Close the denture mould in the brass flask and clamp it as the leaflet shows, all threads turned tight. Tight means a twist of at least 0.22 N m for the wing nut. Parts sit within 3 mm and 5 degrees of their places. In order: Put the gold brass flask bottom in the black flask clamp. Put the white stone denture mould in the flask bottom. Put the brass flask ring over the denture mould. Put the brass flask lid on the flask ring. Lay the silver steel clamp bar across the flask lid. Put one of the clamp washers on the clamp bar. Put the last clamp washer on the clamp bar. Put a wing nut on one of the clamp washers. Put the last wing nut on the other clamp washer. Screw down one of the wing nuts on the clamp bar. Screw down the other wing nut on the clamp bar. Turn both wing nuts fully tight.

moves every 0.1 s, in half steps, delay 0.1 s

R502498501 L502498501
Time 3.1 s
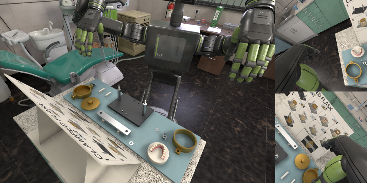C539 R460563392500600501469501405096t515488623i521606624m504606625r487607622l472604602e426551467 L568546338501600501530499595096t515512623i521394624m504394625r487393622l472396602e638535382

R503498502
R506500502500498497500
R514502501500496493500
R522506501501494488500
R530508499500492483500
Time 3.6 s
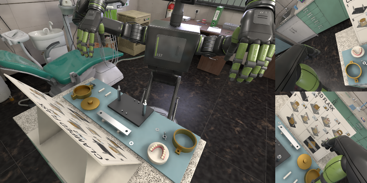C539 R462564392503600501471502404096t515488623i521606624m504606625r487607622l472604602e426552467 L568546338501600501530499595096t515512623i521394624m504394625r487393622l472396602e638535382

R538510498501492478500e498502506
R547510499500490473500e500500507
R554506500502488467500e498504506
R562506503502488460500e496512505
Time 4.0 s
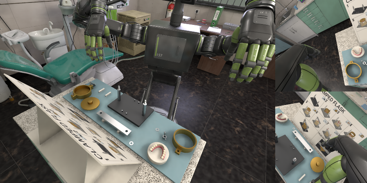C539 R471566391521598502479507402096t515488623i521606624m504606625r487607622l472604602e425552468 L568546338501600501530499595096t515512623i521394624m504394625r487393622l472396602e638535382

R566500504503490455500e496510509
R571494507503492448500e497512508
R573484508504492444500e496514509
R573472508506494437500e496514509
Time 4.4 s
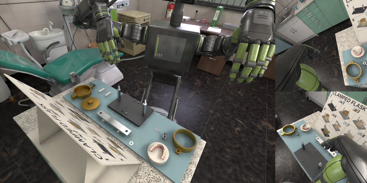C539 R487566392553584507490515402096t515488623i521606624m504606625r487607622l472604602e425555469 L568546338501600501530499595096t515512623i521394624m504394625r487393622l472396602e638535382

R569460507509498433500e497510510
R562448503512504425500e496514512
R548436498514508419500e496518512
R530428489518512417500e496514516
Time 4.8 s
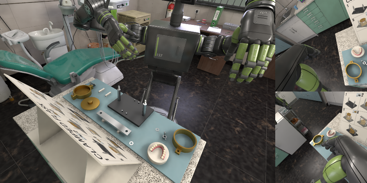C539 R502555393588546512500524403096t515488623i521606624m504606625r487607622l472604602e424557471 L568546338501600501530499595096t515512623i521394624m504394625r487393622l472396602e638535382

R510422480522518415500e497514515
R489422467526524413500e497514515
R463430456531530409500e498518513
R437444444535534407500e497518518
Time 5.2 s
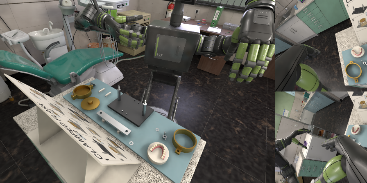C539 R503536386599483499506539408096t515488623i521606624m504606625r487607622l472604602e423560474 L568546338501600501530499595096t515512623i521394624m504394625r487393622l472396602e638535382

R412464437539538408500e498516516
R391490429545544410500e498516516
R377524431550546413500e499514519
R378542440554542411500
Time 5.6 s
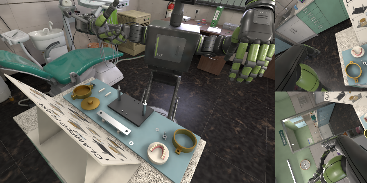C539 R481530370562432460513560421096t515488623i521606624m504606625r487607622l472604602e423564478 L568546338501600501530499595096t515512623i521394624m504394625r487393622l472396602e638535382

R412516459552522400500
R449482475546504388500
R473472483543494383500 L503498502
R489480487543490383500
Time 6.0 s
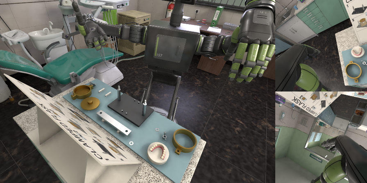C539 R461532361500432427553562442096t515488623i521606624m504606625r487607622l472604602e422565478 L568546338501600501530499595096t515512623i521394624m504394625r487393622l472396602e638535382

R501492491544488384500
R510500497544488391500
R508512496546496402500
R506522495546504415500
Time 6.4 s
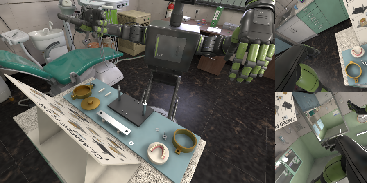C539 R460533358464477410591514461096t515488623i521606624m504606625r487607622l472604602e423563474 L568546338501600501530499595096t515512623i521394624m504394625r487393622l472396602e638535382

R508526499546510422500
R514526505543512427500
R519524511542514432500
R523522516541514436500
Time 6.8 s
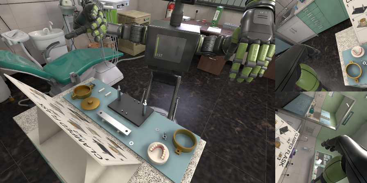C539 R461541358459530414585477452096t515488623i521606624m504606625r487607622l472604602e424561469 L568546338501600501530499595096t515512623i521394624m504394625r487393622l472396602e638535382

R522526521540516440500
R518552530549516446500
R514570545557514455500
R516572553557512462500
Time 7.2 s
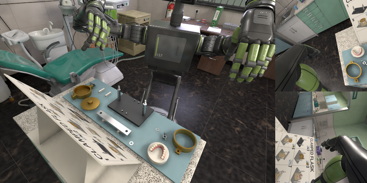C539 R466552364472572436565465432096t515488623i521606624m504606625r487607622l472604602e424558465 L568546338501600501530499595096t515512623i521394624m504394625r487393622l472396602e638535382

R518560557553512467500
R518550557550510472500
R517540554546508477500
R515530551540506482500
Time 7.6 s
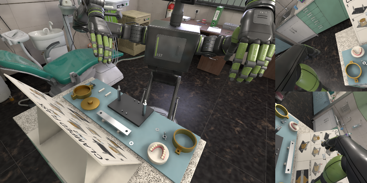C539 R470566377488595471552481417096t515488623i521606624m504606625r487607622l472604602e424558466 L568546338501600501530499595096t515512623i521394624m504394625r487393622l472396602e638535382

R514522545533506485500
R512516538528504488500
R509512531520502492500
R508506523514502495500
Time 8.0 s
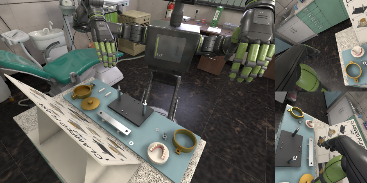C539 R473571387498600494547496412096t515488623i521606624m504606625r487607622l472604602e424558466 L568546338501600501530499595096t515512623i521394624m504394625r487393622l472396602e638535382

R505502514510502497500
hold
hold
R502498501
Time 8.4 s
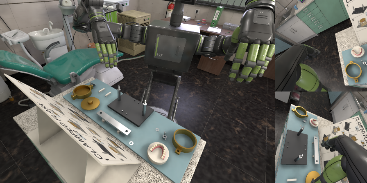C539 R473572389500600500546500411096t515488623i521606624m504606625r487607622l472604602e424558465 L568546338501600501530499595096t515512623i521394624m504394625r487393622l472396602e638535382

hold
R502498504
R502496504
hold
R503496502
hold
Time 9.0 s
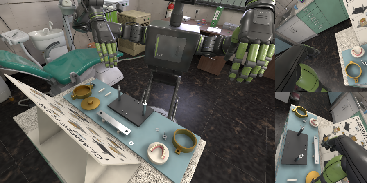C539 R474572390500600500546500411096t515488623i521606624m504606625r487607622l472604602e424558466 L568546338501600501530499595096t515512623i521394624m504394625r487393622l472396602e638535382

hold
B500501497
B500504486
R502498501 B500509470
B500514453
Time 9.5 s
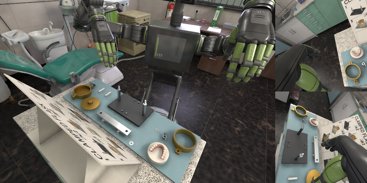C539 R472572392500600500544500410096t515488623i521606624m504606625r487607622l472604602e425558467 L565546338501600501533499594096t515512623i521394624m504394625r487393622l472396602e637535381

B500518441
B500520435
B500520436
B501518442
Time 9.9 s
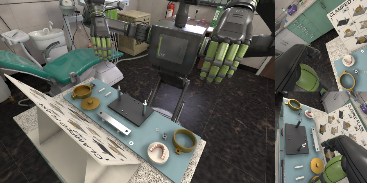C539 R467572405500600500527500404096t515488623i521606624m504606625r487607622l472604602e433558487 L549546336501600501549499587096t515512623i521394624m504394625r487393622l472396602e629535367

B501514452
B500509468
B500504485
hold
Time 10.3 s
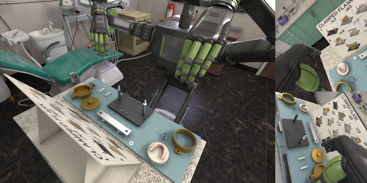C539 R465572415500600500515500401096t515488623i521606624m504606625r487607622l472604602e442558502 L537546335501600501560499580096t515512623i521394624m504394625r487393622l472396602e618535355

hold
hold
hold
hold
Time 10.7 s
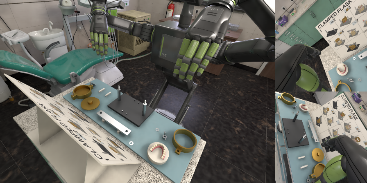C539 R464572415500600500515500401096t515488623i521606624m504606625r487607622l472604602e443558503 L537546336501600500559499580096t515512623i521394624m504394625r487393622l472396602e618535355

hold
Ri501500500r500494501l500499501
Ri502500500m501500500r500467498l502482507
Rm502500500r502438474l505451500
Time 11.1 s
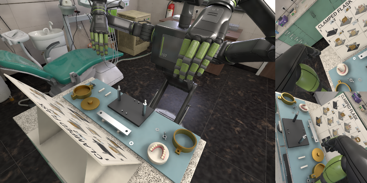C539 R464572415500600500515500401096t515488623i522606624m504606625r488603622l472603603e443558503 L537546336501600500559499580096t515512623i521394624m504394625r487393622l472396602e618535355

Ri502500500r502444453l507437474
Rr503469452l505456454
Rr502493472l503484459
hold
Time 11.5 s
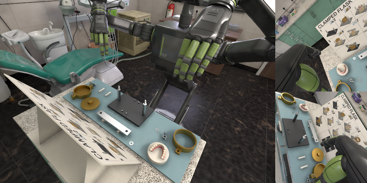C539 R464572415500600500515500401096t515488623i524605624m506606625r490540575l478538572e443558503 L537546336501600500559499580096t515512623i521394624m504394625r487393622l472396602e618535355

Rr500500498l501500496
Rr500500496l500500497
Li501500500r500507501l500501500
Rr500500498l500500498 Li502500500m501500500r500533498l502518507
Rr500500499 Lm502500500r502561474l505549500
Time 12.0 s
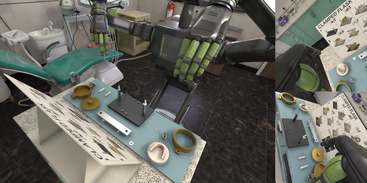C539 R464572415500600500515500401096t515488623i524605624m506606625r490540567l479539560e443558503 L537546336501600500559499580096t515512623i521394624m504394625r488395622l472396602e618535355

Li502500500r502555453l507563475
Lr504531452l505544455
Lr502506471l503516461
Lr500501491l501501481
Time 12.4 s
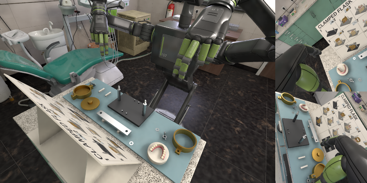C539 R464572415500600500515500401096t515488623i524605624m506606625r490540567l479539560e443558503 L537546336501600500559499580096t515512623i524395624m506394625r490459579l478461582e618535355

Lr500500494l501499493
R497504498 L501506498500506500500t500490501i500514501m500511500l501500496
R487518491500502500500 L497526493500520500500t500488501i500515501m500512500r500500497
R473534483500506500500 L495542486500530500500t500487501m500512500
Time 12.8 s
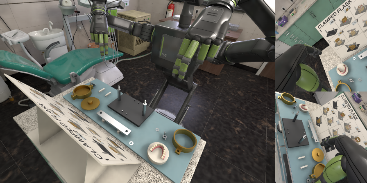C539 R464572415500600500515500401096t515488623i524605624m506606625r490540567l479539560e442558503 L537547336501600500561499579096t515510624i524398625m506396625r490460567l479461561e618536355

R460550474500508500500 L493550483500536500500t500495500m500505500l500500499
R452558468500508500500 L493552483500538500500m500501500
R449564465500508500500 L493552483499538502500t500491500i500504500m500504500r500500499l500500499
R446564466499508502500 L493550483500538503500t500498500i499500500m500502500r500500499
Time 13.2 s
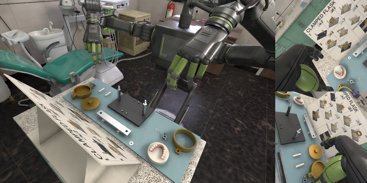C539 R456582409500600500510500401096t515488623i524605624m506606625r490540567l479539560e442562502 L535557332502600500579499562076t515499624i524410625m506407625r490460566l479461560e621544351

R447566467499510502500 L492550484502540501500t500491500i500504500m500505499
R449564465499510502500 L493550483500538500500t500503500i500498500m501500500r500500501
R449564465500508500500e496514478 L493552483499538502500r500500501e499530492
R452558468500508500500 L493552483499538502500e496528492
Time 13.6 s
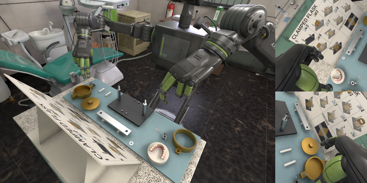C539 R444597402500600500504500400096t515488623i524605624m506606625r490540567l479539560e441567498 L533569328501600500593499536066t515492624i524412625m506411625r490460566l479461559e622552349

R460548474499508502500 L493552483500538500500e489530492
R474532484 L492550484500538500500e486532492
R489514495 L492552484500540500500e479530492
L492550484499540502500
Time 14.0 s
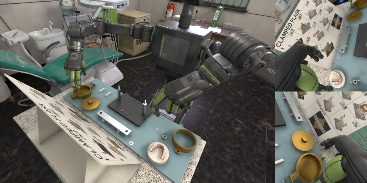C539 R435608396500600501499501400096t515488623i524605624m506606625r490540567l479539560e440570494 L531580324501600500600499509072t515497624i524410625m507410625r490460566l479461559e621559347

L493552483499538502500
L493550483500538500500
L492552484500538500500
L492552484500538500500
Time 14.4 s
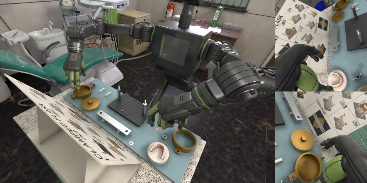C539 R435608396500600500499500400096t515488623i524605624m506606625r490540567l479539560e440570494 L529592320500600500598500480072t515497624i524410625m507410625r490460566l479461559e615565346

L492552484499538502500
L492550484499538502500
L493550483498538499500
L495540486498530499500
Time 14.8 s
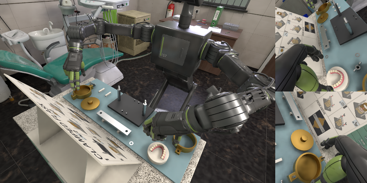C539 R435608396500600500499500400096t515488623i524605624m506606625r490540567l479539560e440570494 L527603316500600501588501453072t515497624i524410625m507410625r490460566l479461559e605571345

L496518495500516500500
hold
L503496502497500500500
hold
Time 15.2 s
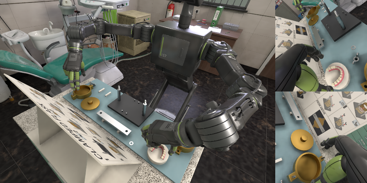C539 R435609396500600500499500400096t515488623i524605624m506606625r490540567l479539560e440570494 L525609314500600501580501441072t515497624i524410625m507410625r490460566l479461559e597572346

hold
hold
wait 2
L503496502
hold
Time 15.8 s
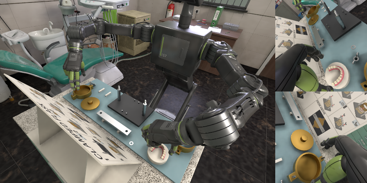C539 R435608396500600500499500400096t515488623i524605624m506606625r490540567l479539560e440570494 L526609314500600500581500441072t515497624i524410625m507410625r490460566l479461559e598572346

hold
hold
R500518500
R498540499500502500500
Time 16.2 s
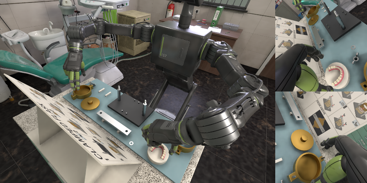C539 R435609396500600500499500400096t515488623i524605624m506606625r490540567l479539560e440570494 L526609315500600500581500441072t515497624i524410625m507410625r490460566l479461559e598572346

R498558499502502501500
R498558499
R500548500
R502534501
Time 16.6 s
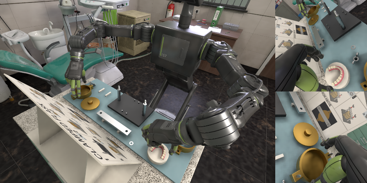C539 R434621395499600501498501400096t515488623i524605624m506606625r490540567l479539560e440574494 L526609314500600500581500441072t515497624i524410625m507410625r490460566l479461559e598572346

R502516501
hold
hold
Rt500505501i500493501m500494500
Rt500512501i500485501m500488500
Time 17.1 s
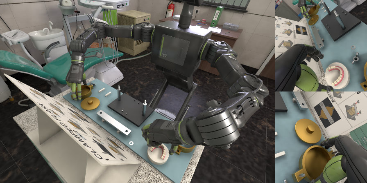C539 R434624395499600501498501400096t515488623i524605624m506606625r490540567l479539560e440576494 L526609315500600500581500441072t515497624i524410625m507410625r490460566l479461559e598572346

Rt500512501i500486501m500488500
Rt500507501i500496500m500489500
Rt500508502i499498501m500499500r500501499
Rt501523502i499490501m500494500r500500497l500501498
Rt502537500i499483501m500487499l501500497
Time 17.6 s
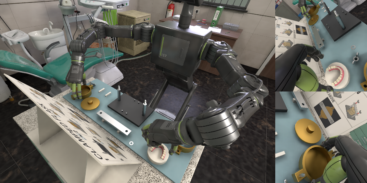C539 R434625395499600501498501400085t515495624i524596625m506594625r490540566l479539560e440576494 L526609314500600500581500441072t515497624i524410625m507410625r490460566l479461559e598572346

Rt502539499i499480501m500484499r500500497l501500497
Rt502539497i498478500m500482498r500500497l501501497
Rr500500497l501500497
R503496500r500500497l500500498
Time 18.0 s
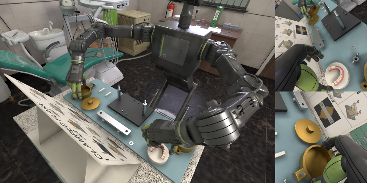C539 R434624395499600501498501400082t515498625i524596625m506595625r490540563l479539556e440576494 L526609315500600500581500441072t515497624i524410625m507410625r490460566l479461559e598572346

R503492500r500500497l500500498
R503486500
R503466502r500501497l500501498 L503498502
R507444500
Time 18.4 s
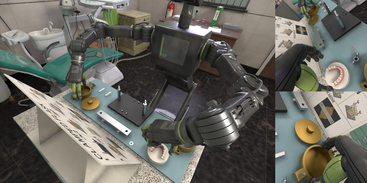C539 R434624395499600501498501400081t515499625i524596625m506595625r491540559l479540553e440575494 L526609314500600500581500441072t515497624i524410625m507410625r490460566l479461559e598572346

R521424495e498472489
R542416486r499501499l500501499e500468480
R565428475e499472470
R587448469e500478458
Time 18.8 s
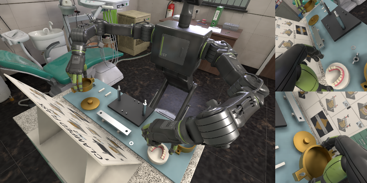C539 R440609393499600501498501400081t515499625i524596625m505595625r490541557l479541552e440570493 L526609315500600500581500441072t515497624i524410625m507410625r490460566l479461559e599572346

R593454466t502537498r500501499l500501499e502476452
R595456465e504476446
R593456466500502500500e506476443
R595456467e511470437
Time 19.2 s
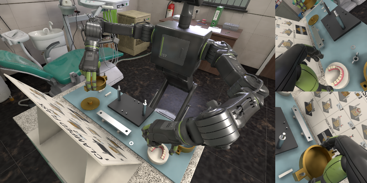C539 R459600386499600501498501400081t515498625i524596625m505595625r490542556l478542551e441566483 L526609315500600500581500441072t515497624i524410625m507410625r490460566l479461559e598572346

R592458468e515468434
R593456466e520466431
R593456466500500500500e525468427
R592460468e530468428
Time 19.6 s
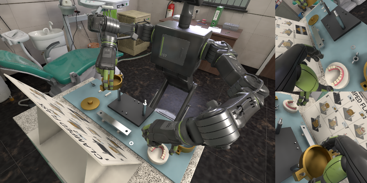C539 R479592378499600501497501400081t515498625i524596625m505595625r490542556l478542551e444559470 L526609314500600500581500441072t515497624i524410625m507410625r490460566l479461559e599572346

R588474470e532472432
R579498473e530482441
R554528483
R526552491
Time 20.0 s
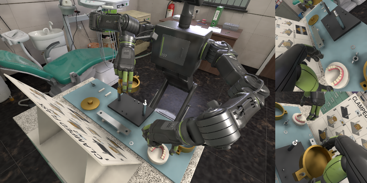C539 R497590371499600501497501400081t515499625i524596625m505595625r490542556l478542551e450553456 L526609314500600500581500441072t515497624i524410625m507410625r490460566l479461559e599572346

R508562499
R502562501
R499560504
R499560504
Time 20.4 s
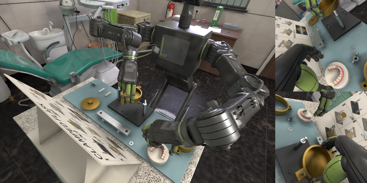C539 R499604370499600501497501400081t515499625i524596625m505595625r490542556l478542551e450559453 L526609314500600500581500441072t515497624i524410625m507410625r490460566l479461559e598572346

R500554503
R500544503
R500524503e501508498
R500504503 Le496496502
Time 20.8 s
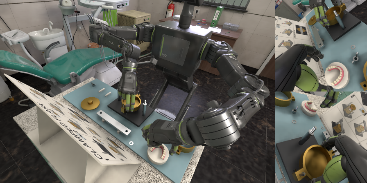C539 R499616370499600501497501400081t515498625i524596625m505595625r490542556l478542551e450567453 L526609314500600500581500441072t515497624i524410625m507410625r490460566l479461559e599572346

hold
hold
hold
hold
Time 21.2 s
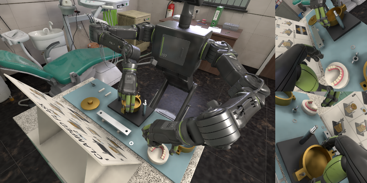C539 R499617370499600501497501400081t515498625i524596625m505595625r490542556l478542551e450566453 L526609314500600500581500441072t515497624i524410625m507410625r490460566l479461559e599571346

R499494502500502500500
R498492503
hold
hold
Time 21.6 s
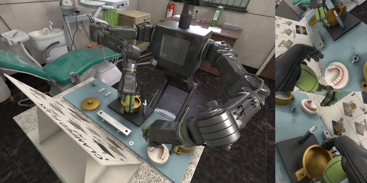C539 R498616370499600501496501400081t515498625i524596625m505595625r490542556l478542551e450566453 L526609314500600500581500441072t515497624i524410625m507410625r490460566l479461559e599572346

hold
R501496506t501532499i499481501m501485499r500501500 L504524505
R501500508t501529500i499483501m501486500 L505548506t500495500i500505500m500505500
R501504506t501526500m501488500 L506556505
R500504503t501524501 L502542504500502500500i500505500m500505500
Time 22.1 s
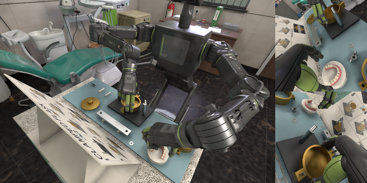C539 R499617371499600501496501400082t515498625i524596625m506595625r490543556l478542551e449566453 L527614315500600500581500441071t515496624i524411625m507410625r490460566l479461559e600574345

R500508503t501523501i498484501m500489499 L500522503t500498500i500501500m500501500
R500510503i498485501 Lt500491500i500504500m499504500r500500498l500500499
R500508503t502523501i498486501m500491500 Lt500497500i500502500m500502500r500500499l501500500
R500504503 Lt500490499i500506500m500506499r500500498l500499499
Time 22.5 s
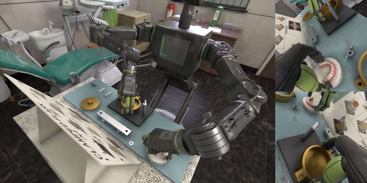C539 R499620371499600501496501400082t515497624i524595625m506594626r490543556l478542551e449568453 L527620315500600500580500440060t515490625i524416625m507415625r490460566l479461559e600578346

Rt502522501 Lt500503500i500499500m500499500r500500501l500500501
Lt500504500i500498500
Lt500506500m500497500
Lt500501500i500511500m500501500
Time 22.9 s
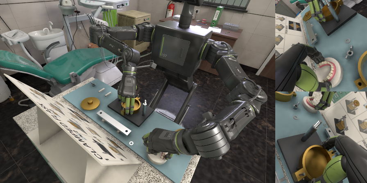C539 R499621371499600501496501400082t515497624i524595625m506595626r490543556l478542551e449568453 L527620315500600500580500440056t515488624i524417625m506417625r490460566l478461559e600578346

Lt500491500i500504500m500504500r500500499l500500499
Lt500495500i500503500r499500500l501500500
Li500501500m500505500r499500500
Rt500521501i499486501 Lt500494499i499508499m500503499r500500499l500500499
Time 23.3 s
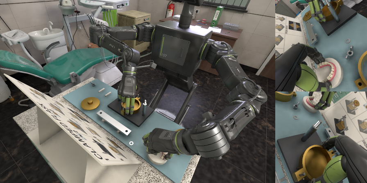C539 R499621371499600501496501400082t516497624i524595625m506595626r490543556l478542551e449568453 L527620315500600500580500440052t515486625i524421626m506419625r490460566l479461559e600578346

Lt501485498i499510498m500507498r501500497l500500497
Lt501480497i499511498m500508498l501500497
Lr500500497l501499497
Lt502479496i499512498m500509498r500500497l501499498
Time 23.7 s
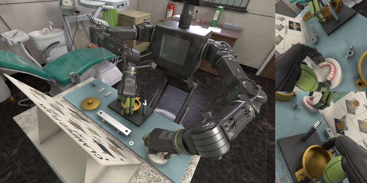C539 R499621371499600501496501400082t515497624i524595625m506595626r490543556l478542551e449568453 L527620315500600500580500440048t515486624i524424625m506421625r491460563l479461557e600578346

Ll500499498
Lr500500497l500500498
Rt501521501 Lt502480497l500500498
Rm500491499 Lr500499497l500499498
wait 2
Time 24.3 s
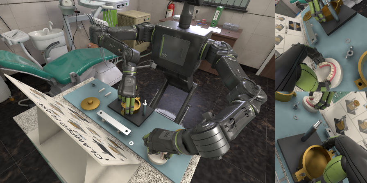C539 R499621371499600501496501400082t515497624i524595625m506595626r490543556l478542551e449568453 L527620315500600500580500440048t515485624i524424625m507421625r490460559l479460553e600578346

L499496504r499499498l500499499
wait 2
Lr500498499l500500499
hold
R500498503t501515501i499490501m500493500
Rt500505501i500497501m500498500 L500492503
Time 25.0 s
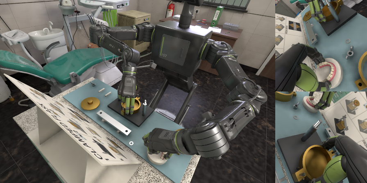C539 R499621371499600501496501400083t515497624i524595625m506595625r490543556l478542551e449568453 L527620315500600500580500440048t515485624i524424625m507421625r490457556l478458551e600578346

Rt500499500i500501500m500501500 L500484503
R500494503t500497500i500503500m500503500 L500468503
R500490503t500496500i500505500m500505500 L500450507
R500470503t500492498i499507499m500511500r500499502l500498504 L493432520e497466498
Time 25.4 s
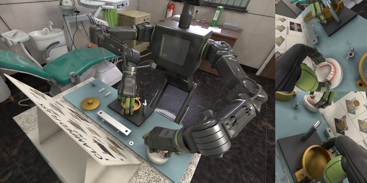C539 R499621371499600501496501400087t515495624i524597625m506597625r490543556l478542551e449568453 L527617315500600500580500440048t515485624i524424625m507421625r490457556l478458551e600576345

R499448504t500505500i500498500m500494500r500497510l501497509 L485424534e497462500
R499422504t500513500i500488500m500488500 L475434558e504470501
R498406503t500515501i500487500m500488500r500499507 L466450579e504482501
R490396503t500513500i500489500m500488500 L460456587
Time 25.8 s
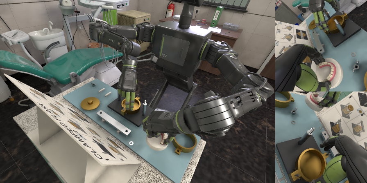C539 R498611371499600501496501400083t515497624i524596626m506595625r490540564l479539558e449563454 L524604322500600500580500440048t515485624i524424625m507421625r490457556l478458551e601570345

R476410505t500512500i500488500m500488500 L460460587
R444452506500496500500t500512500i500488500m500488500 L459458588
R414502510500494500500t500505500i500493500 L459456588t503479496
R403538511500494500500t500505500i500499500r500500499l500500499 L459458588500498500500
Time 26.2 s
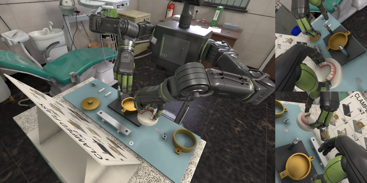C539 R493593372499600501497501400052t515513624i524580625m506580625r490540566l479539560e449556457 L515595340500600500580500440048t515485624i524424625m507421625r490457556l478458551e600567346

R404548510498494499500t500502500i500496500m500496500r499500500l501500500 L459460588e473472507
R409552511t500503500l501500500 L461460585
R410552509499496502500t500502500i500498500l500500501e485530541 L464468585
R410550509499494502500t501511498i499495499m500494498r500501498l500500498 L469496574
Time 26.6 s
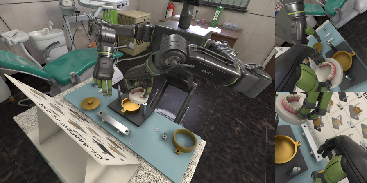C539 R472603373500600501501501400043t515517624i524576625m506575625r490540566l479539559e444565467 L506587358501600499581499441048t516485624i524424625m507421625r490457556l478458551e594561347

R413548508500494500500t500503500i500498500m500498500r501500500l500500499 L476526557
R424544507500496500500t500499500i500499500m500501500l501500500 L487550532
R442532505499496502500i500502501r500500501l500500501 L496560512
R470516503 L502562501
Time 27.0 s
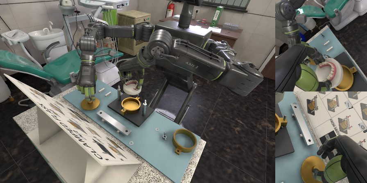C539 R453614375500600501505501400035t515522624i524573625m506572625r490540565l479539559e442571473 L500591371501600499581499441048t516485624i524424625m507421625r490457556l478458551e589562348

Ri500501500 L504560501
R503496500 L504556501e507524497
L502546501
L502524501
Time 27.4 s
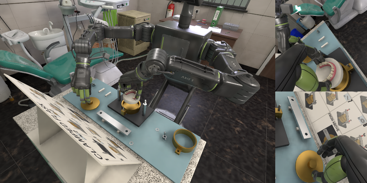C539 R449616376499600500506500400040t515519624i523574626m506574625r490540566l478539559e442572474 L500605371500600500581499441048t516485624i524424625m507421625r490457556l478458551e590569347

hold
L503498500
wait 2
Lt501479497m499509499
R504498501
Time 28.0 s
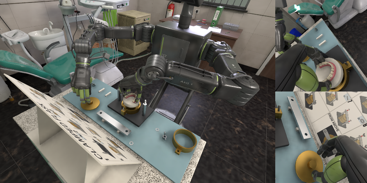C539 R449616375499600500506500400040t515519624i524574625m506574625r490540566l478539559e442572474 L500608371500600500581499441048t516485624i524424625m507421625r490457556l478458551e591571347

L504498498
R504498501
hold
hold
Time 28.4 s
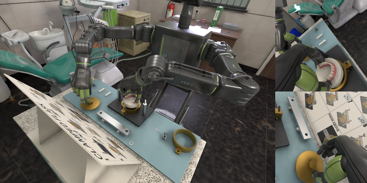C539 R449616375499600500506500400040t515519624i524574625m506574625r490540566l478539559e442573474 L500608370500600500581499441048t516485625i524424625m506421625r490457556l478458551e591571347

hold
L502500501500504500500
L500504500500506500500
L500506500
L502508501t500479496
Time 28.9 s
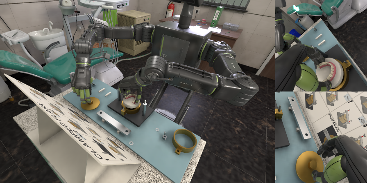C539 R449616375499600500506501400040t515519624i524574625m506574625r490540566l478539559e442573474 L500609370500600500579499439048t516485625i524424625m506421625r490457556l478458551e590572347

L502514501
L502516501
L502518501
L502516501
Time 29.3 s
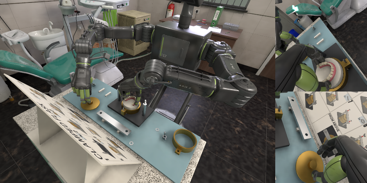C539 R449616375499600500506501400040t515519624i524574625m506574625r490540566l478539559e442573474 L499612370500600500579499439048t515485624i524424625m506421625r490457556l478458551e590573347

L503512500
L503508500
hold
hold
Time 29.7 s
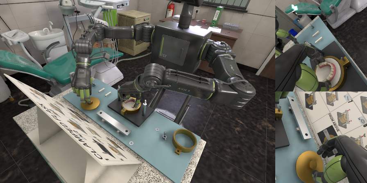C539 R449616375499600500506501400040t515519624i524574625m506574625r490540566l478539559e442573474 L499616370500600500579499439048t515485624i524424625m506421625r490457556l478458551e590575347

Lt501484498i499508499m500507499
Lt500495500i500503500m500502500
Lt500501500i500499500m500499500
Lt500503500i500497500m500497500
Lt500505500i500495500m500495500
Lt500508500i500489500m500491500r500502504l500501504
Lt500506500i500491500m500494500r500501504l500501503
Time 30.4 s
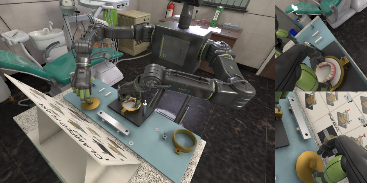C539 R449616375499600500506501400040t515519624i524574625m506574625r490540566l478539559e442573474 L499616370500600500579499439054t514489625i524421625m506418626r490457556l478458551e590575347

L503496502t500503500i500495500r500502507l501502506
Lr500501504l500500503
Lr500500504l500499503
L502490501r500500502l500500502
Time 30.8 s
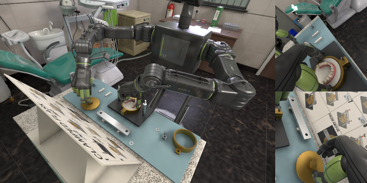C539 R449616375499600500506501400040t515519624i524574625m506574625r490540566l478539559e442573474 L499616370500600500579499439067t514494625i524413625m506412626r490459562l478460556e591575347

L502472501t501499500r500500502
L502450501t501506500i500493500m500494500r500500502
L503426500t501518499i500485500m500482500r500500502l501500501
L506410499i500485499r500501501l501500501e493454503
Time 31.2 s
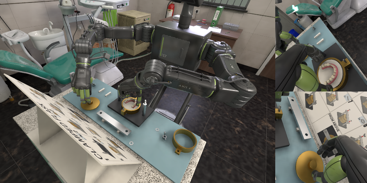C539 R449616375499600500506501400040t515519624i524574625m506574625r490540566l478539559e442573474 L499610370500600500579499439069t515495625i524411626m506411626r490459565l478460558e590573347

L520408490500494500500t500511498e514448501
L538420475500486500500i500495499m500496499l500501501
L562462458500476500500
R504492498500500500500 L576494446500468500500
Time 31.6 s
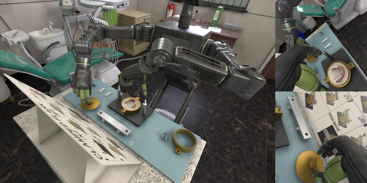C539 R449617376499600501506501400040t515519624i524574625m506574625r490540566l478539559e442573474 L503593368501600500582499443096t515512623i524396625m506394626r490460566l479460559e593563347

L582518441500466500500
R503498500 L582524441500466500500e597512499
L581526442500468500500e593514505
L581526442500468500500e591516511
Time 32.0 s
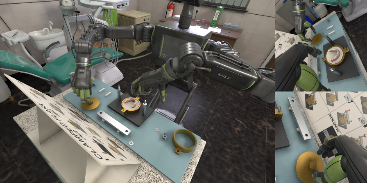C539 R449616375499600501506501400040t515519624i524574625m506574625r490540566l478539559e442572474 L519594355500600499593500465096t515512623i524394624m506393625r490460566l478461560e613565346

L578526443500466500500e589514517
L579524441500466500500e585510522
L581526442500468500500
L580528444500468500500
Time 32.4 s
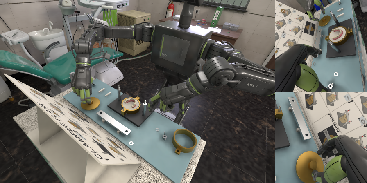C539 R449616375499600501506501400040t515519624i524574625m506574625r490540566l478539559e442572474 L537600343500600500599500489096t515512623i524394624m506393625r490460566l478461560e633568349

L576530446500468500500
L567534452500472500500
L542542469500482497500
L518548488498492499500
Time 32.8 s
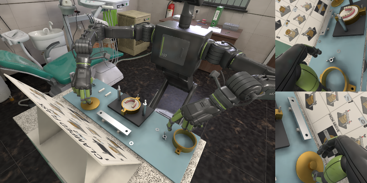C539 R450616375499600501506501400040t515519624i524574625m506574625r490540566l478539559e442572474 L553607331500600500599500512096t515512623i524394624m506393625r490460566l478461560e647571356

L503530500
L500508503500500500500
L499498502
hold
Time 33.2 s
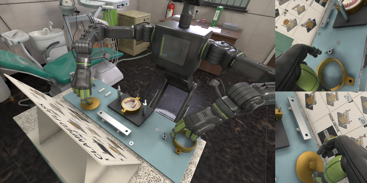C539 R450616375499600501506501400040t515519624i524574625m506574625r490540566l478539559e442572474 L555614329500600500599500515096t515512623i524394624m506393625r490460566l478461560e650573357

R500498503
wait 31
L500520503
L501540506500500497500
L501544506
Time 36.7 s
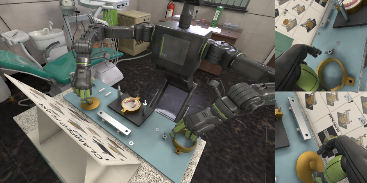C539 R450616375499600501506501400040t515519624i524574625m506574625r490540566l478539559e442572474 L555616329500600500599500515096t515512623i524394624m506393625r490460566l478461560e649573357

L499534504
L499518502
hold
L500498503
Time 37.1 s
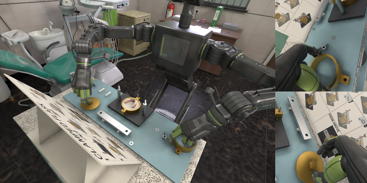C539 R450616375499600501506501400040t515519624i524574625m506574625r490540566l478539559e442572474 L555624330501600500599499515096t515512623i524394624m506393625r490460566l478461560e649575357

Lt500490501i500508501m500507500
Lt500484501i500515501m500513500
Li500514501m500513500
Lt500498500i499500500m500501500
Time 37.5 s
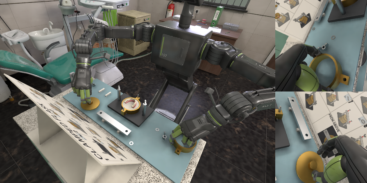C539 R450616375499600501506501400040t515519624i524574625m506574625r490540566l478539559e442572474 L555624330501600500599499515085t515503624i524403625m506402625r490460566l478461560e649575357

Lt500489502i499505502m500503501r500500499l501500499
Lt500478501i499511502m500509500r500500497l501500497
Lt501469500i499516502m500514500
Lr500500497l501500497
Lt501469499i499517501m500515499r500500497l501500497
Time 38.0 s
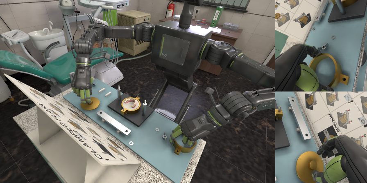C539 R449616375499600501506501400040t515519624i524574625m506574625r490540566l478539559e442572474 L555624330501600500599499515083t515501625i524403626m506403625r490460563l479461557e649575357

L500494503
L500486503r500500497l500500498
L499466502t502469499r500500497l500500498
L499442502e498480496
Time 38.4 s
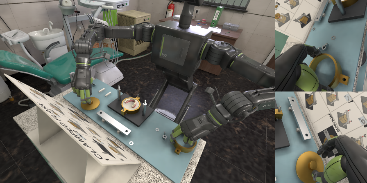C539 R450616375499600501506501400040t515519624i524574625m506574625r490540566l478539559e442572474 L555622330502600500599498515082t515501625i524404626m506403625r490460560l479461554e649575357

L499414504
L493398510r500499499l500499499
L469408527
L442430547
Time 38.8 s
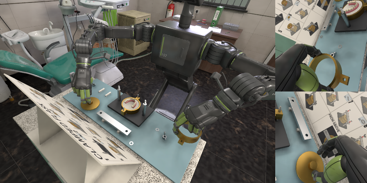C539 R450616375499600501506501400040t515519624i524574625m506574625r490540566l478539559e442572474 L554605331501600500599499516082t515501625i524404626m506403625r491460558l479460553e648571356

L422454560i498517501r499499499l500499499
L415470567e431474473
L417478568
L415478570r500499499l500499499
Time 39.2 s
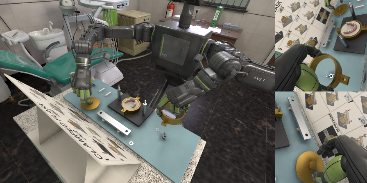C539 R449616375499600501506501400040t515519624i524574625m506574625r490540566l478539559e442572474 L537597343502600500599498515082t515501625i524404626m506403625r490459557l478459552e636566350

L415480570
L414478568
L415480567t502469499r500498499e406474494
L417482568499498502500e406472501
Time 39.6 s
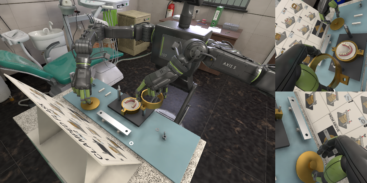C539 R449616375499600501506501400040t515519624i524574625m506574625r490540566l478539559e442572474 L518593357502600500599498515082t515501625i524404626m506403625r490458556l478458551e617561346

L423494563e412480506
L432512557e421494507
L453536538502500501500e448510504
L477556518
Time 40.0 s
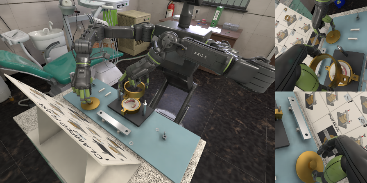C539 R449616375499600501506501400040t515519624i524574625m506574625r490540566l478539559e442572474 L502594370502600499599499516082t515501625i524404626m506403625r490457556l478458551e598557347

L495560504
L504550501
L504528501
hold
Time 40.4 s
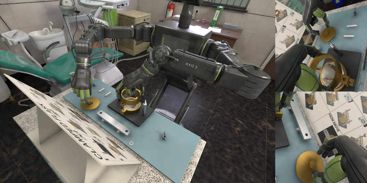C539 R449616375499600501506501400040t515519624i524574625m506574625r490540566l478539559e442572474 L500607371502600500599498516082t515501625i524404626m506403625r490457556l478458551e595563347

L502496501
hold
R502500501
R503514502501500498500 L504498501
R505528504t500505500i500495500m500495500 L506500502
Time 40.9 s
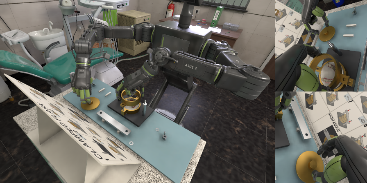C539 R449617375499600501506501400040t515519624i524574625m506574625r490540566l478539559e442572474 L500607371501600500599499516082t515501625i524404626m506403625r490457556l478458551e595564347

R503530502 L506504502
R503526502t500501500i500499500m501500500 L504508501
R502514501t500507499i500497499m500497499r500500499l501500499 L502512501
Rt500501500i500499500m500499500r500500501l501500500 L502514501
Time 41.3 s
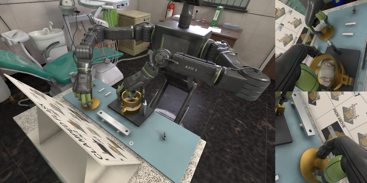C539 R450623376500600501506501400033t515523624i524571625m506571625r490540566l478539559e442575474 L501609371501600500599499516082t515501625i524404626m506403625r490457556l478458551e595565346

Rt501509498i500494499m500495499r500500499l500500499 L503516502
Rt501517495i499490498m500491497r500500497l500500498 L502514501
Rt500498501i500501501m500501501r500500501l500500501 L502510501
Rt499494502i500504501r500500501 L502506501
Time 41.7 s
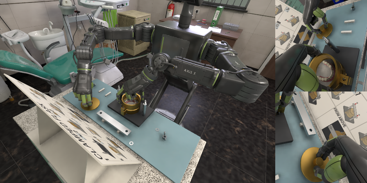C539 R449623376500600501506501400018t516532622i523565624m506564623r490540564l479539558e442575474 L501613371501600500599499516082t515501625i524404626m506403625r490457556l478458551e595567346

Rt499491502i500505501m500506502r500500502
Rt500496500i501504500m500502500 L503498500
Rt500506500i501496500m500495500
Rt500507500i500493500m500491500
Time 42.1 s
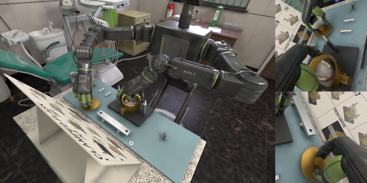C539 R449623376500600501506501400031t515524624i524570625m506569625r490540566l479539560e442575474 L501614371501600500599499516082t515501625i524404626m506403625r490457556l478458551e595568346

Rt500505500i500492500m500495500
Rt500505500i500494500m500495500
Rt500501500i500499500m500499500
Rt501512497i499495498m500495498r500500498l500500498
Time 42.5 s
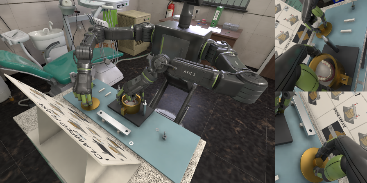C539 R450623376500600501506501400018t515529625i524563626m506562626r490540566l479539560e442575474 L501614371501600500599499516082t515501625i524404626m506403625r490457556l478458551e595568346

Rt502522492i498491496m499490495r500500497l501500497
Rt503528489i498487495m499487494
Rr500500497l501501497
Ri497486495m500487494r500500497
Rl500500498
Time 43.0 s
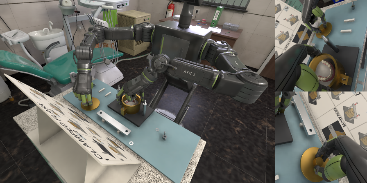C539 R449623376500600501506501400015t515532624i525563625m506561625r490540562l479540556e442575474 L501614371501600500599499516082t515501625i524404626m506403625r490457556l478458551e595568346

Rr500500497l500500498
hold
Rt502519493i499489497m500491496r500501497l500501498 L502498501t501477500i499513501m500511500
Rt502518494r500501497l500501498 Lt500492501i500504501m500504500
Rl500501498 L502496501t500501500i500499500m500499500
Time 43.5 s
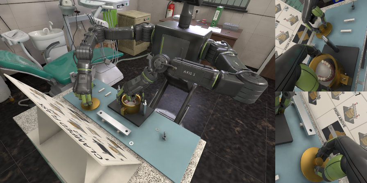C539 R449623376500600501506501400015t515532624i524563625m506561625r490540558l479540553e442575474 L501614371501600500599499516083t515501625i524404625m506403625r490457556l478458551e595568346

Ri498490497r500501498 L502494501t500503500i500497500m500497500
L502490501t500504500i500495500m500495500
R502494501 L504472501500496500500t500509498i500493499m500491500r500502504l500502504
R502488501r499502499l500501499 L507458497500492500500m500493500l500501503
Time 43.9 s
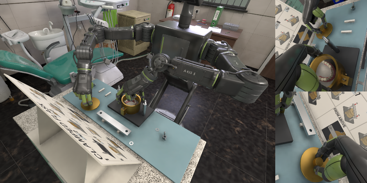C539 R449623376500600501506501400015t515531624i524562625m506561625r490541556l478541552e442575474 L501613371501600500599499517092t515506624i524398625m506399625r490457556l478458551e595567346

R503470500 L518466486499480502500t500505499r500502507l501502506e512474501
R504446501t502522492i497488496m499490496 L528482471499468502500r500500504
R504422501t503525490i497487495m499489495e501464496 L536494464500462500500i500498499r500500503l500500503e514494501
R507404500t503527489i497486495m499487495e503456492 L537496462500460500500r500500502l500500502e521494498
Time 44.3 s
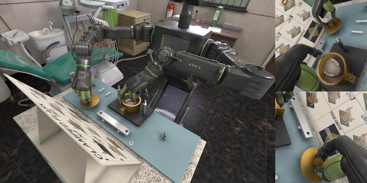C539 R450616376500600501506501400015t515532624i524563625m506561625r490543556l478542551e442573474 L504607367501600500594499534096t515513623i524396625m506393625r490459562l479461557e598563346

R518400498e504458491 L537498462500462500500r500500502l500500502
R536406499i498485495e506462485 L535498461500462500500i500497499r500500502
R562430496e508468479 L534498463500462500500
R585456492e510472473 L534496463498462499500r500501501
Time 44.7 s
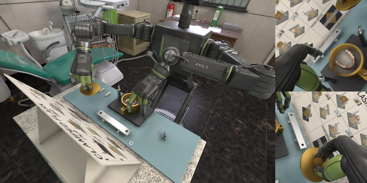C539 R454597375500600501506501400014t515532624i524563625m505561625r490543555l478542551e442565473 L511607358501600500580499559096t515512623i524397625m506393625r490459565l478461559e603562346

R596478493e510480473 L534498463498462499500r500501501
R602486492500502500500e512482467 L535498461500462500500
R600492491e514482463 L536498464500462500500
R602490492 L534496463499460502500
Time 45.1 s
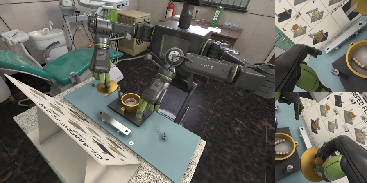C539 R475593373500600501505501400014t515532624i525563626m505560625r490543555l478542551e444560467 L519607350501600500561499580096t515512623i524396625m506393625r490460566l478461559e606561346

R601494494 L534498463498460499500
R595498492 L534496463498462499500
R571520494 L533496465500462500500
R546542498 L533498465500462500500
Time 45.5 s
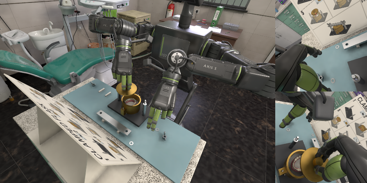C539 R495593371500600501505501400014t515532624i525563626m505560625r490543555l478542551e449556457 L526607342501600500535500594096t515512623i524396625m506393625r490460566l478461559e609561346

R522552501 L533498465498462499500
R506546502e498518496 L533498465498462499500e504496501
R500524503 L533496465500462500500e504494501
R499504504 L533496465499462502500e504496501
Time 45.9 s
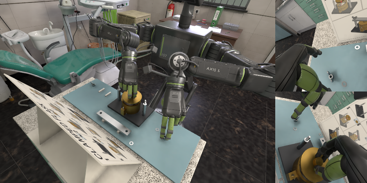C539 R499604371500600501505501400014t515532624i525563626m505560625r490543556l478542551e450560454 L533607334501600500507500600096t515512623i524396625m506393625r490460566l478461559e610561346

L533498465499462502500
L533498465498462499500
L533498465500462497500e497496500
L532498466500462500500e498480503
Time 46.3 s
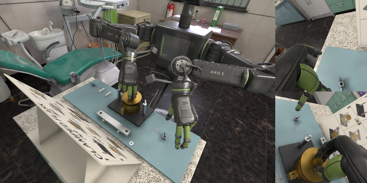C539 R499604371500600501505501400014t515532624i525563626m505560625r490543556l478542551e449560454 L540607325501600500478501598096t515512623i524396625m506393625r490460566l478461559e611560346

Rt502525490i497484494m501488494 L533496465500462500500e498468506
L531494468500464500500e496474505
L518496481500478500500
L506498495498492499500
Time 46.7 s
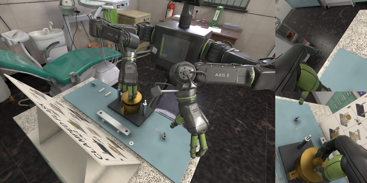C539 R499604371500600501505501400014t515532624i525562625m507561625r490543555l478542551e449560454 L547606318500600500453500588096t515512623i524396625m506393625r490460566l478461559e611555347

hold
hold
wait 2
L499496504
R498496503
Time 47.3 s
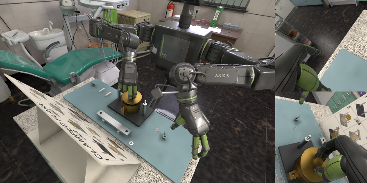C539 R499604371500600501505501400014t515532624i525562625m507561625r490543556l478542551e449560454 L547606318501600500452501588096t515512623i524396625m506393625r490460566l478461559e611555347

L499496504
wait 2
L500498503
Rt504525490 Li499499500m500501500
Li497499499m499515500
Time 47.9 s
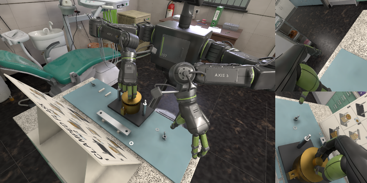C539 R499604371500600501505501400014t515532624i525562625m507561625r490543556l478542551e449560454 L547606318501600500452501588096t515512623i524396625m506393625r490460566l478461559e610555347

Li495499499m499547485
Li493499499m500556465
Lm501543453
Lm502518464
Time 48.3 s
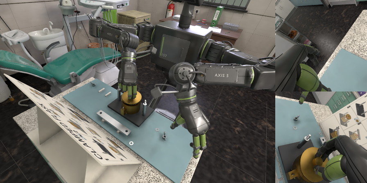C539 R499604371500600501505501400014t515532624i525562625m507561625r490543556l478542551e449560454 L547606318501600500452501588081t515512623i519394624m505438611r490460566l478461559e610555347

Lm501505482
Li499500500
hold
hold
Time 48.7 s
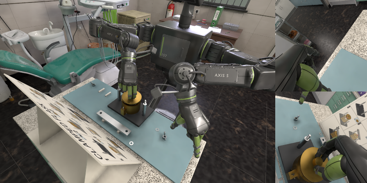C539 R499604371500600501505501400014t515532624i525562625m507561625r490543555l478542551e449560454 L547606318501600500452501588072t515512623i515394623m506456575r490460566l478461559e610555347

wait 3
R500498503
R498500503
R498506503
R500510503
R500510503
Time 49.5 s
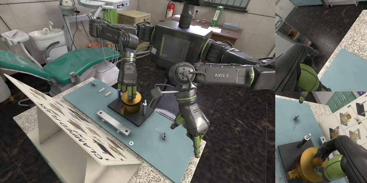C539 R499605371500600501505501400014t515532624i525562625m507561625r490543555l478542551e449561455 L547606318501600500452501588072t515512623i515394623m506456575r490460566l478461559e610555347

R500508503
hold
hold
hold
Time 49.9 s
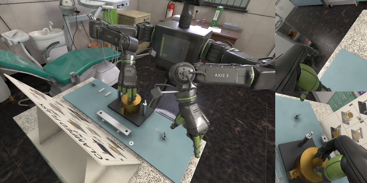C539 R499608371500600501506501400014t516532624i525562625m507561625r490543556l478542551e449562455 L547606318501600500452501588072t515512623i515394623m506456575r490460566l478461559e610555347

R499500502t502513496i497492497m499493497
R499498502t499500500i500499500m500499500
Rt500498500i500502500m500502500
Rt500497500i501504500m501505500
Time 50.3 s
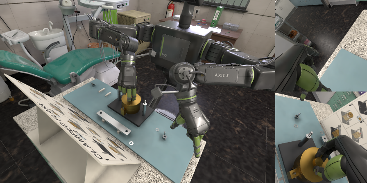C539 R499608371500600501505501400017t515530624i525563626m507561625r490543556l478542551e449562455 L547606318501600500452501588072t515512623i515394623m506456575r490460566l478461559e610555347

Rt500491500i500510500m500512500r500499502l500499501
Rt500488500i499512500m500513500r501496503l501497503
Rt500492500i499508500m499509500r500499505l500499504
Ri499503500r500499504l501499503
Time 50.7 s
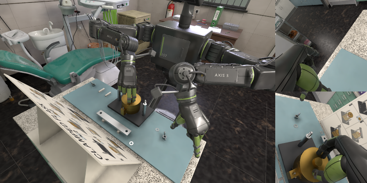C539 R499608371500600501505501400038t515520624i525574626m507573625r490540558l478540553e449562455 L547606318501600500452501588072t515512623i515394623m506456575r490460566l478461559e610555347

Rr500500507l501499506
Ri499499500
Rm500499500
R502496501
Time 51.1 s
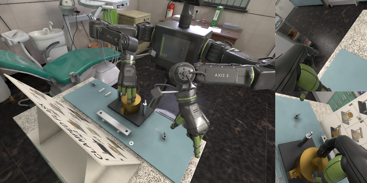C539 R499608371500600501505501400041t515519624i524575626m506575625r490540565l479539559e449562455 L547606318501600500452501588072t515512623i515394623m506456575r490460566l478461559e610555347

R502484501500502500500
R500464503500504500500
R493462493500512500500
R480478473500524500500
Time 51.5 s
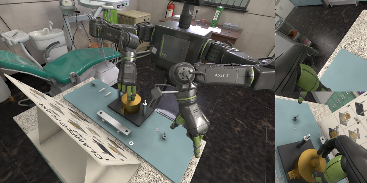C539 R498603371500600501503501400040t515519624i524574626m506574625r490540566l479539559e449561454 L547606318501600500452501588072t515512623i515394623m506456575r490460566l478461559e610555347

R469494458500532500500
R463502451500534500500
R462506450499536502500t500499500i500502500m500502500e521492468
R462506450499536502500
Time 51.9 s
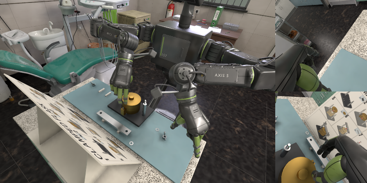C539 R492602361501600502480502402040t515519624i524574626m506574625r490540566l479539559e452559449 L547606318501600500452501588072t515512623i515394623m506456575r490460566l478461559e610555347

R463504451499534502500
R463508451499534502500t500499500m500501500
R469520458499534502500
R477538471498536499500
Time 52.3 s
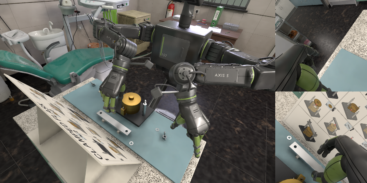C539 R484605350500600501455501411043t515518624i524576626m506576625r490540566l479539559e458558441 L547606318501600500452501588072t515512623i515394623m506456575r490460566l478461559e610555347

R486552482497530500500
R494558495499518502500e511522485
R499544502499508502500
R502520504500504500500
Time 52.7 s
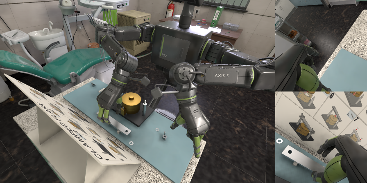C539 R481616347500600501440501420043t515518624i524576626m506576625r490540566l479539559e462563436 L547607318501600500452501588072t515512623i515394623m506456575r490460566l478461559e610555347

R500502503
hold
hold
hold
R499512504500498500500
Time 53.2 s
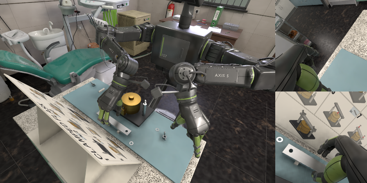C539 R481617347500600501439501421044t515518624i524576626m506576625r490540566l479539559e462564436 L547606318501600500452501588072t515512623i515394623m506456575r490460566l478461559e610555347

R499528504
R499532504499498502500
R500526503
R499514502
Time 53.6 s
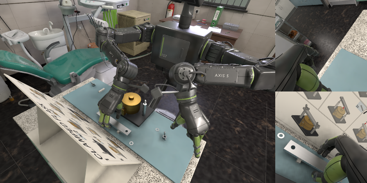C539 R481623347499600501440500420044t515518624i524576626m506576625r490540566l479539559e462566436 L547606318501600500452501588072t515512623i515394623m506456575r490460566l478461559e610556347

hold
R500498503
Rt500506500i500494500m500494500
Rt500512500i500488500m500488500
Rt500512500i500488500m500488500
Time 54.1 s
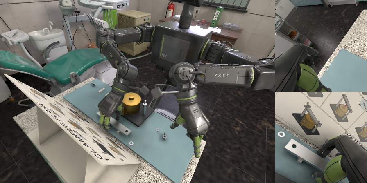C539 R481624347499600501440500420042t515518624i524575626m506575625r490540566l479539559e462568436 L547606318501600500452501588072t515512623i515394623m506456575r490460566l478461559e610555347

Rt500511500i500492500m500489500
Rt500500499i500498500m500499500
Rt501510497i499494498m500495497r500500499l500501499
Rt502521493i498489496m500491495r500500497l500500498
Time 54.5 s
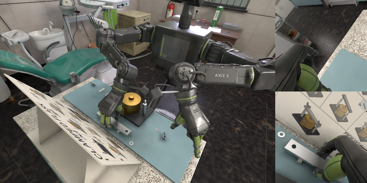C539 R481624347499600501440500420025t515526625i524566626m506566627r490540566l479539559e462568436 L547606318501600500452501588072t515512623i515394623m506456575r490460566l478461559e610555347

Rt503529490i498486495m499487494l501500497
Rr500500497l501501497
Rt503528490i498486496m499487495r500500497l501501497
Rr500500497
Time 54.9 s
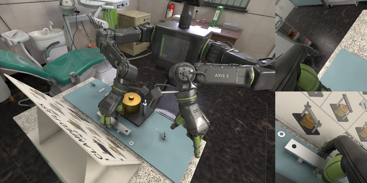C539 R481625347499600501440500420022t515527624i524564625m506565625r490540563l479539556e462568435 L547606318501600500452501588072t515512623i515394623m506456575r490460566l478461559e610555347

R499492502r500500497l500500498
R499486502
R500464503r500501497l500500498
R503442507
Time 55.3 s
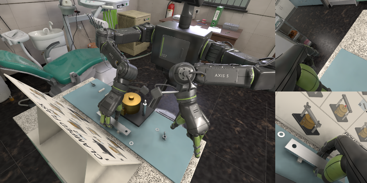C539 R481624347499600501440500420022t515528624i523565626m506565625r490540559l479540554e462567436 L547606318501600500452501588072t515512623i515394623m506456575r490460566l478461559e610556347

R514420522
R528414540i499485495r499501499l500501499e493452517
R542422558e491448523
R553436573
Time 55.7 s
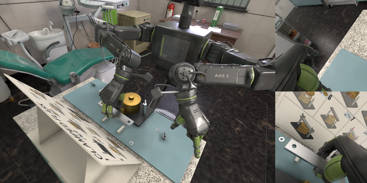C539 R484610351499600500440500420022t515528624i523565626m506565625r490541557l479540552e461560438 L547606318501600500452501588072t515512623i515394623m506456575r490460566l478461559e611555347

R558444581r500501499l500501499
R554448576
R541472559
R526496539
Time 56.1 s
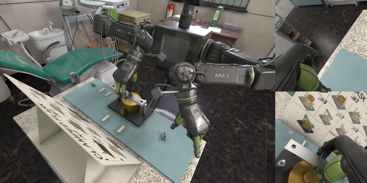C539 R496598366499600500440500420022t515528624i525564626m506565625r490542556l478541551e459552443 L547606318501600500452501588072t515512623i515394623m506456575r490460566l478461559e611555347

R513506519
hold
hold
hold
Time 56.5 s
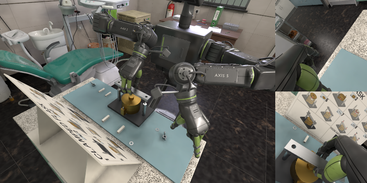C539 R499598371500600500440500420022t515528624i525564626m506565625r490542556l478542551e458552444 L547606318501600500452501588072t515512623i515394623m506456575r490460566l478461559e610555347

R500496503
R499500502
R499504502500502500500e500498500
R500508503
R500512503
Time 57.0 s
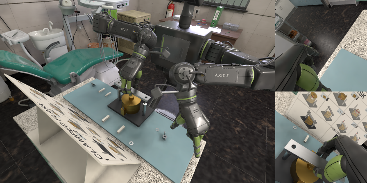C539 R499599371500600501439500421022t515528624i525564626m506565625r490542556l478542551e458552444 L547606318501600500452501588072t515512623i515394623m506456575r490460566l478461559e610555347

R500518503
R499518504
R499518504
R500512503
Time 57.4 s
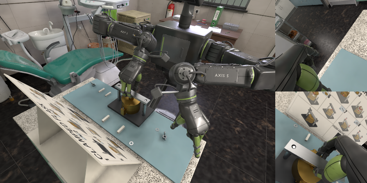C539 R499603371500600501439500421022t515528624i525564626m506565625r490542556l478542551e458553443 L547606318501600500452501588072t515512623i515394623m506456575r490460566l478461559e610555347

R499506502
R499502502
hold
R500496503
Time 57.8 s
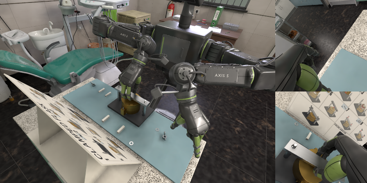C539 R499606371500600501439500421022t515528624i525564626m506565625r490542556l478542551e458555443 L547606318501600500452501588072t515512623i515394623m506456575r490460566l478461559e610555347

hold
R500498503t502521493i498489496m500490496 L496498502t500495501i500510502
Rt501507498i499496499m500496499 L478504506t500489501i500518499
R500496503t500499500i500501500m500501500 L456512513t500487501i500516497
R500494503t500497500i500503500m499503500 L430520519t500488498i500513489
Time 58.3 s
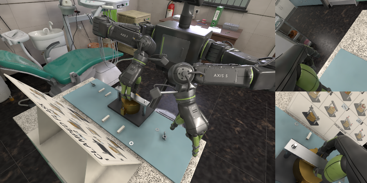C539 R499606371499600501439500421023t515527624i524565626m507565625r490542556l478542551e458555443 L545607318501600500452501588062t515507624i515404625m506456575r490460566l478461559e609555347

R499488504t500496500i500505500m500505500 L412526520t500489492i501512484
R499472504t500490500i500513500m500512500r500500503l500499504 L403528521t500488485i501511487e403512514
R495458506t500492500i500510500m500509500r500499504l500499503 L402530523t500490485i501510493e403512521
R471462526t500495500i499506500r500498507l501498506 L404528524499500502500t501489489i501509498
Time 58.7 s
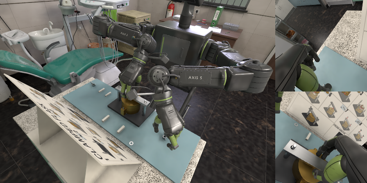C539 R499603371500600501439500421034t515522624i524571626m506571626r490542557l478541552e458554443 L528613321501600500452501588036t516490617i516423609m506456575r490460566l478461559e591558348

R442480547t500507500i499494500m500494500r500498508l501498506e459496564 L405528523t501488495i500505500
R425494559t500507500i499494500m500494500r500499506e450504583 L419524520t501490498i500505500
R420502563t500506500i500494500m500494500e452512591 L437518516t500497499
R422506564t500504499i500497499m500498499e457518594 L467508508i500502500
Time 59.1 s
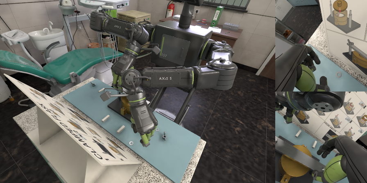C539 R488598379500600500439500421035t515522624i523572626m506572626r490540565l479539559e451552455 L508619326501600500452501588018t517477606i517431608m506456575r490460566l478461559e571562355

R422506564t501512498i500493499m500494498r500500498l500501498e463520599 Lt500501500
R423504563t500503499i500497499m500497499r500500499l500501500 Lt501497500
R423504563t501509498i499494499m500494499r500500498l500501499 Lt500499500i500502499m500500499
R421504562t499494501i500503500m500503501r500500501l500500501 Lt500494498i501507497m500500497r500500498l501500499
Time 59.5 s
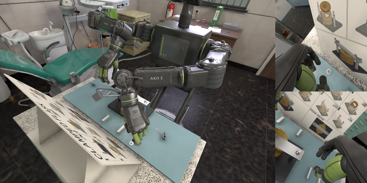C539 R471600393500600500439500421021t516530623i523566625m506567624r490540565l478539558e443556476 L503621327501600499452501588016t517476606i517433608m506457575r490460566l478461559e567564357

R420504563501502498500m500503501 L502498501t500498499i500502499m500500499r499500500l501500500
R421504562t499493502i501504501 Lt501493498i501505498m500500498r500500498l500500499
R421504562 Lt500501502i499496502m500500502r500500501l500500501
R423504563e512516585
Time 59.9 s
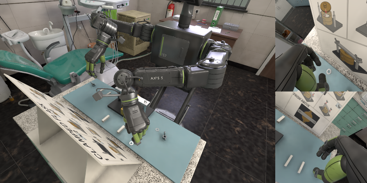C539 R453602406501600501439501421028t515525624i523569625m506569625r490540566l478539559e441562497 L503620327501600499452501588010t517471605i518437606m506457573r490460565l479461559e567564357

R428506559e515514575
R447516543e512518555 Lt500502500
R466526527e509514536
R486520512
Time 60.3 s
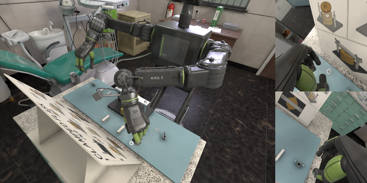C539 R438604418501600501439501421029t515524625i524569625m506569625r490540566l478539559e444566513 L503620327501600499452501588013t517473607i517433608m506457574r490460566l479461559e567563357

R498504503
hold
hold
hold
hold
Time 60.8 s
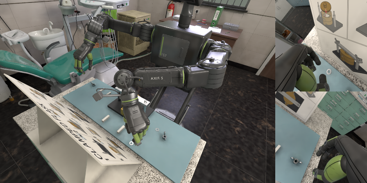C539 R436607420501600501438501421029t515524625i524569625m506569625r490540566l478539559e445567515 L503620327501600499452501588014t517473606i517433608m506457574r490460566l479461559e567564357

R504498498 L504498498
hold
R506498499
hold
hold
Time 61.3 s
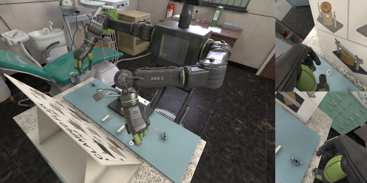C539 R436607419501600501438501421029t515524625i524569625m506569625r490540566l478539559e444567514 L503620326501600499452501588014t517473606i517433608m506457574r490460566l479461559e567564357

L503520500
L504542498
L503548500
L503536500
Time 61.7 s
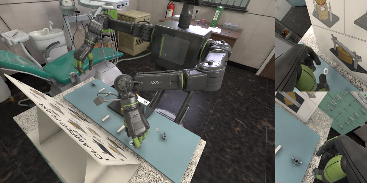C539 R436607420501600501438501421029t515524625i524569625m506569625r490540566l478539559e444567514 L504626326501600499452501588014t517473606i517433608m506457574r490460566l479461559e567566357

L504520501
R502496501
hold
L502498501t501495500i501505500
hold
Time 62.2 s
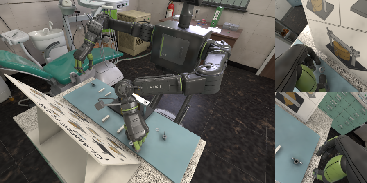C539 R436607420501600501438501421029t515524625i524569625m506569625r490540566l478539559e444567514 L504630326501600499452501588014t517473606i517433608m506457574r490460566l479461559e567569357

Li501505500
Lt500498500i500505500
Li500505500
Lt500498500i501505500
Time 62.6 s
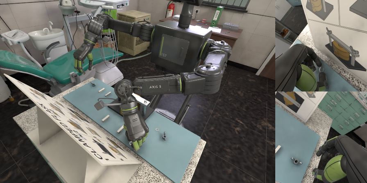C539 R436607419501600501438501421029t515524625i524569625m506569625r490540566l478539559e444567514 L504630326501600499452501588006t518468606i518439608m506457574r490460566l479461559e567569357

Lt500497500i501505500
Lt500499500i500501500
Lt500498498i500502498m500500499r500500499
Lt500497497i500504497m500500497r500500497l500500497
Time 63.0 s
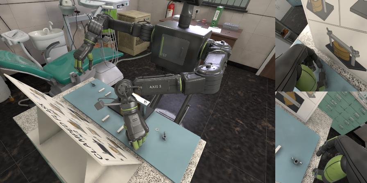C539 R436607420501600501438501421029t515524625i524569625m506569625r490540566l478539559e444567514 L504630326501600499452501588003t518468607i519443609m506457574r490460566l479461559e567569357

R506500499 L503498500
R512510494 L503494500t500496499i501505498m500500497r500500497l501500497
R518522488 L503488500m500500497r500500497l501499498
R527534483 L504476501t500497498m500500497l501499498
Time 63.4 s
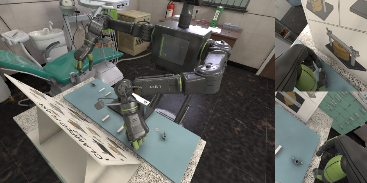C539 R437608419501600501438501421029t515524625i524569625m506569625r490540566l478539559e444567514 L504630326501600499452501588003t518467606i518442608m507456571r490460563l479461557e567569357

R532542479 L502462504500504500500m500500497r500500497l500500498
R532540479 L498454516500516500500m500500497r500499497l500500498
R526532484 L492452531500526500500e512466497
R516518492 L488456548500532500500m500500497l500499498e511466498
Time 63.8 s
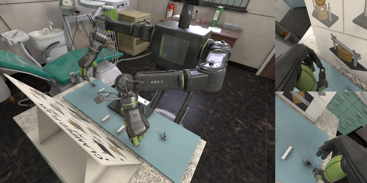C539 R442616415501600501439501421029t515524625i524569625m506569625r490540566l478539559e443568509 L503624327501600499456501590003t518467607i518442609m507456567r490460559l479460554e568566356

L485464558501534498500e507474500
L483468562503536500500m500499498r499499499e504478501
L483468562502536501500
L484468560500536500500
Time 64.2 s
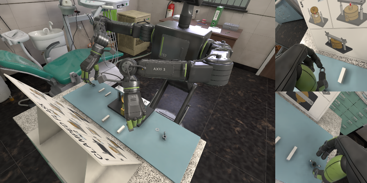C539 R444619414501600501438501421029t515524625i524569625m506569625r490540566l478539559e442569508 L499615339501600500480501598003t518467607i518442609m507456565r490459558l478459552e570559356

L484468560500536500500
L483470562500536500500
L483468562502536501500
L483468562502534501500
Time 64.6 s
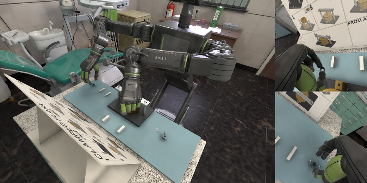C539 R444619414501600501438501421029t515524625i524569625m506569625r490540566l478539559e442569508 L495609352501600499507501600003t518467607i518442609m507455564r490458558l478459552e571555356

L483468562500534500500e493480510
L483468562500536500500e492476511
L484468560501536498500
L484468560501536498500
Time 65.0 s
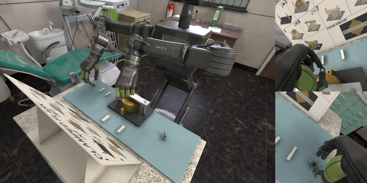C539 R444619414501600501439501421029t515524625i524569625m506569625r490540566l478539559e442569508 L491603365501600499533501594003t518467607i518442609m507455564r490458558l478459552e570551358

L484470560502536501500
L484478557502536501500
L488490548500532500500
L495514528500522500500
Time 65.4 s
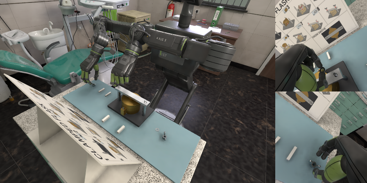C539 R444619414501600501439501421029t515524625i524569625m506569625r490540566l478539559e442569508 L487597378501600500557500582003t518467607i518442609m507455564r490458558l478459552e568548360

L500534510502512501500
L503530500
hold
hold
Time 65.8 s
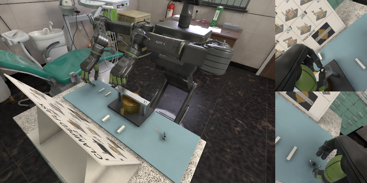C539 R444619414501600501439501421029t515524625i524569625m506569625r490540566l478539559e442569508 L485602381501600500566499575003t518467607i518442609m507455564r490458558l478459552e567552359

hold
hold
L503500500
L502502497
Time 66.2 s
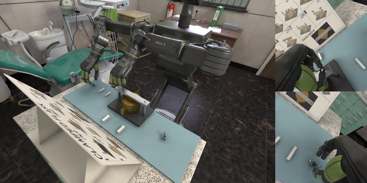C539 R444619414501600501439501421029t515524625i524569625m506569625r490540566l478539559e442569508 L485602381501600500566499575003t518467607i518442609m507455564r490458558l478459552e567552359

L501506498
L503508500e499498502
L504510501
L504510501
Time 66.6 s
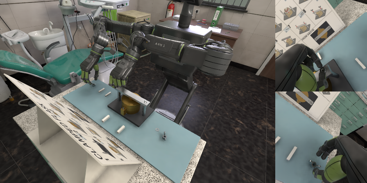C539 R444619414501600501439501421029t515524625i524569625m506569625r490540566l478539559e442569508 L485604381501600500566499575003t518467607i518442609m507455564r490458558l478459552e567552359

L502510501
L502508501
hold
hold
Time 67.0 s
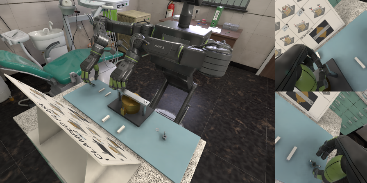C539 R444619414501600501439501421029t515524625i524569625m506569625r490540566l478539559e442569508 L485606381501600500566499576003t518467607i518442609m507455564r490458558l478459552e567553359

hold
Lt500498499i500503499
L503496500t500499500i500501500
Lt500502500i500498500
Lt500505500i500495499
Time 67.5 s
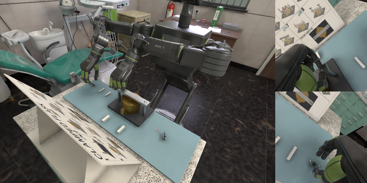C539 R444619414501600501439501421029t515524625i524569625m506569625r490540566l478539559e442569508 L485606381501600500566499575003t518467607i518442609m507455564r490458558l478459552e567553359

Lt500507500i499491499m500501503r500500502l500500502
Lt500504500m500501506r500502503
Lt500501500i499496500m500501507r500501506l500502505
Lm500500506
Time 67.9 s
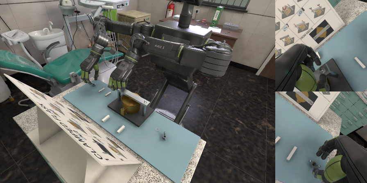C539 R444619414501600501439501421029t515524625i524569625m506569625r490540566l478539559e442569508 L485606381501600500566499575013t518473607i517434608m507457568r490460560l478459554e567553359

L504496501m500500504r500500504l500500503
L504494501l501500502
L503480500m500500502r500500502l501500502
L503458500i500501500
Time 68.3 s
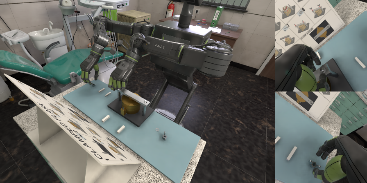C539 R444619414501600501439501421029t515524625i524569625m506569625r490540566l478539559e442569508 L486605381501600500566499575013t518472607i517433608m507457573r490460565l478460558e567553359

L521456485500508500500
L552476459500520500500
L577494435500530500500t500501500i500499500e606510448
L588504425500532500500e621518452
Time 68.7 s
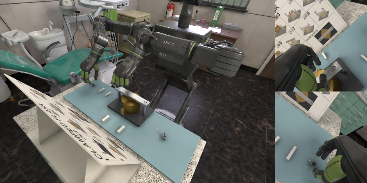C539 R444619414501600501439501421029t515524625i524569625m506569625r490540566l478539559e442569508 L492599375501600500573499569012t518472607i517434608m507457574r490460566l479461559e574551356

L587506427500532500500e621526462
L585508430500534500500e621534472
L583508429500534500500e620534483
L584508428500534500500e617530495
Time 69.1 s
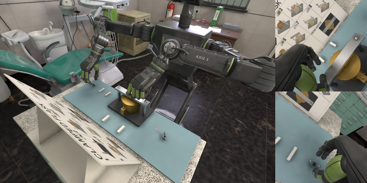C539 R444619414501600501439501421029t515524625i524569625m506569625r490540566l478539559e442569508 L510601359501600500587500549014t518473607i517433608m507457574r490460566l479461559e601556347

L582514431500532500500
L577524435500530500500
L558540450500524500500
L537558470498514499500
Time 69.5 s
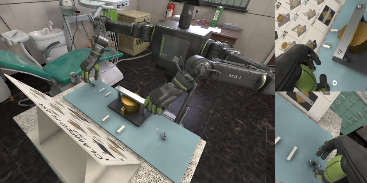C539 R444619414501600501439501421029t515524625i524569625m506569625r490540566l478539559e442569508 L527605345500600500596500528014t518473607i517433608m507457574r490460566l479461559e624563347

L518568486498506499500
L505564496
L502546501e500510500
L500522503e503502500
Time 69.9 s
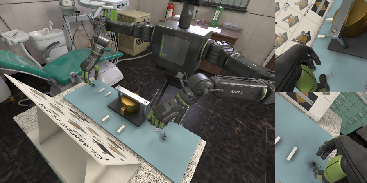C539 R444619414501600501438501421029t515524625i524569625m506569625r490540566l478539559e442569508 L530619342501600500597499523014t518473607i517433608m507457574r490460566l479461559e630570348

hold
hold
hold
hold
L502520501
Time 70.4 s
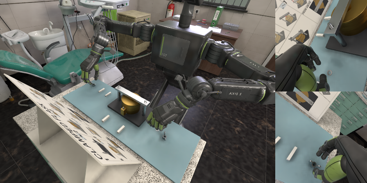C539 R444619414501600501439501421029t515524625i524569625m506569625r490540566l478539559e442569508 L530621342501600499597500523014t518473607i517433608m507457574r490460566l479461559e630570348

L502542501
L502548501
L500538500
L502520501
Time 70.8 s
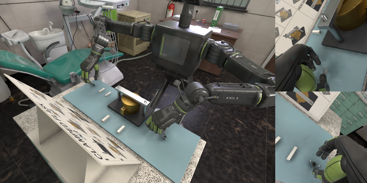C539 R444619414501600501439501421029t515524625i524569625m506569625r490540566l478539559e442569508 L530628342501600500597499523014t518473607i517433608m507457574r490460566l479461559e629573348

L502504501
hold
Lt500495500i501505500
hold
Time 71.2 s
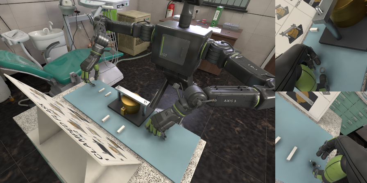C539 R444619414501600501439501421029t515524625i524569625m506569625r490540566l478539559e442569508 L530630342501600499597499523013t518473607i517433608m507457574r490460566l479461559e629574348

Li500505500
Lt500498500i500505500
Li500505500
Lt500498499i501505500
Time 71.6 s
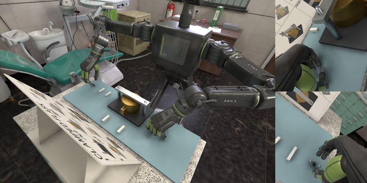C539 R444619414501600501438501421029t515524625i524569625m506569625r490540566l478539559e442569508 L530630342501600499597499523005t518468607i518440608m507457574r490460566l479461559e629574348

Lt500497499i501505500
Lt500500499i500501500
Lt500498499i500502499m500500499r500500499
Lt500497498i500503498m500500497r500500497l500500497
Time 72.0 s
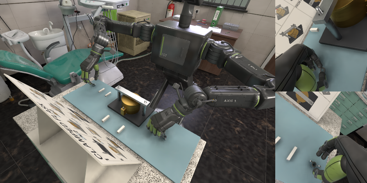C539 R444619414501600501439501421029t515524625i524569625m506569625r490540566l478539559e442569508 L530630342501600499597499523003t518468607i519443608m507457574r490460566l479461559e629574348

Ll501500497
L502496501t500496498i501505498m500500497r500500497
L502490501m500500497r500500497l501499498
L502476501500498500500m500500497l500500498
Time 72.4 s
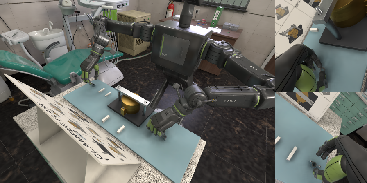C539 R444619414501600501439501421029t515524625i524569625m506569625r490540566l478539559e442569508 L530630342501600500597499523003t518467607i518442608m507457571r490460562l479461556e629574348

L502460501500496500500t500498499i501504498m500500497r500500497l500500498
L502438501500486500500m500500497r500499498l500499498
L499424504500476500500m500500499l500499499e496462499
L488422516500472500500i500503498r500499500
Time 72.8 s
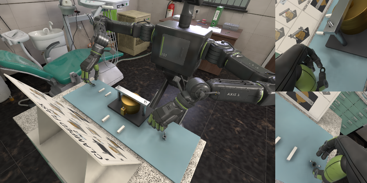C539 R444619414501600501439501421029t515524625i524569625m506569625r490540566l478539559e442569508 L530620342501600500595499531003t518467607i519442608m507456567r490459559l479460554e629572348

L477430528500468500500l500500501
L465440541500466500500
L459450550500466500500
L456454554500468500500
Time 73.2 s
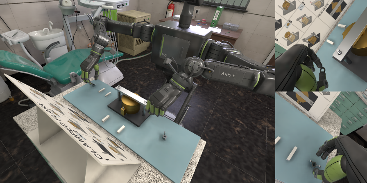C539 R444619414501600501438501421029t515524625i524569625m506569625r490540566l478539559e442569508 L524606349501600500585499552003t518467607i518442608m507457567r490459560l478459554e622563347

L458458551500470500500t500497498i501504498
L469480539500476500500
L481504523500486500500t500496498i501505498m500499499r500499499l501500499
L493512510500494500500t500497498m500499498
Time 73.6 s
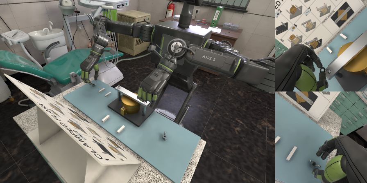C539 R444619414501600501439501421029t515524625i524569625m506569625r490540566l478539559e442569508 L516601358501600500573500568003t518467607i519442608m507457567r490459560l478459554e607557346

hold
hold
Li501504497
R502500501 Lt500498499m500500501
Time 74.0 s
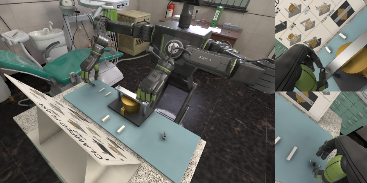C539 R444619414501600501439501421029t515524625i524569625m506569625r490540566l478539559e442569508 L515602359501600500572499569003t518467607i518442609m507456565r490458559l479459553e604557346

R502514501498498499500 L503500500m500501502r500500501l500500501
R502528501498496499500 L504502498i500503498
R503532502 L503506500
R502526501 L503510500
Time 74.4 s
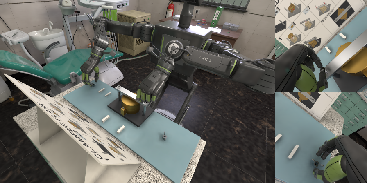C539 R444623414501600500440501420029t515524625i524569625m506569625r490540566l478539559e443570508 L516602359501600500572499569003t518468607i519443608m507456567r490458560l478459554e604558346

R503514500 L504512501
R503502500 L504510501
L502510501e500498500
L502510501
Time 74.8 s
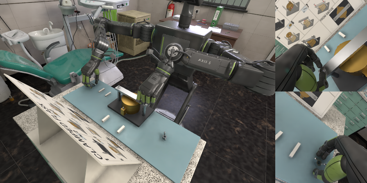C539 R444626414501600500440501420030t514524625i524569625m506569625r490540566l478539559e442571508 L516605359501600500572499569003t518467607i518443608m507457567r490458560l478459554e605559346

Rt501501500
Ri500501500
Rt501507500i500494500m500494500 L503498500
Rt501509500i500492500m500492500
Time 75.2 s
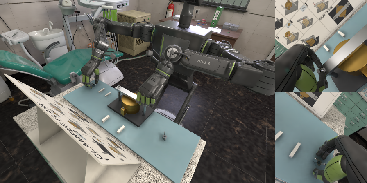C539 R444626414501600500440501420030t514524625i524569625m506569625r490540566l478539559e442571508 L516606359501600500572499569003t518467607i518443608m507457567r490458560l478459554e604559346

Rt501506499i499497500m500498500
Rt501510498i499496499m500497499r500500497l501500497
Rt501509498i499497499m500497499
Rr500500497
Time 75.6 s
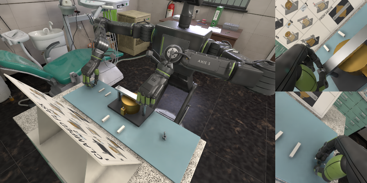C539 R444626414501600500440501420014t515533624i523562625m506563625r490540564l479539558e442571508 L516606359501600500572499569003t518467607i518443608m507457567r490458560l478459554e605559346

Rr500500497l500500498
Ri500497499l500500498
Rt500503499r500500497l500501498
Rr500501497l501501498
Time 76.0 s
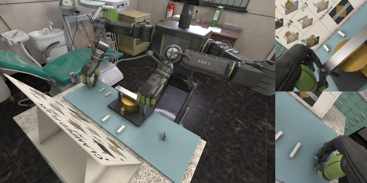C539 R444626414501600500440501420010t516536623i523561625m506561625r490540561l479540555e442571508 L516606359501600500572499569003t518467607i518443608m507457567r490458560l478459554e605559346

Rl500501498
Rt500505498i500497499m500497499 Li501502499
Rt501510497i499494499m500495498r500501499l500501499 Lt500499500i500501500
Rr500501498l500501499 Lt500501500i500499500
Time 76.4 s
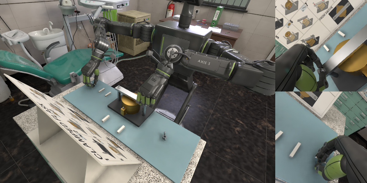C539 R444626414501600500440501420009t515536623i524561624m506561624r490541558l478541553e443571508 L516606359501600500572499569003t518467607i519443608m507457567r490458560l478459554e605559346

Rl500501498 Lt500504501i499497500
Rt501510497i499494498m500495498r499501498 Lt500506501i499494500
Ri499493498r499501499 Lt500504499i499492500m500500503r500500502l500500502
Lm500500505r500502503
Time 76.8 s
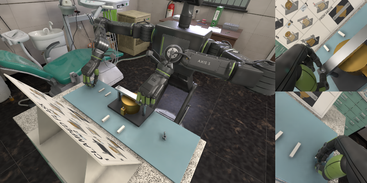C539 R444626414501600500440501420008t515537623i523560625m506560624r490542556l478542551e443571508 L516606359501600500572499569009t518472608i518438608m507457567r490458560l478459554e605559346

Lm500500505r500501504
L502494501m499500504r500501503l500500502
R502496501 L502474501500502500500
R503490500500498500500 L504456498500506500500r500500502
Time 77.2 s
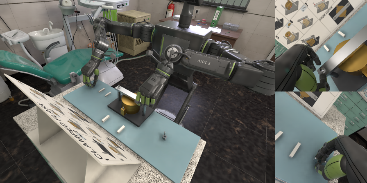C539 R444626414501600500440501420008t515537623i524560625m507560624r490542556l478542551e443571508 L516606359501600500573499569012t518472607i517434608m506457573r490460564l478459557e605558346

R507476497500494500500 L516472484500518500500l500501501
R512462494500486500500t502506498i499497499m499497499 L529504469500530500500
R521462485500476500500 L536524460502536501500
R527472480500466500500r500501500 L536528460502536501500l501500501
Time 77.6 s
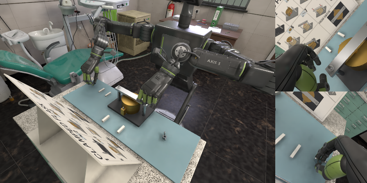C539 R445621413502600501446501416008t515537623i523560625m506560624r490542556l478542551e443570509 L519602354501600500583499556012t518473607i517434608m506457574r490460566l478460558e611559346

R528478478500462500500i500496499e498488489 L535530459499536502500l501500501
R527478480499462502500 L534530460499536502500
R528480481499462502500 L534530460500536500500l500501501
R528480481498462499500 L535528461500538500500
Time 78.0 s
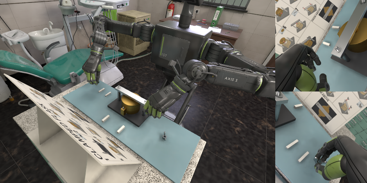C539 R451616408501600501471501404008t516537623i524560625m506560624r490543556l478542551e442568506 L526609346501600500595499532012t518472607i517434608m506457574r490460566l479460559e624565347

R528478481498462499500 L535528461500538500500
R528478481500462500500 L534528460500536500500
R528480478500462500500 L532528462500534500500
R528480478498462499500 L530526465500532500500
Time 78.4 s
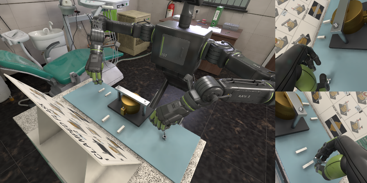C539 R457612404501600501499501400008t516537623i524560625m506560624r490543556l478542551e441567502 L533616337501600500600499506012t518472607i517434608m506457574r490460566l479461560e631570348

R528480481498464499500 L520516480500520500500
R527480483500464500500
R527480483500462500500i499495498e498490462
R526480481498462499500
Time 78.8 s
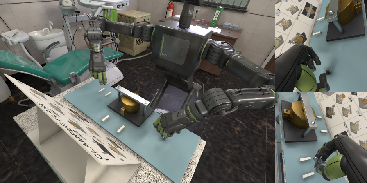C539 R463609399501600501527500404008t516537623i524560625m506560624r490543556l478542551e441567496 L537619333501600501600499494012t518472607i517434608m506457574r490460566l479461560e632573349

R527480480498462499500
R528480481500462500500
R528480481499462502500
R528480481499462502500
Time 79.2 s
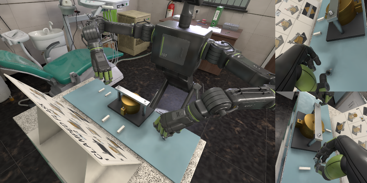C539 R468605394501600501553500415008t516537623i524559625m506560624r490543556l478542551e440566487 L537619333501600501600499494012t518472607i517434608m506457574r490460566l479461560e632573349

R528478481500462500500
R527478480498462499500
R527480480498462499500e509492450
R527482483500462500500 Le498494499
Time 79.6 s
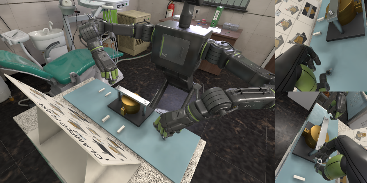C539 R474601390501600500574499433008t516537623i524559625m506560624r490543556l478542551e441566477 L537619333501600501600499494012t518472607i517434608m506457574r490460566l479461560e632573349

R527480483500464500500
R528478481500464500500
R528480481500462500500
R526482481500464500500
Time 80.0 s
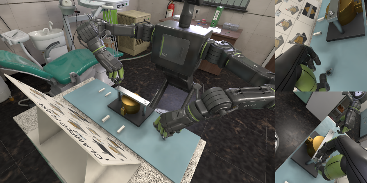C539 R480597385501600501590499456008t516537623i524559625m506560624r490543556l478542551e444564466 L537619333501600501600499494012t518472607i517434608m506457574r490460566l479461560e632572349

R521498485500470500500
R514514491497478500500
R507512497
R502504501500498500500
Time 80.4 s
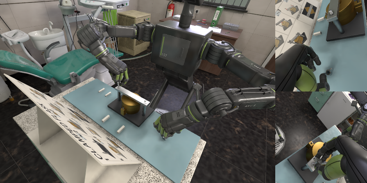C539 R484598382501600500597499475008t516537623i524559625m506560624r490543556l478542551e448564456 L537619333501600501600499494012t518472607i517434608m506457574r490460566l479461560e633572349

R500498503
hold
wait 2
R499498504
R496498505 L498498503
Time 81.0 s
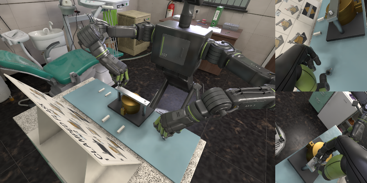C539 R484598382501600501597499475008t516537623i524559625m506560624r490543556l478542551e448565456 L537619333501600501600499494012t518472607i517434608m506457574r490460566l479461560e633572349

R496498505
hold
hold
hold
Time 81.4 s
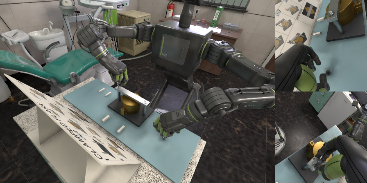C539 R483598382501600501597499475008t516537623i524559625m506560624r490543556l478542551e448565456 L536619333501600501600499494012t518472607i517434608m506457574r490460566l479461560e632572349

Lt500500501i500499502m500500501
Lt500505508i499493510m500499510
Lt501519516i499479516m499491530
Lt500529516i505467514m499464546
Lt500533508i505473506m500442539
Lt497521501i506484499m501454521
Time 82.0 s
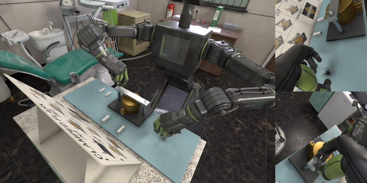C539 R483598382501600501597499475008t516537623i524559625m506560624r490543556l478542551e448565456 L536619333501600501600499494045t519489622i517411625m505448605r490460566l479461560e632572349

Lt497510499i504494498m502472503
Lt497504499i502496499m501487499
Li501498500m501492500
hold
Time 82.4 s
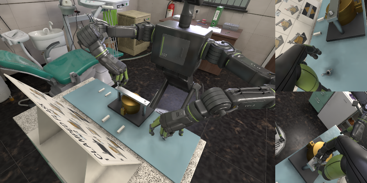C539 R483598382501600501597499475008t516537623i524559625m506560624r490543556l478542551e448565456 L536619333501600501600499494096t515511623i524395624m506398625r490460566l479461560e632572349

Lm500499500
hold
hold
R502502501 L500502503t500483501i500512501m500512500
R502508501 L500508503
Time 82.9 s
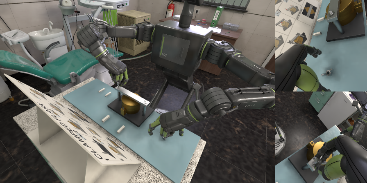C539 R483598382501600501597499475008t516537623i524559625m506560624r490543556l478542551e448565456 L536619333501600501600499494096t515512623i524394624m506394625r490460566l479461560e632572349

R502510501 L500512503t500485501i500513500m500512500
R502510501 L502510501498502499500t500487500i500511500m500512500
R500510503 L502510501t500485500i500512500m500512500
R500510503 L500510503t500485500i500513500m500512500
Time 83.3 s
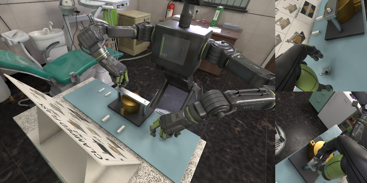C539 R484600382501600501597499475008t516537623i524559625m506560624r490543556l478542551e448566456 L537621333501600500600499494069t515493624i524410625m506409625r490460566l479461560e632573349

Rt502508498i498495499m501496499 Lt500489500i500512500m500512500
Rt502509497i498494498 L500502503t500493500i500512500m500512500
R498506503t502511497m500495498 L499508502t500499500i500505500m500510500
Rm500495498 L499516502t500498500i500505500m500505500
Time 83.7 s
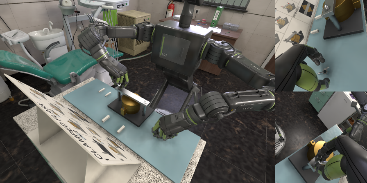C539 R484600382501600500597499475007t516537623i523559625m506560625r490543556l478542551e448566456 L537623333501600500600499494038t515478624i524426625m506425625r490460566l479461560e632574349

L500512503t501499500i500501500m500501500
Lt501494499i500504499m500502499r500500499l500499498
L499498502t500498500i500501500m500502500r499500500l500500499
L499498502t500494499i500504499m500504499r500500498l500500498
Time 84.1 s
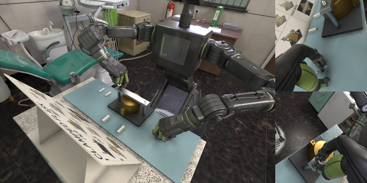C539 R484600382501600500597499475007t516537623i523559625m506560625r490543556l478542551e448566456 L537626333501600500600499493031t515475624i523430625m506430625r490460566l478461560e632575349

Lt501491498i500505499m500506499r500500497l501500497
Lt500492500i500509500m500509500r500500501l501500501
Lt500500501i500499500m500500501r500500502
Lt500496499i500501500m500502499r500499500l500500501
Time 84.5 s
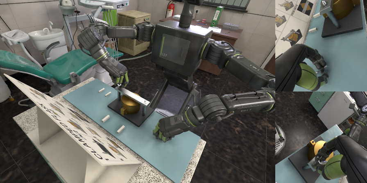C539 R484600382501600500597499475007t516538623i523560625m507560625r490543556l478542551e448566456 L537626333501600500600499493016t516467623i524436624m506436624r490460564l479461557e632575349

Lt499498501i500503501m500504501r500500501l500500501
Li500502501m500504501
Li500504500m500503501
Lt500498499i500501499m500500499
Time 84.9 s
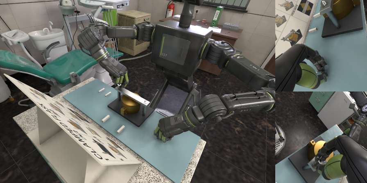C539 R484600382501600500597499475007t516538623i523560625m507560625r490543556l478542551e448566456 L537626333501600500600499494012t515466624i524438626m506440626r490460566l479461559e632575349

Lt501494497i500503499m500502498r500500498l500500498
Lr500500497
Lt501494498m500503499l501500497
Lt501494498i499504499r500500497l501499497
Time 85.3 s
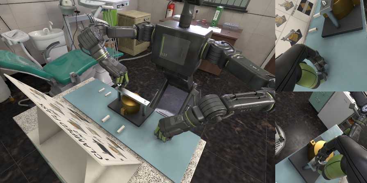C539 R484600382501600500597499475007t516538623i523560625m507560625r490543556l478542551e448566456 L537626333501600500600499494009t515464623i524439625m506440625r490460565l479461558e632575349

Lt500493498m500503499r500500497
Li499505499r500500497l500500498
Lm500503499r500500497l500500498
R499500502 Ll500500498
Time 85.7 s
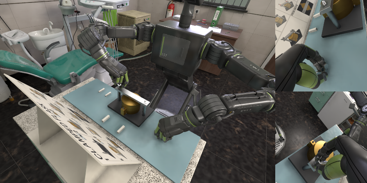C539 R484600382501600500597499475007t516538623i523560625m507560625r490543556l478542551e448566456 L537626333501600500600499494009t516463623i524439625m507441625r490460561l479460555e632575349

R499494502 Lt501493498m499504499r500499497l500499498
R500490503
R500486503
Lt500492498r499499498l500499498
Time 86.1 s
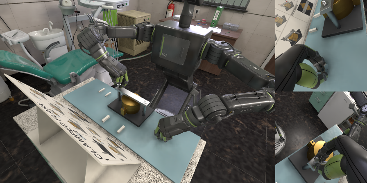C539 R484600382501600501597499475007t516537624i523559625m507560625r490543556l478542551e448566456 L537626333501600500600499494008t516464623i524440625m506441625r490459558l479460553e632575349

hold
hold
R499500504 Li499505498r500498499
R499502504
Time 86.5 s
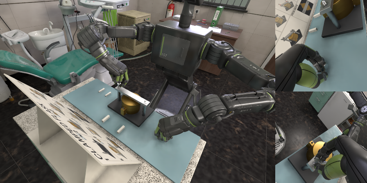C539 R484598382501600501597499475007t516537624i523559625m507560625r490543556l478542551e448566456 L537626333501600500600499494008t516463624i524440625m506442625r490458556l478459551e632575349

R498506503
R498508503
R500510503
R500508503
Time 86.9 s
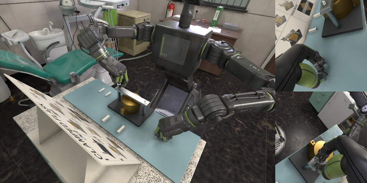C539 R483600382501600501597499475007t516537624i523559625m507560625r490543556l478542551e448566456 L537626333501600500600499494008t515463624i524440625m506442625r490457556l478459551e632575349

R500504503
Rt500511496
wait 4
L500496503
L500492503
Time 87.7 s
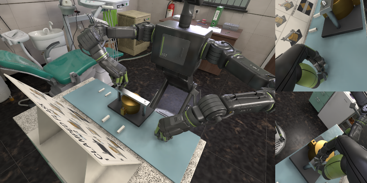C539 R483601382501600501597499475007t516537624i523559625m507559624r490543556l478542551e448567456 L537626333501600500600499494008t515463624i524440625m506442625r490457556l478459551e632575349

L498480503499498502500
L494464508499494502500
L488452521500484500500
L477450532500472500500
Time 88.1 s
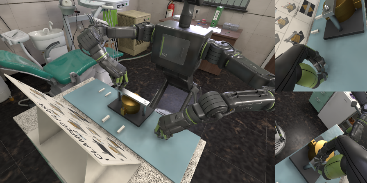C539 R483601382501600501597499475007t516537624i523559625m507559624r490543556l478542551e448567456 L536622334500600500600500495008t515463624i524440625m506442625r490457556l478459551e632574349

L471450541500464500500e484466496
Rt500511496i499495499 L470452542500460500500t499490497i499506499m501504499
L470452542500460500500t499489496i499506498m500505498
L468454544500462500500t500488496i499507498
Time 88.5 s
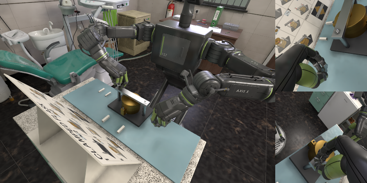C539 R483601382501600501597499475007t516537624i523559625m507559624r490543556l478542551e448567456 L530612341501600500598500520008t515463624i524440625m506441625r490457556l478459551e630567348

L467450543500462500500m500506497
L468450541500460500500
L470452542500460500500e441456500
Re501496498 L470452542500460500500
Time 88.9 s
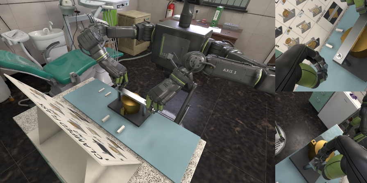C539 R483601382501600501597499475007t516537624i523559625m507559624r490543556l478542551e448567456 L524602350501600499588499547007t515463624i524440625m506442625r490457556l478459551e620560347

L471456543500460500500
L471460541500462500500
L478486531500468500500
L489524515502480501500
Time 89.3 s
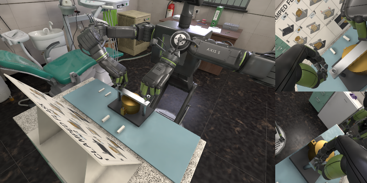C539 R483601382501600501597499475007t516537624i523559625m507559624r490543556l478542551e448566456 L517593358501600499571500570007t515463624i524440625m507442625r490457556l478459551e606551348

L499538504502490501500
L502522501
hold
hold
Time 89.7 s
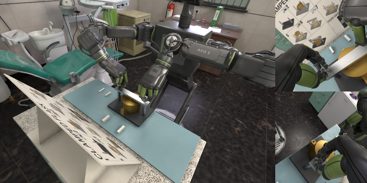C539 R483601382501600501597499475007t516537623i523559625m507559624r490543556l478542551e448566457 L515598360501600500564500577007t515463624i524440625m507442625r490457556l478459551e602552348

L502500501
L503502502
L503506502
L502510501
L502510501t502488496
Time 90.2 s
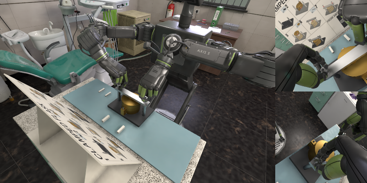C539 R483601382501600501597499475007t516537623i523559625m507559624r490543556l478542551e448566457 L516598360501600500564500577007t515463624i524440625m507442625r490457556l478459551e602552348

L502508501
hold
hold
Rt499508497i500496498m500497499 Lt501491497i499505498m500504498
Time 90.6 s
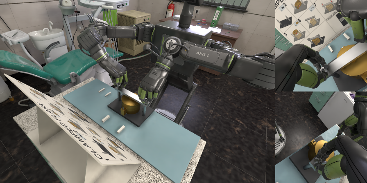C539 R483601382501600501597499475007t516537623i523559625m507559624r490543556l478542551e448566457 L516600360501600500564500577008t516463624i524440625m507442625r490457556l478459551e602554347

Rt500503499i500499500m500499500 Lt500497499i500502499m500501499
Rt500499500i500501500m500501500 Lt500501500i500499500m500499500
Rt500497500i499503500m500503500 Lt500503500i500497500m500497500
Rt500495500i499505500m500505500 L500500503t500505500i500495500m500495500
Rt499482500i500517500m500518500r500498503l500498504 Lt500518500i500483500m500482500r500502504l500500503
R502498501t499484501m500517501r500499503l500499503 Li500485500l500501503
Ri501510500m500510501r500498507l501498506 Lt500512500i499490500m500489500r500502507l501502506
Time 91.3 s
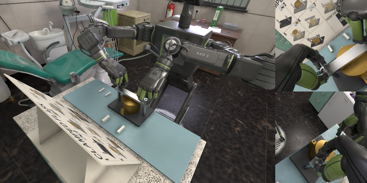C539 R483601382501600501597499475022t516530624i523567625m507567624r490543557l478541552e448566457 L516601360501600500564500577022t515471624i524433625m507434625r490457556l478459551e602554347

Rr500500504l501500503 Lr500500504l500501503
Rr500500504l500500503 Lr500500502
R505496504r500500502l500500502 L502496501r500500502l500500502
R522490514500500503500r500500502 L500492500
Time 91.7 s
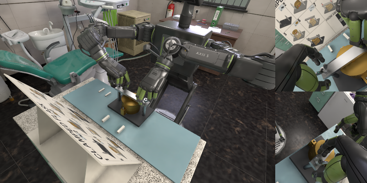C539 R483601382501600501597499475044t515518624i524577625m507577625r490541563l478540557e448566456 L516601360501600500564500577044t515483624i523423625m507423625r490459562l478460556e602554347

R542486523 L498486499r500500502
R549488521500500503500r500500501l501500501 Lr500500502l501500502
R546494508r500499501 L501494498
R540498492t501501500 L502498487
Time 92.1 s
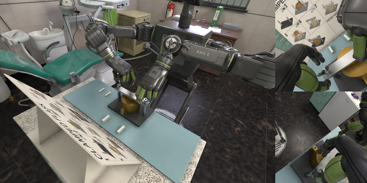C539 R490600385499600501597501475045t514516625i524577625m507577625r490541565l478540558e447565458 L515599360501600500564500577045t515483624i523423625m507423625r490459565l478460558e601553348

R536498477r500499501l500499501 L503498472r500501501
R523498465t501504500e519496464 L504498464
R508498461t500505499e519490467 L502498460
R490498463 L489500465e496496502
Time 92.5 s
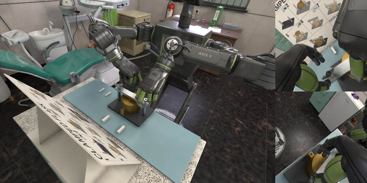C539 R497600381499600501597501475047t517514625i524577625m507577625r490540566l479539560e450565452 L515599355501600500564499577045t515483624i523423625m507423625r490460566l479460559e603554347

R474498471t497504499 L475500470498498499500t498498500e480494503
R462500485 L462498485e466500503
R456500500t496499500 L458498500500500500500t499495500e460502504
R462500519t497497500 L462498519
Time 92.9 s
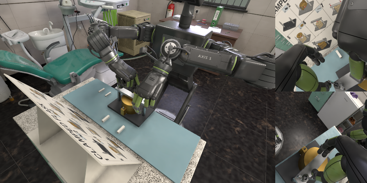C539 R493599375499600501597501475039t517522624i524577625m507577625r490540566l478539560e452564448 L511599348501600500563499577048t514486624i523423625m507423625r490460566l479460559e600554348

R471500533t498495501 L473498535t502495500
R488500543t499494501 L487498545t503496500
R503498547t501494501 L503498547t504498500
R521498540t502494501 L521498542t504501501m500500501
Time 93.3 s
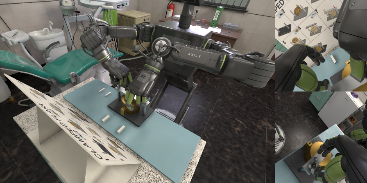C539 R486600380499600501597501475041t512520624i524577625m507577625r490540566l478539560e449565454 L505599353501600500564499577041t512479624i523423625m507423625r490460566l479460559e594553349

R533498529t504496501 L535498530t504503501
R542498510t505499500 L542498510t502505501
R545498493t505502500 L545500493t500506500
R538498475t504504500 L538500475t498506500
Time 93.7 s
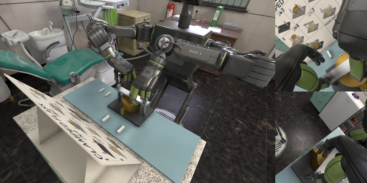C539 R492600386499600501597501475050t513512625i524577625m507577625r490540566l478539560e447565458 L510599359501600500564499577040t519478625i523423625m507423626r490460566l479460559e597553348

R526498464t503506500e519492464 L526500464t497505500e534500497
R509498460t501507499 L508498459t495504500e518500498
R492498463t499508499 L492496460t494502500
R475498470t497507499 L476498468t494499500
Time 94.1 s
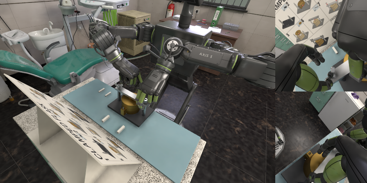C539 R497600380499600501597501475048t519514625i524577625m507577625r490540566l478539560e451564451 L515599353501600500564499577048t519486625i523423625m507423626r490460566l479460559e604553347

R462500480t495504500 L462500480t496496499
R457500498t494501500 L458500500t498494499
R459500515t494497500 L461498516t500493499
R469500532t496495500 L471496533t502493500
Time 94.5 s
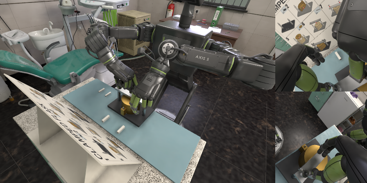C539 R491600375499600501597501475038t517524624i524577625m507577625r490540566l478539560e452565448 L509600348501600500564499577049t511488624i523423625m507423626r490460566l479460559e599554348

R484498543t498494501 L484498543t504494500
R503498547t500494501 L502498546t505496501
R520498541t502494501e486500529 L517498544t506499501
R533498529t504495501e493498517 L534498532t505502501
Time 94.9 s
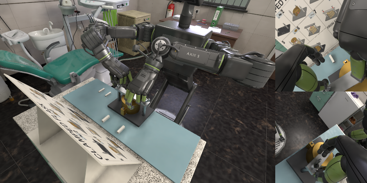C539 R487600382499600501597501475042t510519624i524577625m507577625r490540566l478539560e448566455 L505599355501600500564499577040t511478624i523423625m507423626r490460566l479460559e594553349

R542498513t506498500e501494498 L543500516t504505501
R543498494t506501500 L543500494t501506500
R540498479t505503500 L538498478t499507500e540500496
R526498467t504505500 L526498464t497506500
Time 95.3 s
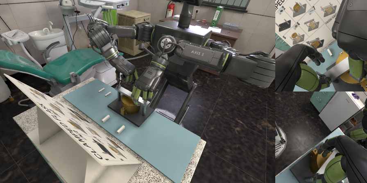C539 R494600385499600501597501475050t514511625i524577625m507577625r490540566l478539560e448565457 L512600359501600500564499577041t519479624i523423625m507423626r490460566l479460559e599553348

R511498461t502507500 L512498459t496505500
R492498460t500508500 L492500460t495502500
R479498465t497508499 L477500464t494499500
R465500480t495505499 L465498480
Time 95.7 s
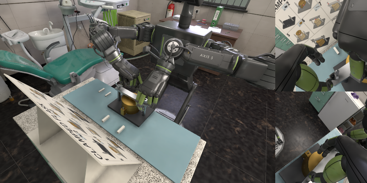C539 R496600378500600501597501475046t521516625i524577625m507577625r490540566l478539560e451565450 L515600351501600500564499577050t518488625i523423625m507423626r490460566l479460559e604554347

R456500496t494502499 L459498495t497494500
R459500515t494498500 L461498516t499493500
R466500530t495496501e483498530 L468498531t502492500
R482500542t497494501 L484498543t504493500
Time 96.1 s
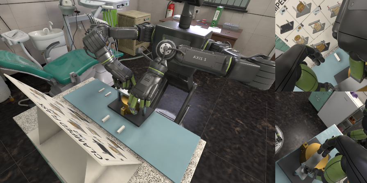C539 R489600376499600501597501475037t515524623i524577625m507577625r490540566l478539560e451565449 L508600349501600500564499577048t510487624i523423625m507423626r490460566l479460559e597554348

R499498546t500493501 L498498548t506495500
R517498542t502494501 L517498544t506499500
R531498532t504495501 L531498535t505502500e516492499
R542498513t505497500 L541498515t503504500e530494497
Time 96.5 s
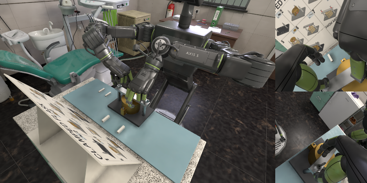C539 R487601384499600501597501475044t510517624i524577625m507577625r490540566l478539560e447565457 L506600357501600500564499577038t514477624i523423625m507423626r490460566l479460559e594553348

R546498498t506500500 L546500498t501506500e538500495
R540498479t505503500 L540500479t499506500
R529498467t504506500 L529500467t498506500
R512498459t502507500 L512500459t496505500
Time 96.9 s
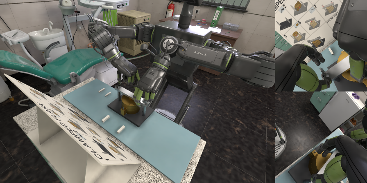C539 R495601384499600501597501475051t515511625i524577625m507577625r490540566l478539560e448565455 L514600358501600500564499577042t519480624i523423625m507423626r490460566l479460559e601553348

R495498459t500508499 L496498458t495504500
R479498468t497507499e514496478 L479498465t494501500
R466500478t495505499e508496486 L465498477t495497500
R457500494t494501500e499500502 L458498497t496495500
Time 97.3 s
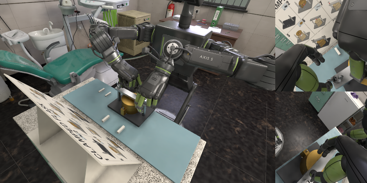C539 R495600376500600502597501475042t520519624i524577625m507577625r490540566l478539560e452565449 L514600350501600500564499577051t516489624i523423625m507423626r490460566l479460559e603555347

R457500511t495498500e491500516 L459498512t499493500
R466500530t496496500 L469498529t501492501
R480498542t498494501 L481498540t504493501
R499498546t500494501 L498496548t506494501
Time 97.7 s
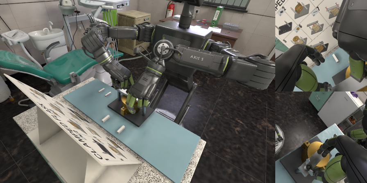C539 R487601377499600501597501475039t513523623i524577625m507577625r490540566l478539560e451565451 L506600350502600500564499577047t509485624i523423625m507423626r490460566l479460559e595554348

R514498542t502494501 L514498545t507498500
R523498529t503495501 L531498535t506501500
R522498511t505498500 L540500519t504504500e527494497
R494502491t505500500 L543500499t501506500
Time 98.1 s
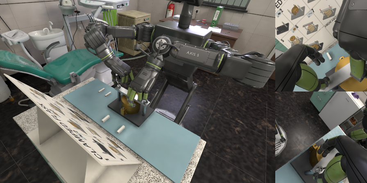C539 R488601385499600501597501475046t511515624i524577625m507577625r490540566l478539560e447566458 L508600359501600500564499577038t516476624i523423625m507423626r490460566l479460559e595553348

R465508480t505502500 L540498482t499507500
R469506485t502502500 L525500469t497507500
R489502495t500502500 L509500470
Rt499502500 L503504502t495504500
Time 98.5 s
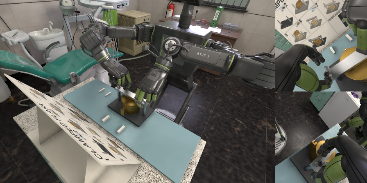C539 R484602382500600501597501475046t516515624i524577625m507577625r490540566l478539560e448567456 L515600356501600500564499577044t520482624i523423625m507423626r490460566l479460559e602554347

L503508537t494501500
L500506537t496499500
L501500516t499498500
Lt501497500
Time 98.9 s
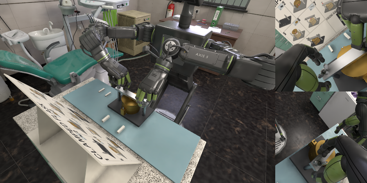C539 R484602382500600501597501475044t515517624i524577625m507576625r490540566l478539560e448567456 L515602359501600500564499577048t514486624i523423625m507423626r490460566l479460559e601554347

Rm499500500
Rt500505500i500495500m499495500 Lt501495500i500504500m500506500
R502498504m500495500 L503496500
Rt500510500i500490500m500490500 L504494498t500490500i500510500m500511499
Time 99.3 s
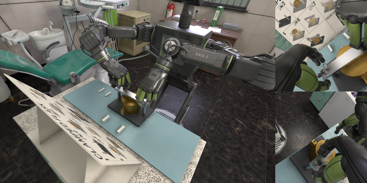C539 R484602382500600501597501475040t515519624i524574625m506574625r490540566l478539560e448567456 L515602360501600500564499577041t515481624i523425625m507426626r490460566l479460559e601554347

R502496504t500511500i500488500m500489500 L504494498t500489500i500511500m500511499
R503496502t500508500i500492500m500493500 Lt500489500i500511500m500506500
Rt501510498i499495499m500495499r500500499l500500499 Lt500497500i500505500m500505500
Rt502525491i498488496m500489495r500500497l501500497 Lt500497500i500503500
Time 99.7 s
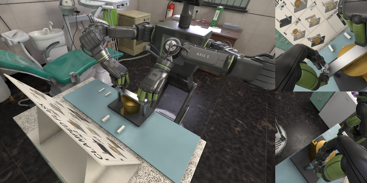C539 R484602383499600501597501475018t515530624i524563625m506564625r490540566l478539560e448567456 L516601359501600500564499577018t515470624i523437625m507437625r490460566l479460559e602554347

Rt504537482i497481493m499482492 Lt500497499i500502499
Rt505537480i498482493m499483492r500500497l501501497 Lt502483495i499508498m499507497r500500498l500500498
Rt504534482i498486494r500500497l501501497 Lt500495498i500502499m499503499r500500499l500501500
R507496500500504500500t503530485i498489495m500485493 L503498500500506500500t502486495i499506498m499506497r500500498l500500498
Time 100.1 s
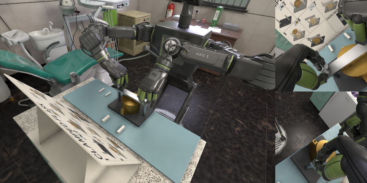C539 R484602383499600501597501475005t516537623i523555623m505559623r490540563l479539556e448567456 L516601359501600500564499577010t515466624i523440625m506442624r490460565l479460559e602554347

R507496500500532500500t502525489i498493497m500489495r500500497l500500498 L501498498500530500500t502481493i499510497m500506498r500500497l501500497
R507498500499562502500t501518493i499496499m500492497r500501497l500500498e482484546 L500498500500556500500i499509497e541516495
R507498500499576502500t500512496i500499500m500495499l500500498 L498496499500570503500i499509497r500500497
R507498497500578500500t500508497i500501500m500497499r500501497l500501498 L498496499502574501500t503485495i498507497m500501499r500500497l500500498
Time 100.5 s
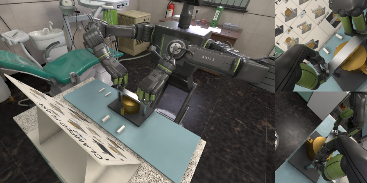C539 R484602383499600501585502448006t516536623i523556623m506559624r490540559l479540553e446565462 L516601359502600500582499557006t514465623i524441625m506447622r490460562l479461556e606556347

R507498497500580500500t500505499i500503501m500498500 L498498499502572501500t502490497i499505498m500499500l500500498
R505498496499580502500t500503499i500504501m500499500r500501499l500501499 L498498499502574501500t502495499i499503499m500497501r500500497l500500498
R505498496497580500500t501503499m501500500r499502500e502458521 L497496500500574503500t501496499i500503500m500496502l500499498e504520498
R502500497497580500500t502503499m500500499l500500501 L497498500499572502500t500499500i500502500m500496502r500499498
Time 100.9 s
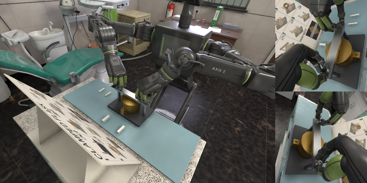C539 R485602382499600502543502410012t514532624i523559624m506560625r490541557l478541552e444560470 L515601359501600501600498506009t516466624i524439625m506445623r490460559l479460554e613561346

R501500498499580502500t503507498r500500501 L499498502500572500500r500498500l500499500
R501498498500576500500t504513496i500496499m499496498 L499498502500572500500t499497499i499503499l500500501
R501498498498566499500t505526491i499490497m499489496r500499501l501500501 L500498503500564500500t499492497i499506498m500502499
R501498498499554502500t507538481i497483493m499482492 L500498503500554500500t498489497i499507498m500504499r499499499l500499499
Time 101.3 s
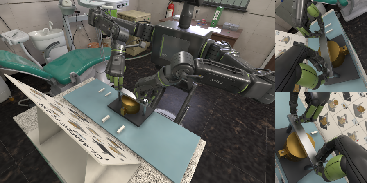C539 R485602382500600502488502401011t514533624i523557624m507561624r490542558l478541553e445552470 L515601359501600500590499456012t517468624i523439625m506442624r490459559l478460553e609566345

R501498498499550502500t508539479i497486493m499482491r500501499l500501499 L500498503500548500500t498486496i499508497m500505498r499499498
R500498497499550502500t509539479i498488495m498480490e517478466 L500498503500548500500t499480493i499512496m500506497e463504503
R500498497500546500500t510539478i499489495r500501498l500501498 L500498503500546500500t500472488i498516494m499508496l500500499
R498498496500544500500t512539478m496479489 L499498504500544500500t501469485i498519492m499508495r500499499
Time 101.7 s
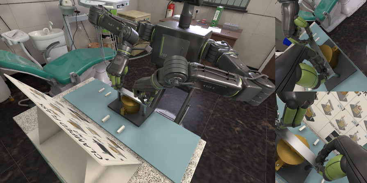C539 R486602382500600501454501411004t511536623i521550622m506560624r490542557l478542552e448548464 L514601359501600500568500427007t517465624i523439625m506448621r490458557l478458552e601569345

R494498498500544503500t511537480i500497499 L501498506500544500500t501467483i497521491m499508496
R494496498500544503500t512537479i500498499 L500498507498544499500t502465480i496524489m500506496r500499499
R496498499500542500500t512538478m499478488 L500498507498540499500m500504498
R496498499500538500500e521488471 L503498507500536500500
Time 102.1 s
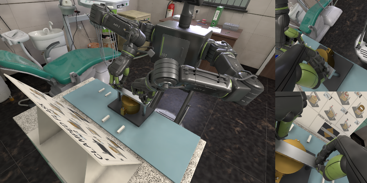C539 R486602381499600501430500429001t510536623i522545620m507560625r490543556l478542551e452545457 L514601359501600500543500410001t518463623i524439625m505455618r490457556l478459551e593570346

R496498499500536500500t514539478i499500500m498477487 L503498507500534500500
R496498499500534500500 L503498507500534497500e466490510
R496498499500522500500t515539477m497476486 L503498507500522497500
R496498502502510501500 L503498507498510499500t499466481i495525488m500501499l500499499
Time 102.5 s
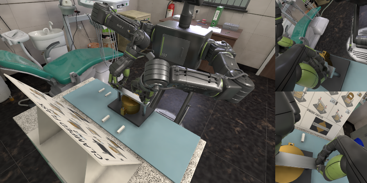C539 R486602381500600501415500447001t509537623i521545620m506561625r490543556l478542551e456542452 L514601359501600501522501402000t519463623i524439626m505456618r490457556l478459551e586569348

hold
Rt517539477r500501499
hold
Rt518539477i501501500m498475485
Rt515531485m498480489 Lt498474488i496519492m500500501
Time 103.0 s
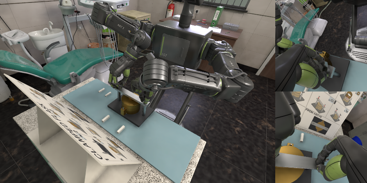C539 R486602381499600501415500448001t509537623i521545620m507561625r490543556l478542551e457542451 L514601359500600501521501402000t519463623i524439626m505456617r490457556l478458551e585569348

Rt505511497i500501500m499493497 Lt499490497i499507498m501500500
Rt500499500m501501500 Lt500501500i501499500m500499500
R495498504t500497500i499503501m503503500 Lt501503500i502497500m500497500
Rt500496499i500505501m501505500 Lt500504499i501495500m499495500
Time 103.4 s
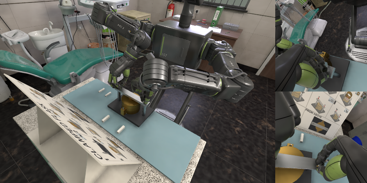C539 R485602381499600501414500448005t509534623i521546620m506562625r490543556l478542551e457542451 L514601359500600501520501402005t519466624i524438626m505455618r490457556l478458551e585568348

Rt503486500i501520504m500515500r500500503l500498504 Lt498513500i500486500m499481505r500502503l501502503
Rt506485501i502529505m500510501r500498506l500499503 Lt496515500i500486499m500479506r500501503l501503505
Rt506489501i503529503m499505500r500496505l501498506 L502498501t496511501i499491500m501481506r500502507l501503505
Rt503498501i502511502r500498505l500500503 Lt498503501i500501500m502489503r500501504l501501505
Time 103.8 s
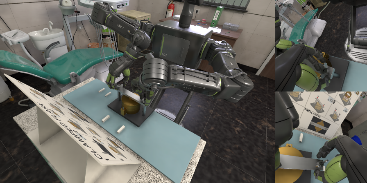C539 R485602381499600501414500449035t513521624i522569624m507574625r490542560l478541554e457542451 L514601360501600501519500402034t517479624i524424625m504436623r490458559l478460554e585568348

Ri501499501r500501503l500500503 Li500505500
R502494501t500498500i500499500m500503500r500501503l500500502 L502496501t500502500i500501500m501493501r500500502l500500503
R502478501t500497500i500501500r500500502 L502480501i500498500r500500502l500500502
R499460504500498500500i500502500 L504460501500498500500r500500502
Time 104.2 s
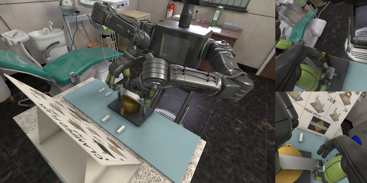C539 R485601381499600502414500449040t515519624i524575625m506574625r490541564l478540558e457542451 L514601359501600500520500402040t515481624i524426625m506426625r490459563l479461558e585568348

R492444519500490500500r500499501l501500501 L518444498500490500500r500500502
R482440532500482500500r500499501 L535440493500482500500
R474446546500474500500l500499501 L550446489500474500500r500501501
R470458552500468500500l500499501 L559458486498468499500
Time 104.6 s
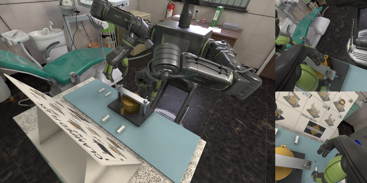C539 R482590385499600501419500441043t515517624i524576625m506576625r490540566l479540559e455539457 L519589358501600500529500404044t515483624i524424625m506424626r490459565l478461559e589564348

R466466554500466500500 L563464484500464500500e583486491
R466468554501466498500e472514593 L562468483500466500500e581486497
R469472549501468498500 L555472485500470500500
R475474541500474500500 L544476490500476500500
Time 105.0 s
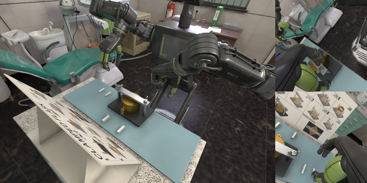C539 R475583397499600501436501423044t515517624i524576625m506576625r490540566l479539560e448540476 L532582354501600500552499414044t515483624i524424625m506424626r490460566l478461559e606561346

R485486524500486500500 L526486494500486500500
R494494508500496500500
hold
hold
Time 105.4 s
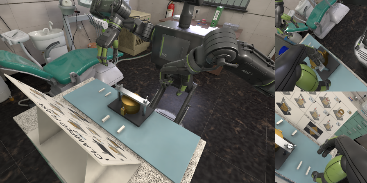C539 R472581401499600501444501417044t515517624i524576625m506576625r490540566l479539560e446543485 L537580353501600500559500419044t515483624i524424625m506424626r490460566l478461559e614561346

L502498501
R503498502
hold
hold
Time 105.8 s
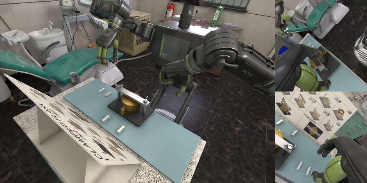C539 R472581401499600501443501418044t515517624i524576625m506576625r490540566l479539560e446543485 L537580353501600500559500419044t515483624i524424625m506424626r490460566l478461559e614561346

hold
hold
hold
hold
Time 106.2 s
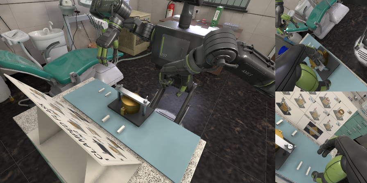C539 R472581400499600501443501418044t515517624i524576625m506576625r490540566l479539560e446543485 L537580353501600500559499419044t515483624i524424625m506424626r490460566l478461559e614561346

hold
hold
hold
hold
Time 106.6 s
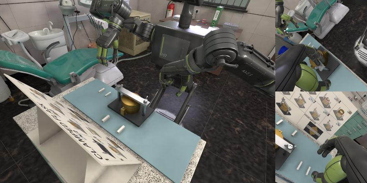C539 R472581400499600501443501418044t515517624i524576625m506576625r490540566l479539560e446543485 L537580353501600500559499419044t515483624i524424625m506424626r490460566l478461559e614561346

done
